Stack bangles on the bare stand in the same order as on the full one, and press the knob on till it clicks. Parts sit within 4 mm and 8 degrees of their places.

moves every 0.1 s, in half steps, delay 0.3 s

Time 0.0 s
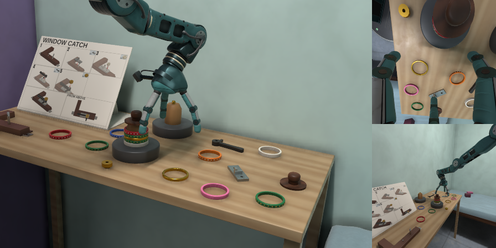C519 R492591519500600500574500567148t500416653i573542653m427542653e460508489

hold
R501500501500498500500t500506500i495497500m505497500
R504500501501496499500t500512500i490494500m510494500
R509498503503490497500t500511500i490494500m510494500
R514496505506484494500t500509500i491495500m509495500
R520494508507476493500t500506500i491495500m509495500
R524492509508470491500t500505500i491495500m509495500
R527490512508464491500t500505500i491495500m509495500
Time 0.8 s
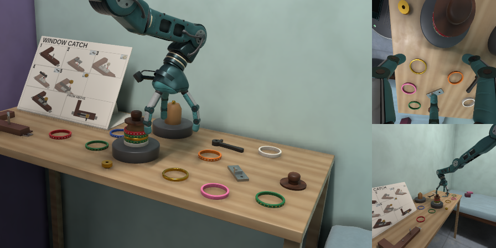C519 R493590519501600502570498571127t500428653i562536653m438536653e460508489

R526488514508462494500t500507500i491495500m509495500
R524486515508462494500t500508500i491495500m509495500
R523484514507464493500t500508500i496498500m504498500
R519486512506464494500t500508500i497498500m503498500
R517484514506462494500t500497500
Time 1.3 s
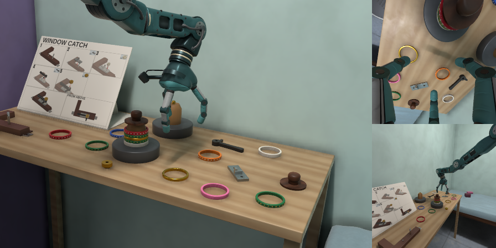C519 R500588522506599511545488588100t500438653i549528653m451528653e459510488

R514482511504462496500t500506500i486492498m514492498
R512482511501462496500t500500499i499499500m501499500
R510484513501462496500t500504500i502501500m498501500
R507484513500462497500t500502499
R506486511500462497500t500503500
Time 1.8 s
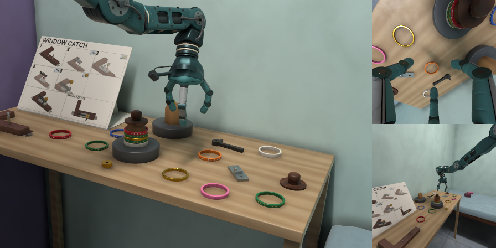C519 R505583526505598518508482598078t500446653i538522652m462522652e457512488

R503484511500460497500
R500486511499460499500
R499486513499462499500
R497488514499462499500
R497490514499462499500
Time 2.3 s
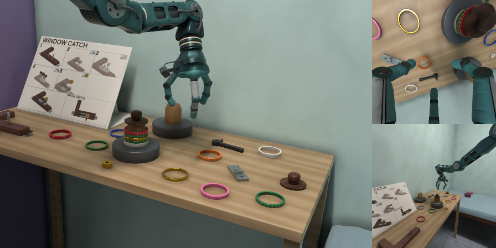C519 R506579529500598519472482594085t500449652i544525653m456525653e455513488

R497490514499462499500
R496490513499462499500
R495492514497462500500
R496492516496462499500
R496492516497462497500
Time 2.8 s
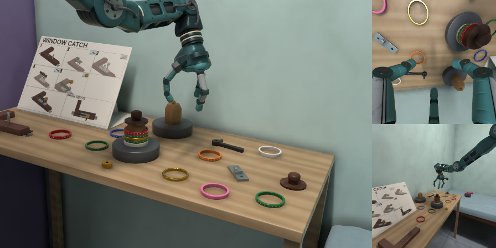C519 R505576533495599516443484581085t500449652i544525653m456525653e454514489

R497494514499462499500
R497496514499462499500
R499494516497462497500
R499496516499462496500
R500496517499462496500
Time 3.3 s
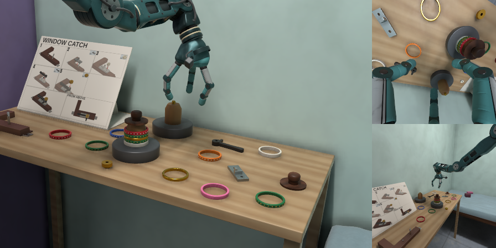C519 R504574537491599511416487553085t500449652i544525653m456525653e452515490

R500498517499462496500
R500496517497462494500
R500498517497462494500
R500500517499462496500
R502500518499462496500
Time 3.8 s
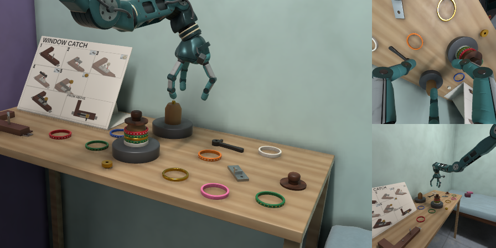C519 R504573541492600505403491521085t500449652i544525653m456525653e450515491

R500500520499462496500
R500502520498462493500
R499504518498464493500
R499504516500470494500
R499504513500476497500
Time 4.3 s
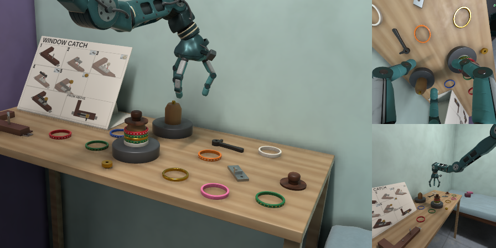C519 R505573545495600501401495489085t500449652i544525653m456525653e449515491

R500502508500482497500
R500502506501488499500
R500502503
R500500500500498500500
hold
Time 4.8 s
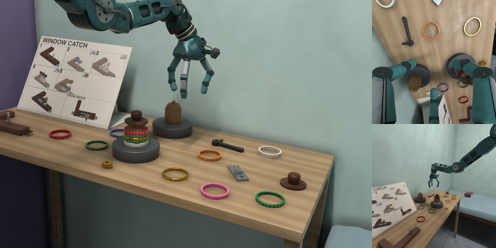C519 R504574549499600499406499465085t500449652i544525653m456525653e448516491

hold
hold
B504500497
B515500490
R501502501 B529499480
R507506504 B543499470
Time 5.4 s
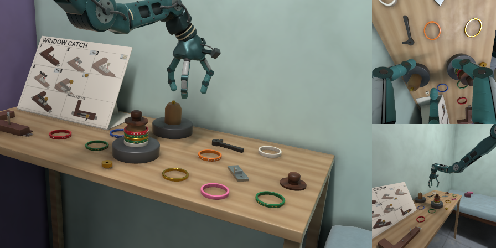C519 R504574549499600499407499464085t500449652i544525653m456525653e448517491

B553498464
B559498460
B560498459
R500498497 B559498460
B553498464
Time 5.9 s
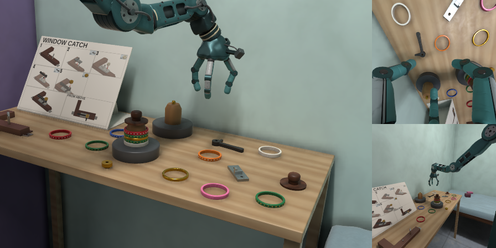C519 R531574551499600499404499473085t500449652i544525653m456525653e473517499

B543499471
B530499480
B515499489
R491494499
hold
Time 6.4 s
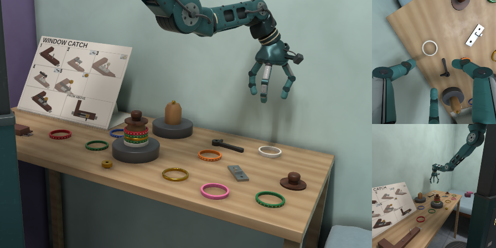C519 R567575549499600500401499485085t500449652i544525653m456525653e498516505

hold
hold
hold
hold
hold
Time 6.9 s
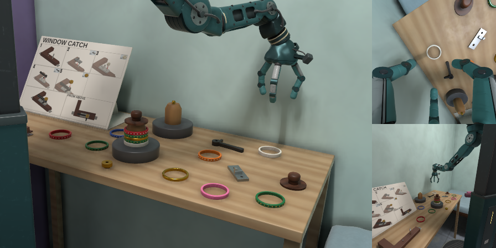C519 R570573548499600500401499487085t500449652i544525653m456525653e502516505

hold
hold
hold
R502506501
R502516501e500514500
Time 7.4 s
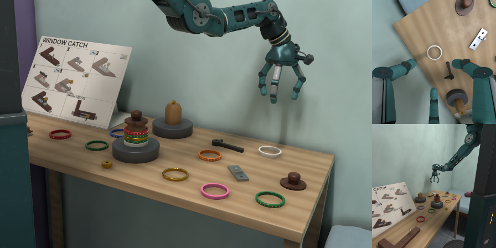C519 R571574549499600500401499487085t500449652i544525653m456525653e502516505

R500530500e500532500
R498542499e500542500
R500552500e500542500
R500550500e500542500
R502544501e500542500
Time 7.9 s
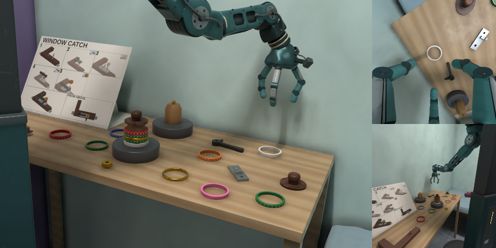C519 R571578549499600500401499487085t500449652i544525653m456525653e502519505

R500540500e500542500
R500540500e500542500
R500542500e500542500
R500542500e500542500
R500540500e500542500
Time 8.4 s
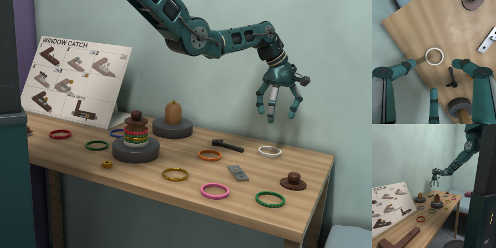C519 R571591549499600500401499487085t500449652i544525653m456525653e502533505

R500540500e500542500
R500536500e500542500
R500528500e500542500
hold
hold
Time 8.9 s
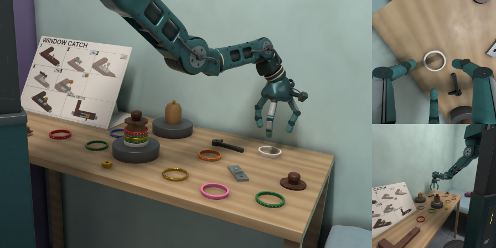C519 R571601549499600500401499487085t500449652i544525653m456525653e502542505

hold
hold
hold
R500508500
R500514500
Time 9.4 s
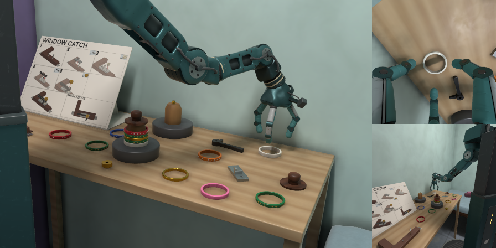C519 R571605549499600500401499487085t500449652i544525653m456525653e502547506

R499524502
R499534502
R497536501
R500532500
R500522500
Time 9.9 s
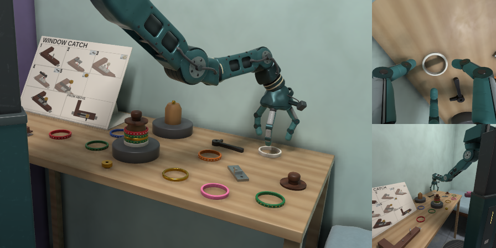C519 R571608549499600500401499487085t500449652i544525653m456525653e502547506

R500512500
R500506500
hold
hold
hold
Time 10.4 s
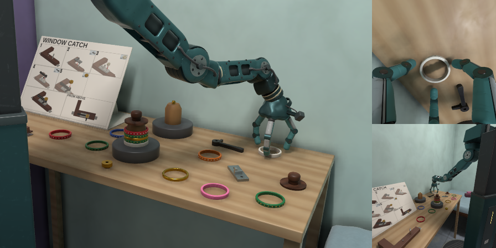C519 R571615549499600500401499487085t500449652i544525653m456525653e503546506

R500502500
R500506500
R500510500
R500510500
R500510500
R500510500
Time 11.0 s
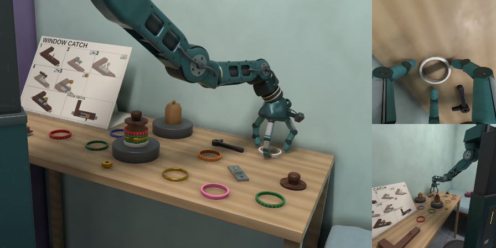C519 R571616549499600500401499487085t500449652i544525653m456525653e503546506

R500512500
R500518500
R500500500 B500500500
hold
hold
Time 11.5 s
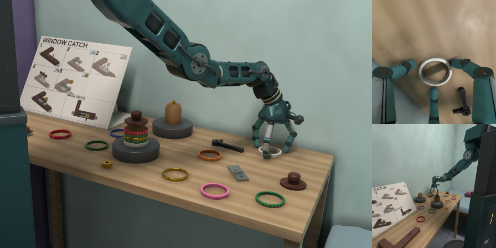C519 R571617549499600500401499487085t500449652i544526652m456525652e504545507

hold
hold
hold
R503504499t500505500i496498500m504498500
R503506499
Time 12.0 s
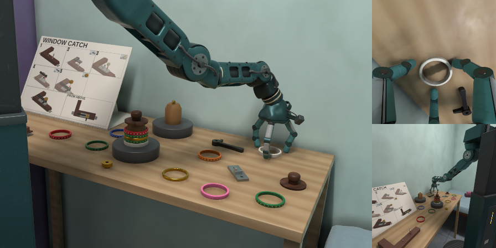C519 R571617549499600500401499487085t500449652i544526652m456526652e503545507

Rt500505500i496497500m504497500
Rt500505500i496497500m504497500
Rt500505500
Rt500505500i496498500m504497500
R498506499502500501500t500505500i496498500m504498500
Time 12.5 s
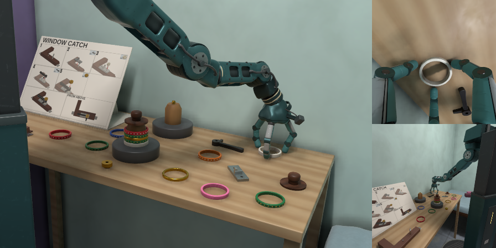C519 R571617549499600500401499487078t500454653i542524652m458524652e504545507

Rt500505500i496497500m504498500
Rt500505500m504498500
Rt500505500i496498500m504498500
Rt500501500i499500500m504498500
Rt500504499i496498499
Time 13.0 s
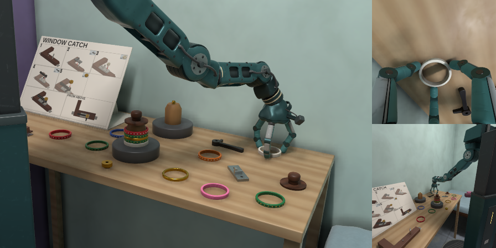C519 R571617549499600500401499487069t500460653i539523652m462522652e504545506

Rt500505499i494496499m505497499
hold
R497504501t500505499m505497499
R497496501
R497484501
R495464504
R487448511
R464446523498498499500
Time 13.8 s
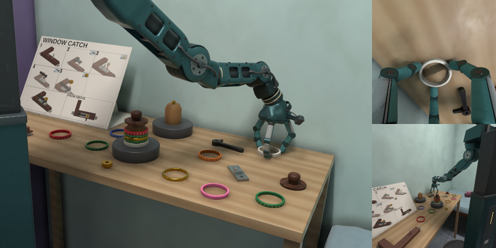C519 R571617549499600500401499487066t500462653i538522652m464521652e503546506

R441452537498494499500
R422458547498492499500
R410460551500492500500
R403460550499492502500
R406458547499492502500
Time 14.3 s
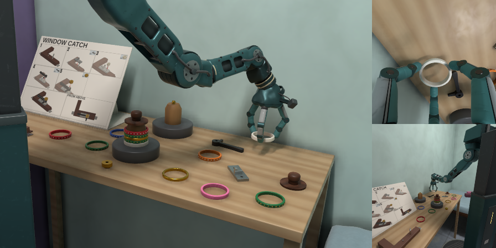C519 R563605554500600500401500485066t500462653i538522652m464521653e497550507

R408458546500492500500
R407460545502492501500
R404458546501492503500
R403460543499490502500
R403462543499490502500
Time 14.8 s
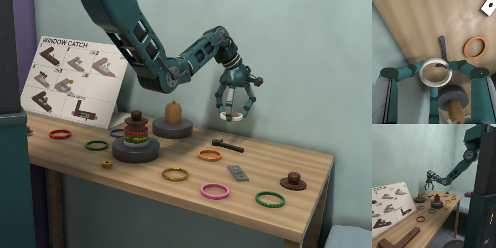C519 R539594567501600500403501478066t500462653i538522652m464521653e484555511

R404464541499492502500
R405468540501492503500
R411480538501490503500
R427500534499492502500
R447516527500492500500
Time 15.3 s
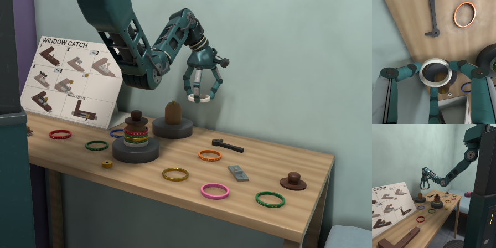C519 R513584578500600500405500470066t500462653i538522652m464521653e473555518

R470520520500494500500
R485518510
R495510504
hold
hold
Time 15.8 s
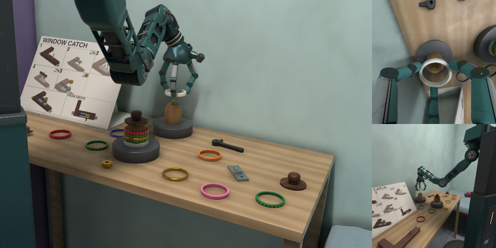C519 R495584586499600500407499463066t500462653i538522652m464521652e465554522

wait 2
R500508500
R499518502
R499532502
R499544502
R500550500
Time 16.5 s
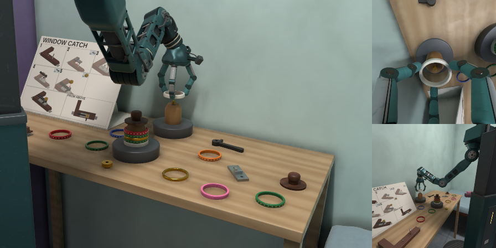C519 R495586587499600500407499463066t500462653i538522652m464521652e465554521

R500550500
R500550500
R500550500
R500544500
R500536500
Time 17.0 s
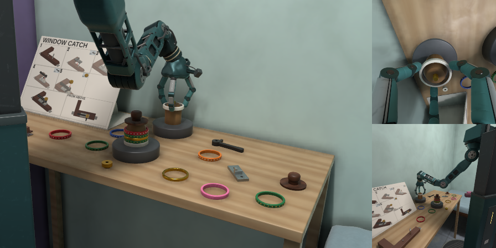C519 R495597587499600500407499463066t500462653i538522652m464521652e464557519

R500526500
R500516500
R500506500
hold
hold
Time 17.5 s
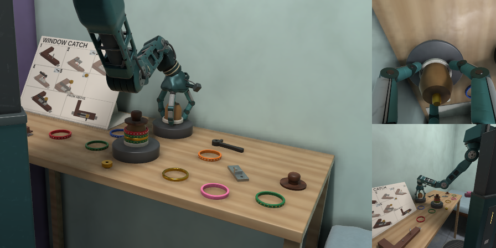C519 R495608587499600500407499463066t500462653i538522652m464521652e464558517

R500500500t500502500i497498500m503499500
R500498500t500499500i499500500m500500501
Ri501500500m499501500
Rt500498500i501501500m499501500
Rt500498500i502501500m498501500
Rt500497500i503502500m497501500
Rt500491500i506503500m494503500
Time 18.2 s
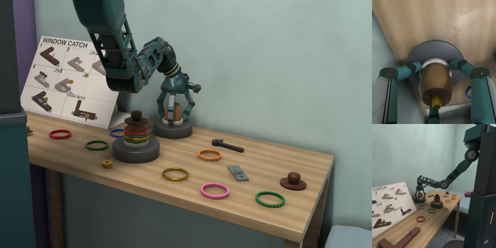C519 R495608587499600500407499463068t500460653i539523652m463521653e464558517

Ri504502500m496503500
Ri501501500
hold
R500494500
R500486500
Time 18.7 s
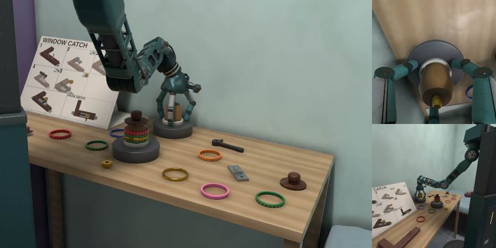C519 R495608587499600500407499463082t500452653i544525652m458524653e464558517

R500468500
R500448500
R501432498
R501420498
R508420491500504500500
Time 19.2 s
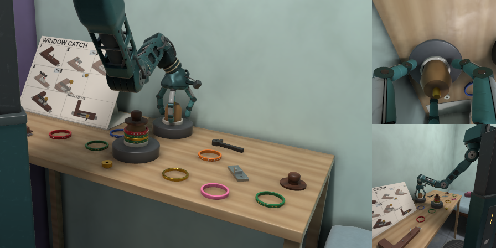C519 R495604587499600500407499463082t500451653i544525652m458524653e464558517

R517430475500508500500
R528448452500514500500
R542468427499522502500
R551486412499526502500
R556502405499526502500
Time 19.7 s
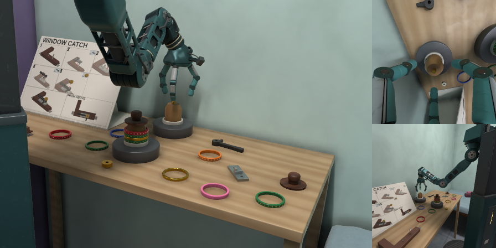C519 R497584584499600501406500467082t500451653i544525652m458524653e465555520

R556514405498526499500
R556522405498526499500
R556526405498526499500
R555526407498524499500
R553528406498524499500
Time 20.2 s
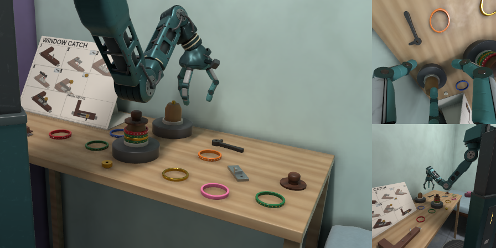C519 R511583560499600501401499490082t500451653i544525652m458524653e471562509

R553528406498524499500
R553528406498524499500
R553526406498524499500
R552524403497524501500
R552524403498526499500
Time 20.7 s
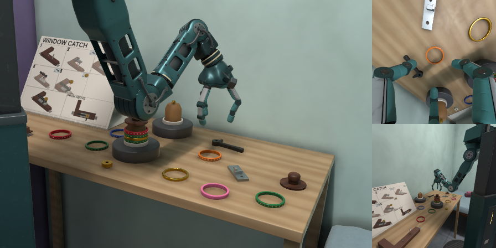C519 R527591532500600501401499515082t500451653i544525652m458524653e474569492

R550524402498526499500
R548524403500526500500
R548524403500524500500
R548524403498524499500
R547522404498524499500
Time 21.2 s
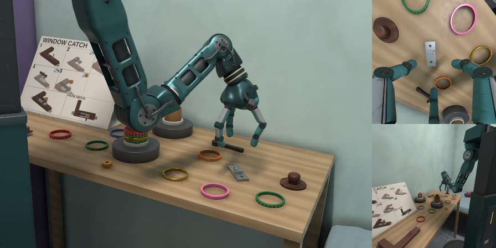C519 R539597508499600500406499535082t500451653i544525652m458524653e475571483

R545522408498524499500
R539518418498520499500
R531516435498516499500
R521512452500512500500
R514506469500508500500
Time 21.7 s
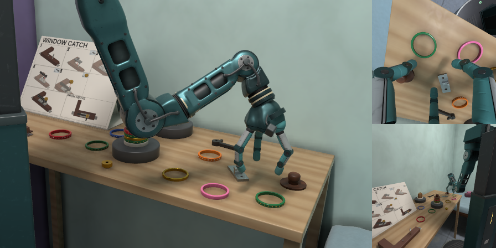C519 R552604481499600501417499556082t500451653i544525652m458524653e480571474

R507502483
hold
hold
hold
hold
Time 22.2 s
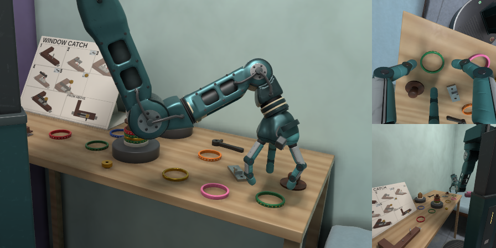C519 R556606473499600501421498562082t500451653i544525652m458524653e482571471

hold
R503508499
R503518499
R503534499
R501544498
R501544498
R501538498
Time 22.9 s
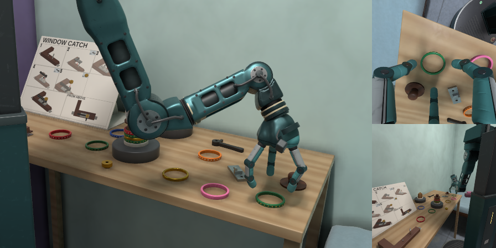C519 R556608473499600501421499561082t500451653i544525652m458524653e482571471

R500526500499500497500
R500516500
hold
Ri499499500
hold
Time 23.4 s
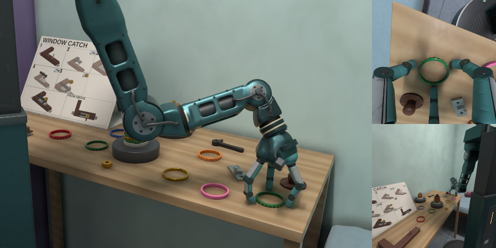C519 R556617473500600501421499561082t500451653i544525652m458524653e479572471

Rm499501500
Rt500503500i497498501m502499500
Rt500505500i496497501m504498500
R500504500t500505500
R500504500502500501500t500505500m504497500
Rt500505500i496497500m504497500
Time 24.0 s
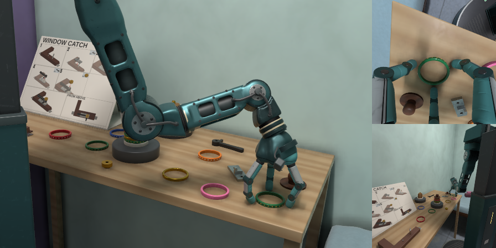C519 R556617473500600501421499561082t500451653i544525652m458524652e479572471

Rt500505500m504497500
Rt500506500i495497500m504497500
R499504502500500500500t500506500m505497500
Rt500506500i495497500
Rt500502499i498499499m502499499
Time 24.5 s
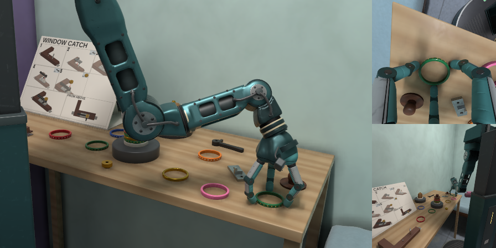C519 R557617473499600501421499562071t500457653i541524653m463521653e479572471

Rt500505498i494496498m506497498
Rt500506498
Ri494497499
R499502502t500505499
R499494502
R499484502
R498464508500498500500
R494450518500496500500
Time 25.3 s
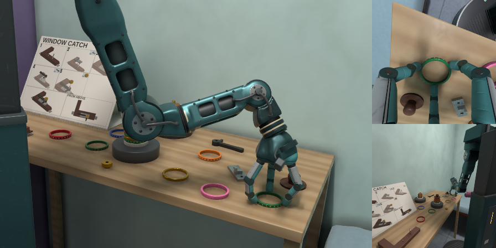C519 R557617473500600501421499562065t500461652i539522652m466520652e479572471

R483446541500492500500
R472450564500486500500
R463458583500482500500
R458464591500480500500
R454468594500478500500
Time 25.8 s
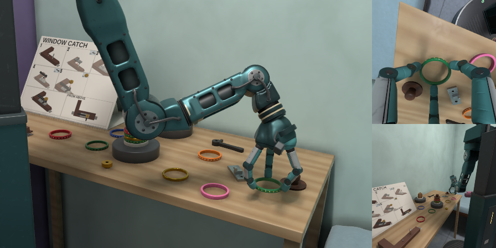C519 R554607479500600501419499558065t500461652i539522652m466520652e479571474

R453470596500476500500
R453472596499476502500
R455472597501476503500
R456472595502478501500
R456472595502476501500
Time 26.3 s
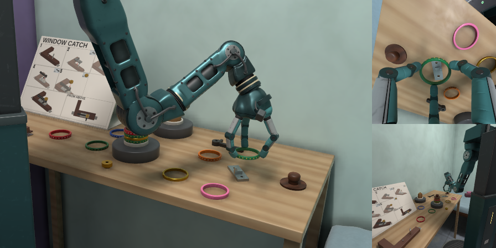C519 R543598501501600500409501542065t500461652i539522652m466520652e477572480

R453474596502476501500
R452474595500476500500
R450474594500476500500
R449474595502476501500
R448476593502476501500
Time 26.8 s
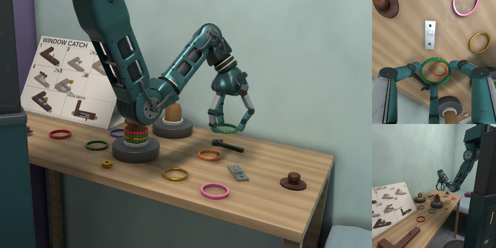C519 R531591527500600500402500522065t500461652i539522652m466520652e476569491

R447474592502476501500
R447474592502474501500
R447476592502474501500
R444478592502474501500
R443482589502476501500
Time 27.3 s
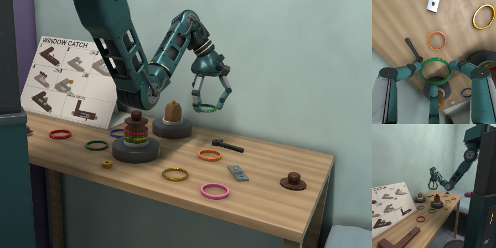C519 R517584552500600500400500499065t500461652i539522652m466520652e473564505

R444494583502476501500
R448508576502476501500
R456522560500478500500
R467528541500484500500
R480526523500490500500
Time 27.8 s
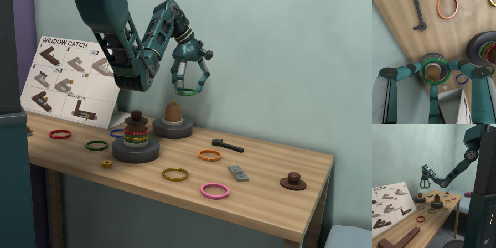C519 R502579576500600500403500476065t500461652i539522652m466520652e468556518

R488518512502494501500
hold
R499502502
R500500500500500500500
hold
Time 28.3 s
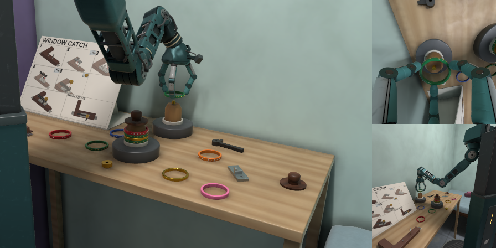C519 R494585586499600500407499463065t500461652i539522652m466520652e465554521

hold
R502510501
R501520503
R501536503
R500550504
R499556502
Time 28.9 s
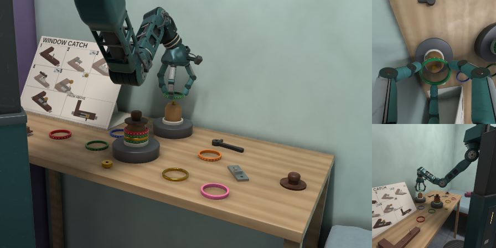C519 R494586587499600500407499463065t500461652i539522652m466520652e465554521

R500554500
R500548500
R501542498
R500530500
R500518500
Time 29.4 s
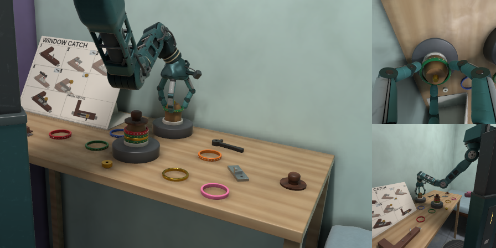C519 R494599588499600500407499463065t500461652i539522652m466520652e464557519

R500508500
hold
hold
Rt500503500i497498500m503498500
R500498500t500501500i500500501m500500501
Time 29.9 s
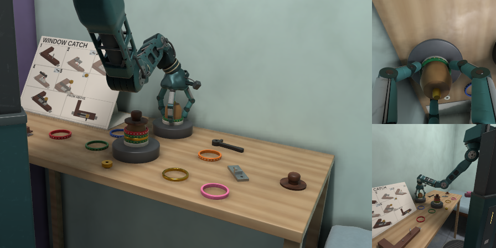C519 R494606588499600500407499463065t500461652i539522652m466520652e464558517

Rt500499500i501500500m499500500
Rt500498500i501501500m499501500
Rt500497499i502501499m498501499
Rt500497500i503501500m497501500
Rt500493500i505503500m493504500
Ri503502500
Rt500495500i501500500
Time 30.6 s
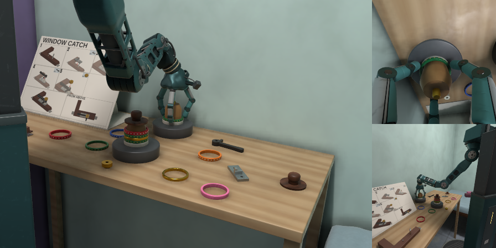C519 R494606587499600500407499463071t500458652i541524652m464521652e464558517

Ri499499500
R500492500
R500482500
R500464500
R500448500
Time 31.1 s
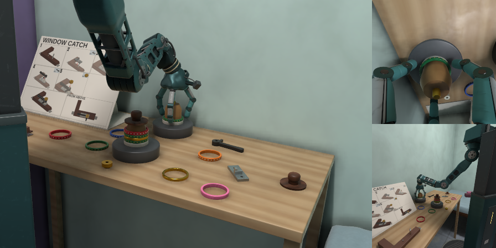C519 R494605587499600500407499463082t500451652i544525652m458524652e464558517

R500432500
R501426498
R502434485498502499500
R505450468498504499500
R509474445500508500500
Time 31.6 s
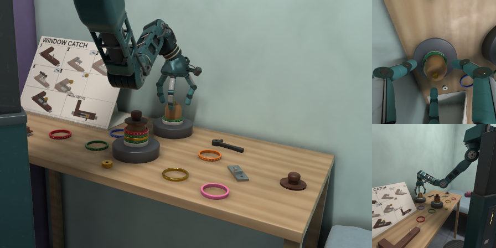C519 R494591587499600500407500463082t500451652i543525652m458525652e464555520

R510494423500512500500
R511512407500514500500
R509520397500514500500
R509526394497514501500
R508530396497514501500
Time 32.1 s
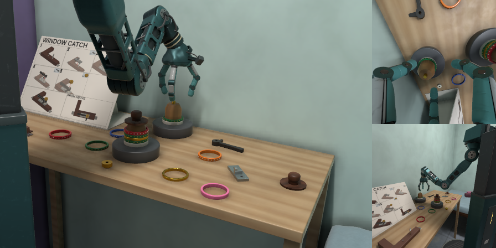C519 R496584574500600501405500469082t500451652i543525652m458525652e465559515

R507532397498514499500
R507534397500514500500
R505534396499516502500
R505532396497516501500
R505532396498514499500
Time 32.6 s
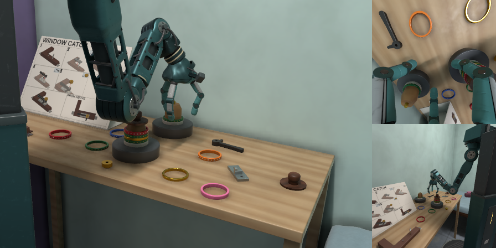C519 R498592543500600501401500483082t500451652i543525652m458525652e461573489

R502532397498514499500
R502530402499514502500
R501528408499514502500
R500522421498512499500
R500518437498510499500
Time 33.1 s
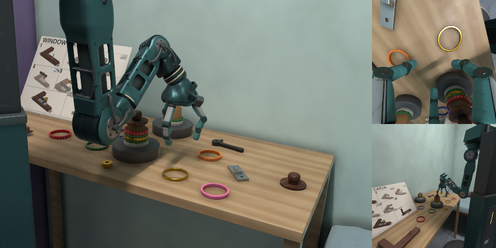C519 R499600518500600500400500496082t500451652i543525652m458525652e454576470

R501512459
R501508475500504500500
R501504487
hold
hold
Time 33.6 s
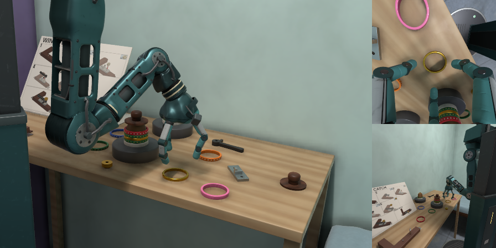C519 R499605501499600500400499504082t500451652i543525652m458525652e444576456

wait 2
R499508502
R498518503
R498534503
R499544502
R499544502
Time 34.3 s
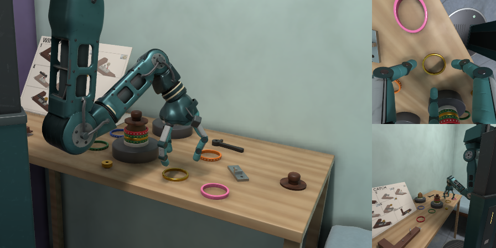C519 R499607500499600500400499505082t500451652i543525652m458525652e443575455

R500538500
R500526500
R500516500500500500500
hold
hold
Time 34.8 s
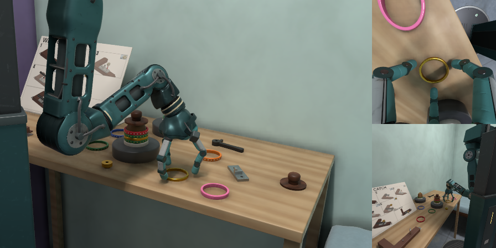C519 R499617501499600500400499505082t500451652i543525652m458525652e441575452

Rt500503500i498499500m502499500
R500504500t500505500i496498500m504498500
hold
Rt500505500i496498500m504498500
Rt500505500i496498500m504498500
Rt500505500m504498500
Rt500505500i496498500m504498500
Rt500505500i496498500m504498500
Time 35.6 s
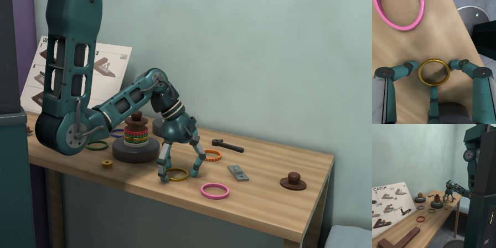C519 R499617501499600500400499505076t500454652i541524652m460523652e441575452

Rt500505500m504498501
Rt500505500i496498501
Rt500501500i500500501m501500500
Rt500504499i496497500m505497499
R498504499i495497499m506496499
R498496499t500506499i494496499m507496499
R499484502
R500462507t500505499
R502448520500498500500
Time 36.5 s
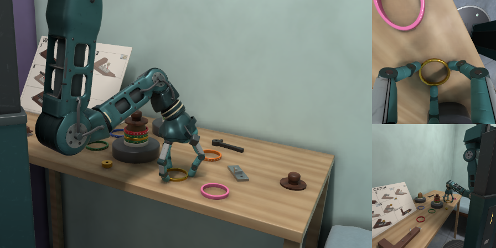C519 R499617501499600500400499505066t500460653i537521652m464521652e441575452

R503446546498494499500
R502450573498490499500
R498456594500486500500
R495462604500486500500
R493462607500486500500
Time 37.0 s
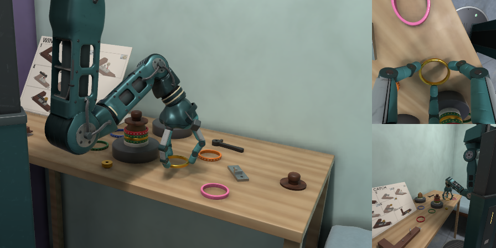C519 R499606507500600500400500502066t500460653i537521652m464521653e449576461

R493460607502484501500
R494458605502484501500
R494458605502486501500
R492458604500486500500
R491458606500484500500
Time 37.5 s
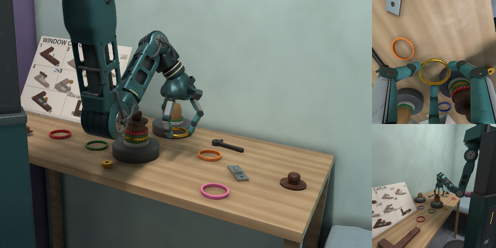C519 R498597532500600500400500490066t500460653i537521652m464521653e458575480

R491460606502484501500
R491462606503484502500
R491470603502486501500
R492482597502486501500
R495500580502486501500
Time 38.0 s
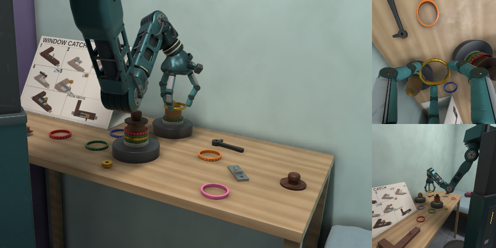C519 R496586561500600499403500476066t500460653i537521652m464521653e463566505

R498516559501490498500
R499522537501494498500
R501518519502496501500
R501510505502498501500
R502504501
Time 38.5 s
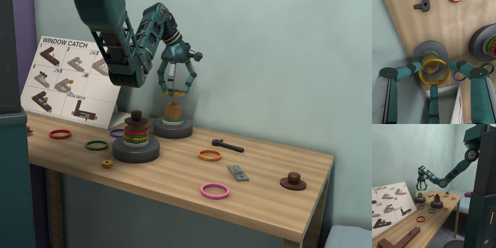C519 R494584585500600499407499464066t500460653i537521652m464521653e464554522

hold
hold
hold
R501506498
R503518499
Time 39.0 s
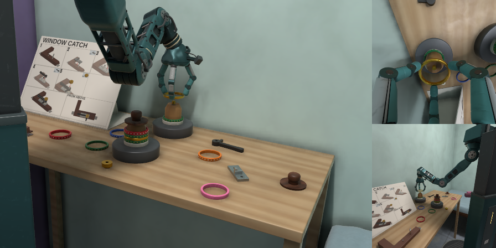C519 R494586587499600499407499463066t500460653i537521652m464521653e465554522

R503534499
R502544501
R500550500
R500550500
R500544500
R500536500
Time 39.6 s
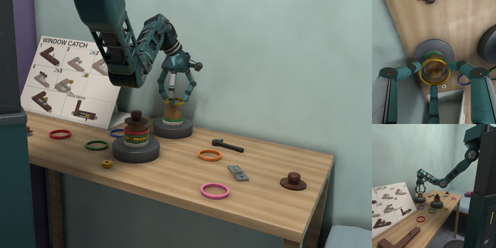C519 R495593587499600499407499463066t500460653i537521652m464521653e464556519

R500526500
R501516498
hold
hold
hold
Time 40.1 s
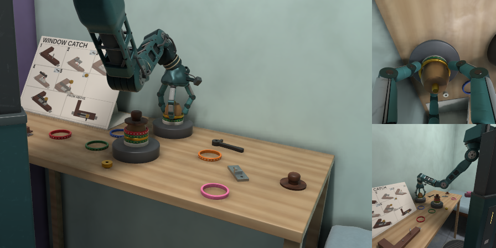C519 R495603587499600499407499463066t500460653i537521652m464521653e464558518

Rt500503499i495497499m505498499
R500498500t500501500i498499500m502499500
Rt500499500i501500500m499500500
R500498500t500499500i501501500m499501500
Rt500498500i502501500m498501500
Rt500498500i502501500m498501500
Rt500494500i505503500m495503500
Rt500493500m495503500
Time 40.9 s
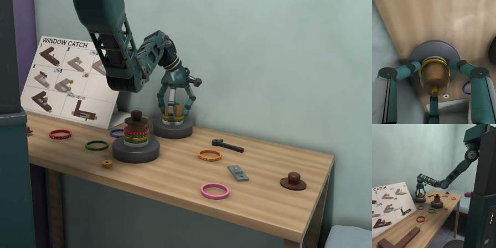C519 R495603587499600499407499463069t500458653i538522652m463521653e464558517

Ri503502500
hold
R500492500
R500480500
R500460500
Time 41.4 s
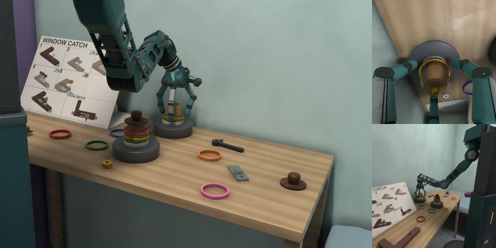C519 R495603587499600499407499463081t500451653i543525652m458524653e464558517

R500442500
R496428500500498500500
R489424496500496500500
R472438488500492500500
R451456481499486497500
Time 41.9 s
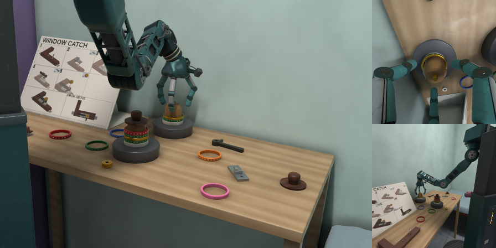C519 R495593587499600500407499463082t500451653i543525652m457525653e464557519

R427480467499478497500
R411498455500470500500
R403514448499468502500
R402524445497468501500
R404532446497468501500
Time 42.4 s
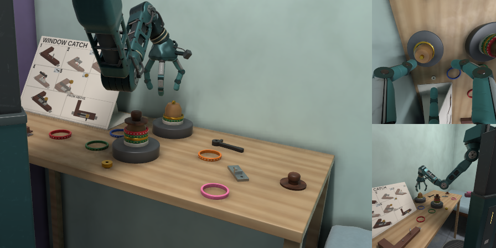C519 R482582581501600500413501450082t500451653i543525652m457525653e460558518

R406536447497468501500
R411540443497468501500
R415544439499466502500
R428548433499466502500
R443550432499468502500
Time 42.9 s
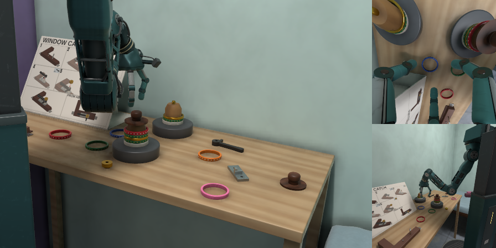C519 R456589567501600499432500427082t500451653i543525652m457525653e449568502

R462548438499474502500
R476542449501478503500
R486532464501484503500
R493520477499490502500
R497510489
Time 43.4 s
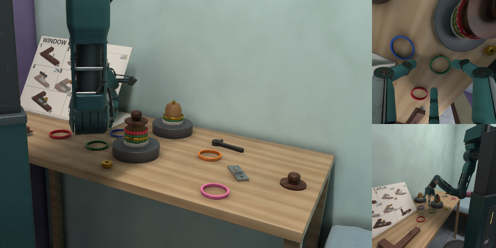C519 R440602549501600499457500410082t500451653i543525652m457525653e448576477

hold
hold
hold
hold
R497508501
R496518500
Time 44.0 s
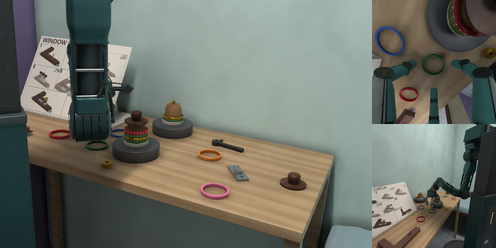C519 R439605545500600499461499408082t500451653i543525652m457525653e449576473

R496534500
R496544500
R498544499
R500538500
R500526500502500501500
R500516500
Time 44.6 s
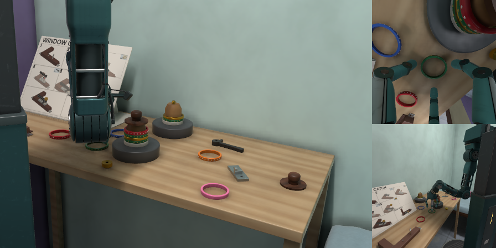C519 R438612545500600499461499408082t500451653i543525652m457525653e450576471

hold
hold
Rt500503500i498499500m502499500
Rt500505500i496498500m504497500
hold
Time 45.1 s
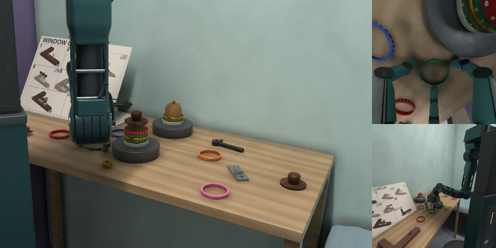C519 R438617545499600499461499408082t500451653i543525652m457525652e451576469

Rt500505500i496498500
Rt500505500i496498500m504497500
Rt500505500i496498500
Rt500506500i496498500m504498500
R501506498497500501500t500506500i496498500m504498500
Rt500506499i496498500m504498500
Rt500503499i496498500m501500500
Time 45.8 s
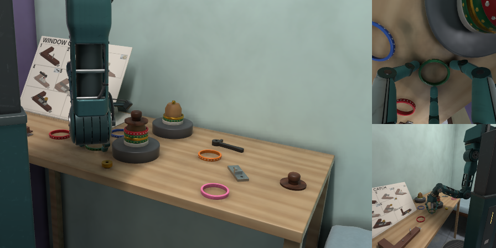C519 R438617546500600500461500408072t500457653i540523652m461523652e451576469

Rt500504499m504498499
Rt500505499i494497499m506496499
R499504497
R499496497
R498486499
R497468505
R494454515500502500500
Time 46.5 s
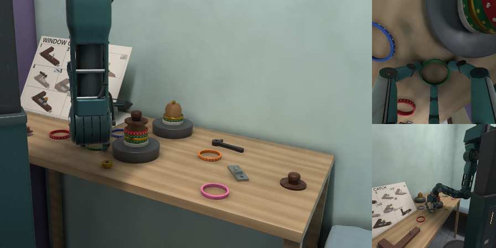C519 R438617546499600499461499408066t500460652i537521652m463521652e451576469

R482448538499508502500
R473450558501514503500
R477456567501518503500
R491462567499520502500
R518464557500522500500
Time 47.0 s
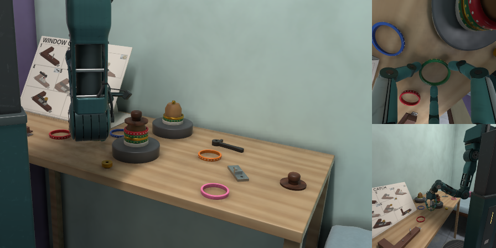C519 R436607551498600499457498410066t500461652i537521652m463521652e447575480

R545464545501522498500
R571464532502522497500
R589466526500524496500
R598466527499526497500
R598466530499526497500
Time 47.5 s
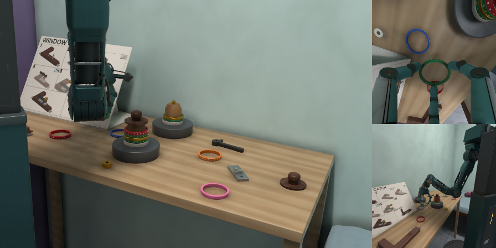C519 R438598565498600499442498418066t500461652i537521652m463521652e444571495

R595464535501524498500
R591462542501526498500
R590462544501526498500
R590464544501526498500
R589474538501526498500
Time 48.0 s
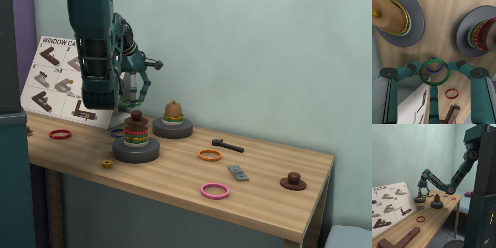C519 R463589573500600500425499434066t500461652i537521652m463521652e451566506

R584486531500526500500
R569504522500522500500
R550518518500516500500
R531522511500510500500
R516516505502506501500
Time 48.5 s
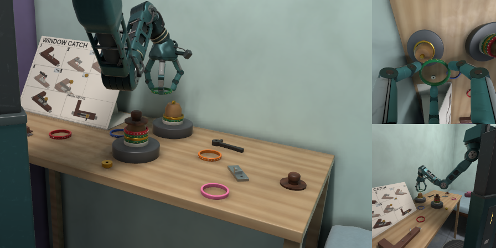C519 R488581584499600500410499456066t500461652i537521652m463521652e463555521

R505508503
R502502501501502498500
R500500500
hold
hold
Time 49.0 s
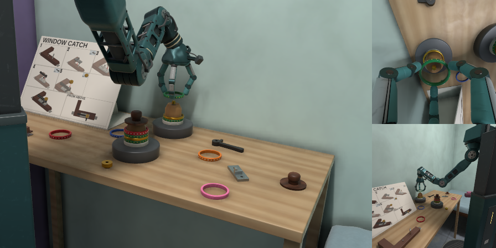C519 R495585587499600500407499462066t500461652i537521652m463521652e465554521

hold
R500506500
R500516500
R500530500
R500542500
R500548500
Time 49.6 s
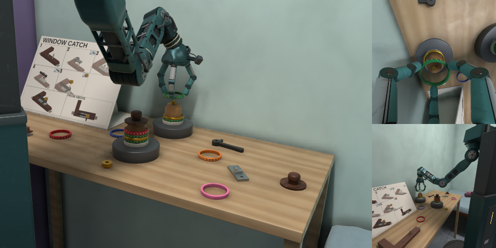C519 R495586587499600500407499463066t500461652i537521652m463521652e465554521

R500546500
R500540500
R500532500
R500520500
R500512500
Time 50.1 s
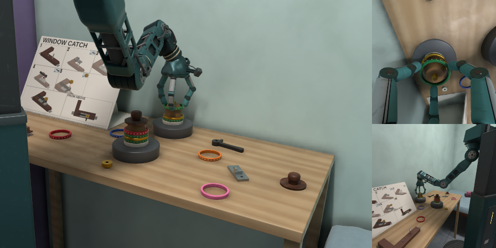C519 R494596587499600500407499463066t500461652i537521652m463521652e464557519

R500506500
hold
hold
R501500498t500502500i497499500m503499500
R501498498t500500499i499500500m501500500
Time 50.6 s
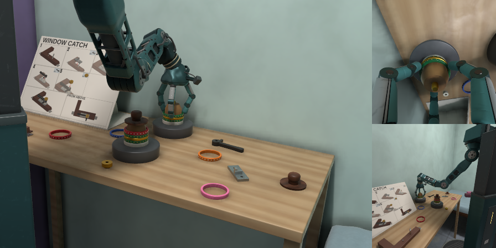C519 R494602587499600500407499463066t500461652i537521652m463521652e464558517

Rt500499500i501500500m499500500
Rt500498500i502501500m499501500
Rt500498500i502501500m498501500
Rt500497500i503502500m497502500
Rt500492500i505503500m495503500
Ri503502500m496502500
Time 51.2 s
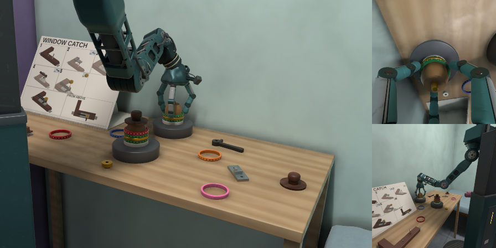C519 R495601587499600500407499463069t500459652i538522652m462522653e464558517

Ri502501500
R500498500
R500492500
R500482500
R500462500
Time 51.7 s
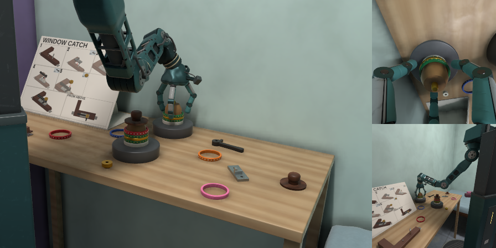C519 R495601587499600500407499463081t500451652i542524652m458525653e464558517

R499446502
R493436500500498500500
R486436501499494502500
R468448500498486499500
R448466498498478499500
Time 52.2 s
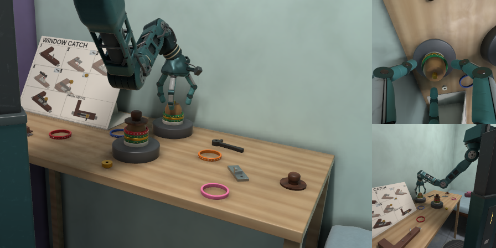C519 R494591587499600500407500462081t500451652i542524652m457525653e464556520

R429486491500472500500
R416498486500468500500
R410508480500464500500
R407512476500462500500
R408518472499462502500
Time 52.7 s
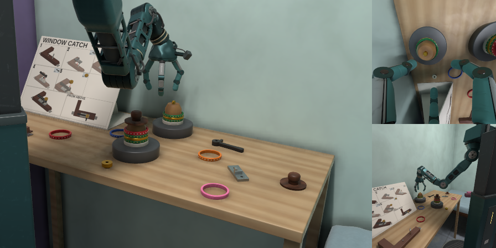C519 R479583585500600500417500444081t500451652i542524652m457525653e458558518

R410520468499462502500
R410522468499462502500
R410524468499462502500
R411526469499464502500
R413526470500464500500
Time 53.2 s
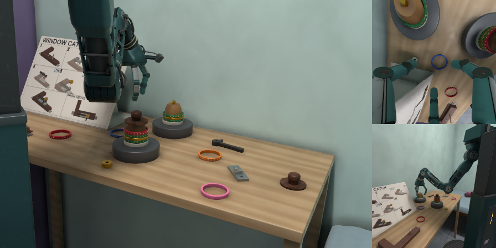C519 R457587578500600500439500421081t500451652i542524652m457525653e450564510

R414528473500462500500
R415530476499462502500
R415532478501462503500
R416534481499464502500
R420534483499466502500
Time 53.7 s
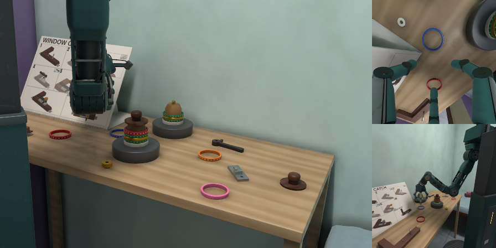C519 R433594571501600499470500405081t500451652i542524652m457525653e443569500

R423532485499466502500
R436526486500472500500
R450520490502478501500
R467514492501486503500
R481508496499492502500
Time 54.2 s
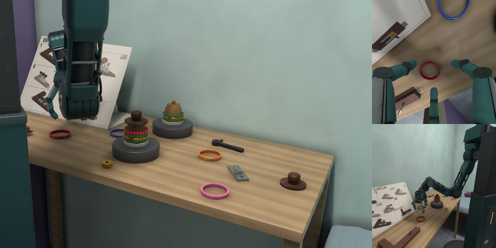C519 R410603565501600499504499400081t500451652i542524652m457525653e438570494

R491502499499496502500
hold
R500500500
hold
hold
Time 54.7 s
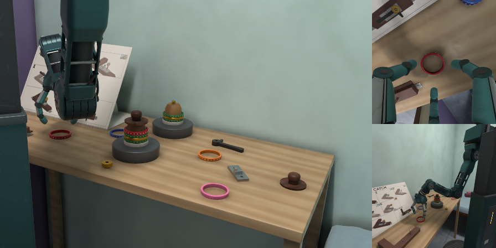C519 R405605564500600499512499401081t500451652i542524652m457525653e437570493

R500508500
R499518502
R499534502501500498500
R499546502
R500546500
R500538500
R500526500
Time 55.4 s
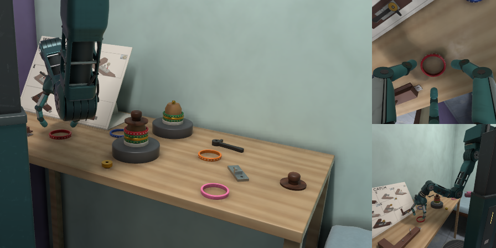C519 R405610565500600499512499401081t500451652i542524652m457525653e437571492

R500516500
hold
hold
R500506500t500503500i498499500m502499500
Rt500505500i496498500m504498500
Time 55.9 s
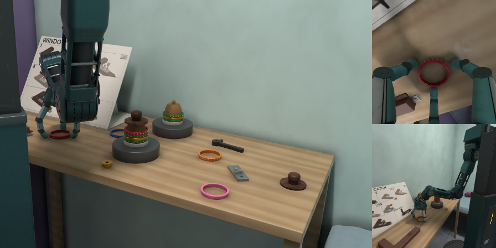C519 R405617565500600499512499401082t500451652i542525652m457525652e438571491

hold
Rt500505500i496498500m504498500
Rt500505500i496498500m504498500
Rt500505500i496498500m504498500
Rt500505500i496498500m504498500
Rt500505500i496498500m504498500
Rt500505500i496498500m504498500
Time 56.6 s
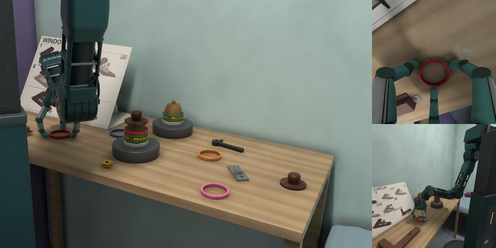C519 R405617565500600500512500401072t500458653i539523652m460523652e438571491

Rt500505500i496498500m504498500
Rt500500499i496498500m500500501
Rt500504499m504498500
Rt500505499i495497499m506497499
R501498498
R504486498
R506464501500502500500i495497499
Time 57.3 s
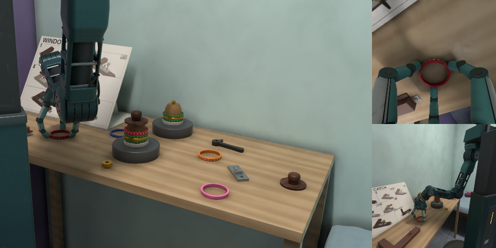C519 R405617565500600500512500401067t500460652i537521652m462522652e438571491

R513448505500506500500
R535442511500516500500
R559446518500526500500
R573452522500534500500
R579458523500536500500
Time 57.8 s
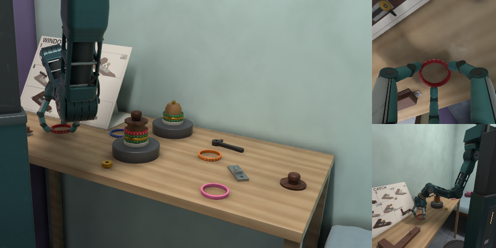C519 R406611565500600499510499401066t500461652i536521652m462522652e438571492

R582462522500536500500
R582462522499538497500
R580462521499538497500
R580462521501536498500
R582462522501536498500
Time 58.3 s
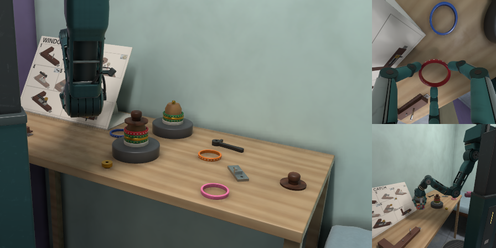C519 R427598571499600500477499403066t500461652i536521652m462522652e442569499

R584464523500538500500
R588468524500538500500
R591468523499536497500
R594468522499536497500
R594470522501538498500
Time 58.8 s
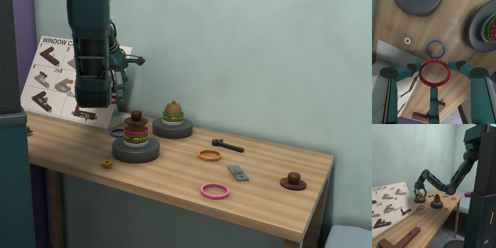C519 R447588577500600500448500415066t500461652i536521652m462522652e446566506

R596472522501538498500
R596476519500536500500
R590490516500534500500
R584508514500532500500
R568522510500526500500
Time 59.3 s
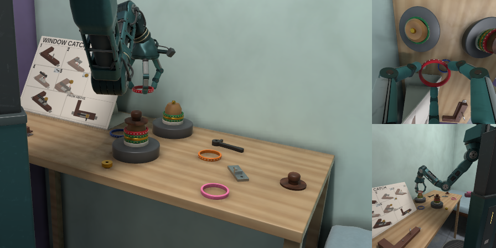C519 R475580583500600500420500440066t500461652i536521652m462522652e457558519

R549528508500518500500
R530526504500512500500
R517518503
R507508500501502498500
hold
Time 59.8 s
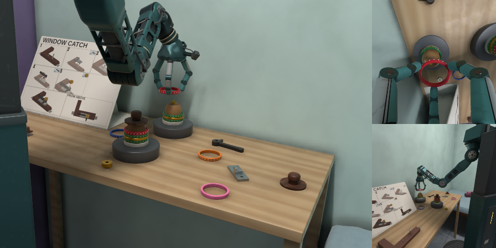C519 R492583586499600499408499460066t500461652i536521652m462522652e464554522

hold
hold
hold
R500510500
R500522500
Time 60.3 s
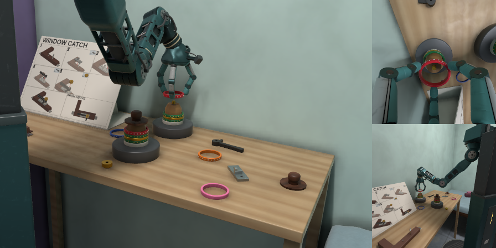C519 R494585586500600500407500462066t500461652i536521652m462522652e465554521

R500538500
R502548501
R502550501
R500544500
R500530500
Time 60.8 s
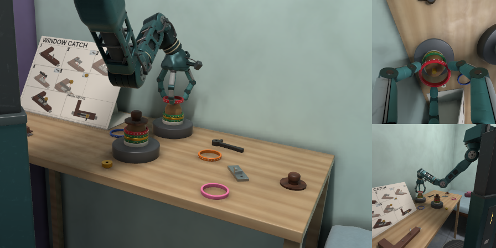C519 R494593587500600500407499462066t500461652i536521652m462522652e464556519

R500518500
hold
hold
hold
hold
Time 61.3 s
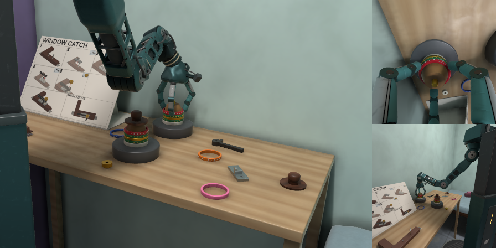C519 R494600587500600500407500462066t500461652i536521652m462522652e464557518

R500500500499500502500t500502500i497499500m503498500
Rt500499500i500500501m500500501
Ri501500500m499500500
Rt500498500i501501500m499501500
R500500500t500498500i502501500m498501500
Rt500497500i503502500m497501500
Rt500492500i505503500m495503500
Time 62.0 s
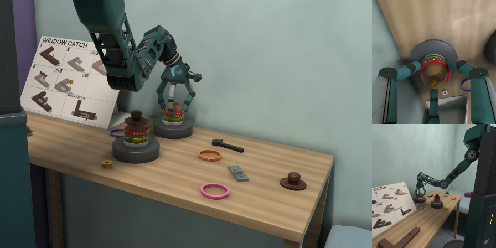C519 R494600587499600499407499462070t500459653i537522652m461523652e464557518

Rm497502500
Rm499501500
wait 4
R500490500t500505500i496497500m504497500
R500478500t500511500i491495500m509495500
R500462500t500512500i490494500m510494500
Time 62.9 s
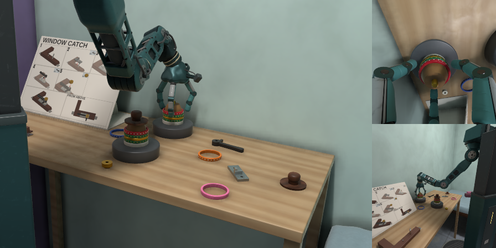C519 R494600587499600499407499462082t500451653i542524652m457525653e464557518

R502448497t500512500i490494500m511494500
R511438493500504500500t500505499i495497499m506497499
R524438482500508500500t500515495i481489493m519489493
R544450465500514500500t500502500i497499500m503499500
R559466447500518500500t500508498i490494497m510494497
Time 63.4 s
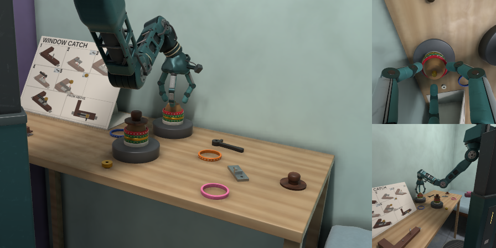C519 R495591586499600500407499462055t500465653i531518652m468518653e464556519

R572486433500522500500t500495502i506504503m494504503
R576500426500524500500
R577510424500524500500
R574516425498522499500
R570522423498520499500
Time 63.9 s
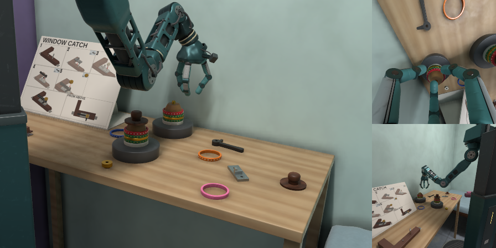C519 R511581572499600501402499480042t500470652i525515651m475515652e472557515

R570524423498520499500
R570526420498522499500
R570524420498522499500
R570524420498522499500
R569522422498520499500
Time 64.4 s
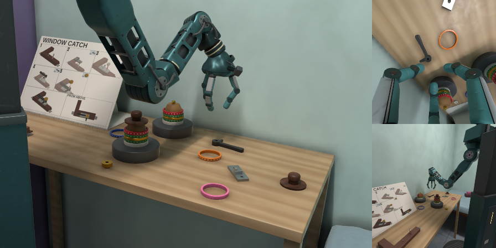C519 R528586553499600500400499497047t500468652i528516652m472516652e478561506

R568522419498520499500
R568522419500522500500
R566522418500522500500
R566520418499522497500
R566520418499520497500
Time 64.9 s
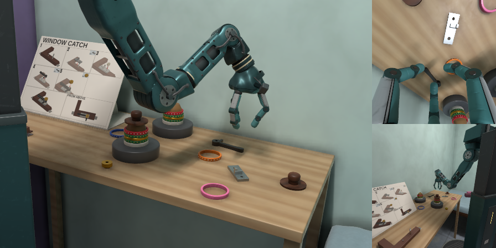C519 R547592532499600500402499517047t500468652i528516652m472516652e485563496

R565522417500520500500
R560522421500520500500
R554522427500518500500
R544520440500514500500
R533516455498512499500
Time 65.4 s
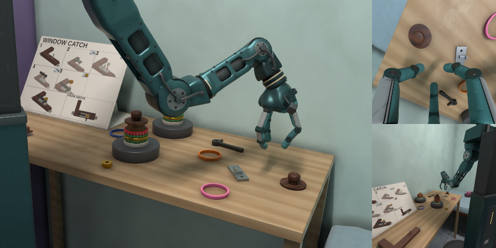C519 R565598510499600500407499536047t500468652i528516652m472516652e493563488

R522512471499508497500
R515506483501504498500
R505502491500502500500
R502500497
hold
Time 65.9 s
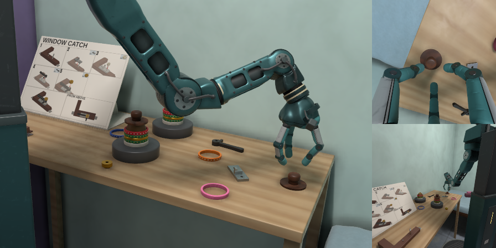C519 R574603497499600501411499547047t500468652i528516652m472516652e499560482

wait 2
R503506499
R505514499
R506530497
R505542499
R503546499
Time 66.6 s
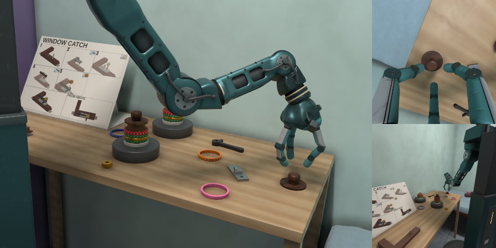C519 R575603496499600500412499547047t500468652i528516652m472516652e499560482

R500540500
R500528500
R500518500
hold
hold
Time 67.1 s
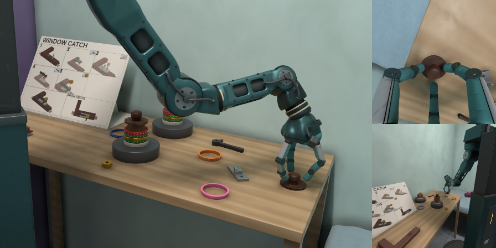C519 R576613496499600500412499547047t500468652i528516652m472516652e499560482

hold
Rt500504500i496498500m504498500
hold
Rt500504500i496498500m504498500
Rt500504500i496498500m504498500
Rt500504500i496498500m504498500
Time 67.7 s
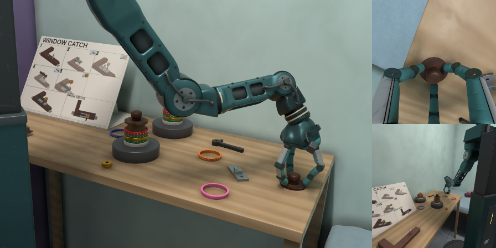C519 R576616496499600500412499547043t500470652i526515652m474515652e499560482

Rt500504500i496498500m504498500
Rt500504500i496498500m504498500
Rt500504500i496498500m504498500
Rt500501500i496498500m504498500
Rt500502499i496498498m504498498
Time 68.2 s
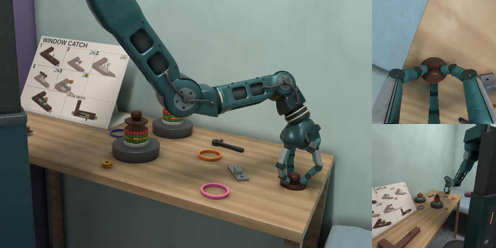C519 R576616496499600500412499547031t500476652i521512652m479512652e499560482

Rt500508496i489493494m511493494
Rt500515493i482490489m518489489
Rt500516493i481489489m519489489
Rt500514494
hold
hold
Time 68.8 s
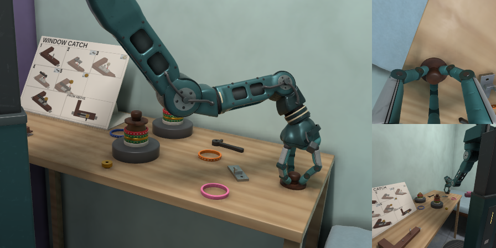C519 R576616496499600500412499547024t500479651i517510651m483510651e499560482

R500490500
R499478502
R496464507500498500500
R489452519500496500500
R472450539498492499500
R455454562498486499500
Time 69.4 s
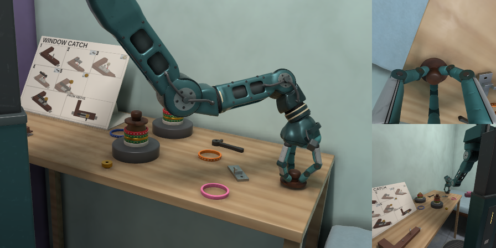C519 R576614496499600500412499547023t500480651i517510651m483510651e499560482

R441462577500482500500
R435468583500480500500
R432470585500480500500
R432468585499480502500
R433466583501478503500
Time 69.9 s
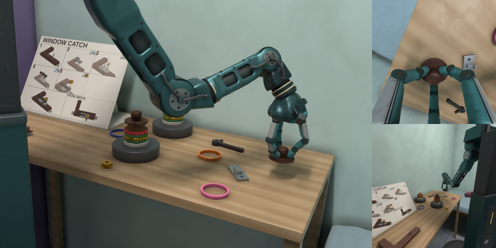C519 R567602508500600500408500538023t500480651i517510651m483510651e494562487

R432464585502478501500
R432466585502478501500
R433466583500478500500
R431466582499478502500
R428468580501478503500
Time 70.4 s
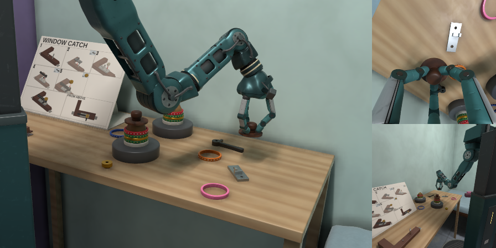C519 R549593531500600500402500519023t500480651i517510651m483510651e486563495

R428468580502478501500
R426470579502478501500
R426470579502478501500
R424470578501476503500i483489491m518489490
R422474577501476503500
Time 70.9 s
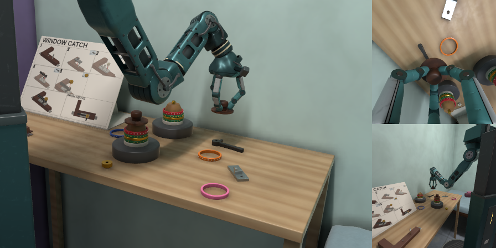C519 R528583555500600500400500497023t500480651i517510651m483510651e479560509

R421480576502476501500
R423496573500478500500
R428510567500478500500
R441526549500482500500
R456532535502488501500
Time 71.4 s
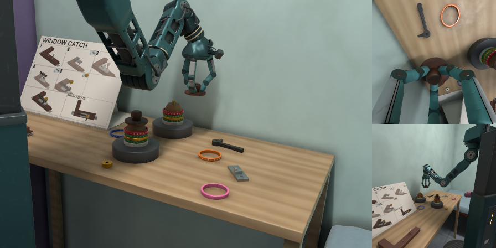C519 R507577576500600500403500475023t500480651i517510651m483510651e470554520

R473528519502492501500
R485518510
R494508503500498500500
R497502501
hold
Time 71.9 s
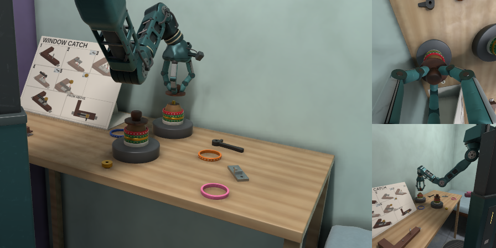C519 R495583586500600500407499463023t500480651i517510651m483510651e465554522

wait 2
Rt500514494i483489491m517488490
Ri483489491m517488490
Ri483489491m517488490
Rm517488490
Rm517488490
R500502500m517488490
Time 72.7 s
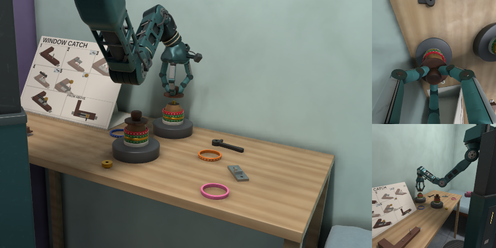C519 R494584587500600499407499463023t500480651i517510651m483510651e465554522

R501506498m517488490
R501512498m517488490
R501516498m517488490
R500516500m517488490
R500514500t500514493i483489490m517488490
R500514500i483489490m517488490
R500514500m517488490
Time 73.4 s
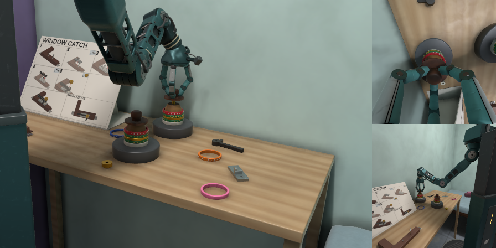C519 R494587586499600499407499463023t500480651i517510651m483510651e464555521

R500514500m517488490
R500512500m517488490
R500508500i483489491m517488491
R500504500i483489491m517488490
Ri483489491m517488490
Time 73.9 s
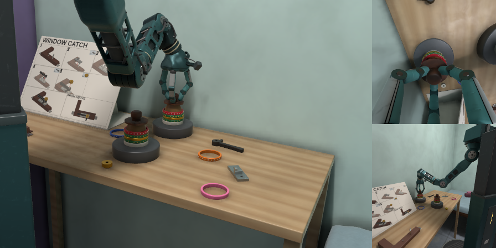C519 R494591586499600499407499463023t500480651i517510651m483510651e464556520

Ri483489491m517488490
Ri483489491m517488491
R500504500i483489491m517488491
R500508500i483489491m517488491
R500512500i483489491m517488490
R500516500i483489491m517488490
R500520500i483489491m517488491
R500522500i483489491m517488491
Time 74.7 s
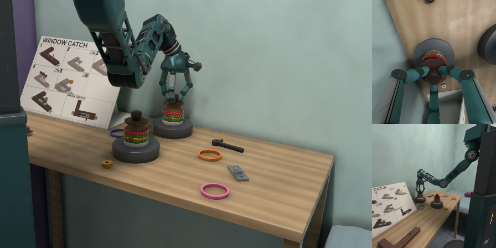C519 R494591587500600500407500463023t500480651i517510651m483510651e464556520

R500524500i483489491m517488491
R500526500
hold
hold
R500518500
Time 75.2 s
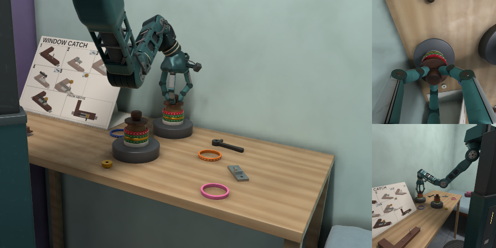C519 R494591587500600501407500463023t500480651i517510651m483510651e464556520

R500510500
R500504500
R500500500
R500498500
R500496500
hold
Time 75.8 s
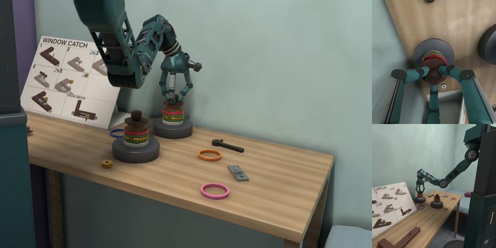C519 R494591587499600500407499463023t500480651i517510651m483510651e464556520

R500496500
Rt500513494i482489489m518489489
hold
Rt500510496i486492493m514492493
R500498500t500504499i495497498m505497498
Rt500499500i501500500m499500500
hold
Rt500499500i501501500m499501500
Rt500498500i501501500m499501500
Rt500494500i506503500m494503500
Rt500492500i507504500m493504500
hold
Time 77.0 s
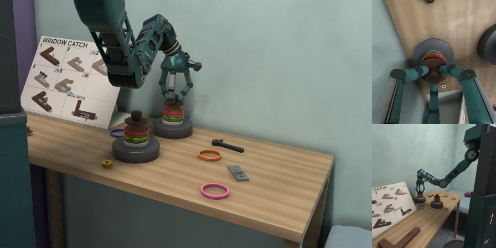C519 R494591587500600500407499463028t500477652i520511652m480511652e464556520

hold
R500492500
R501480498
R500458500
R500440500
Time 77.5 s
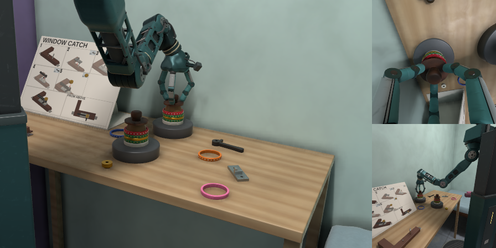C519 R494590587500600499407499463044t500469652i527515652m474515652e464556520

R500422500
R500412500500500500500
R500420500t500500501
R498434499
R499456497
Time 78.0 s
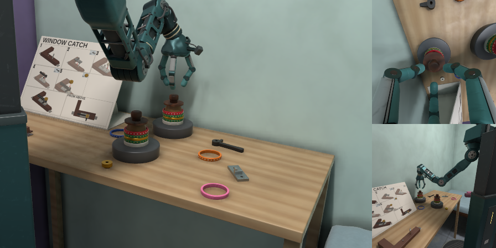C519 R494576587500600500407500463045t500469652i527515652m473515652e465552524

R500472500
R500488500
hold
hold
hold
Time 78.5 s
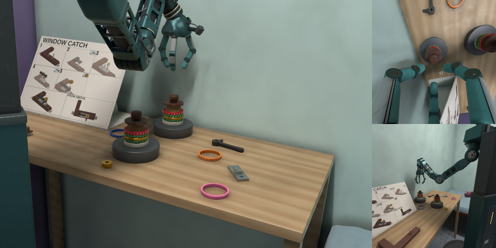C519 R494562587500600500407500463045t500469653i527515652m473515652e466546529

hold
hold
hold
hold
hold
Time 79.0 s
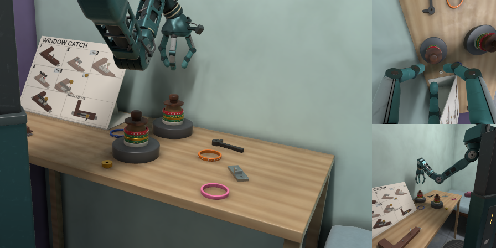C519 R494562586500600500407500463045t500469653i527515652m473515652e466546530

hold
hold
hold
hold
hold
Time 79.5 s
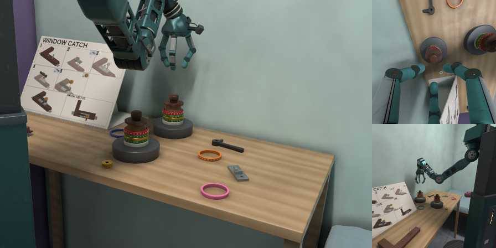C519 R494562586500600500407500463045t500469653i527515652m473515652e466546530

done
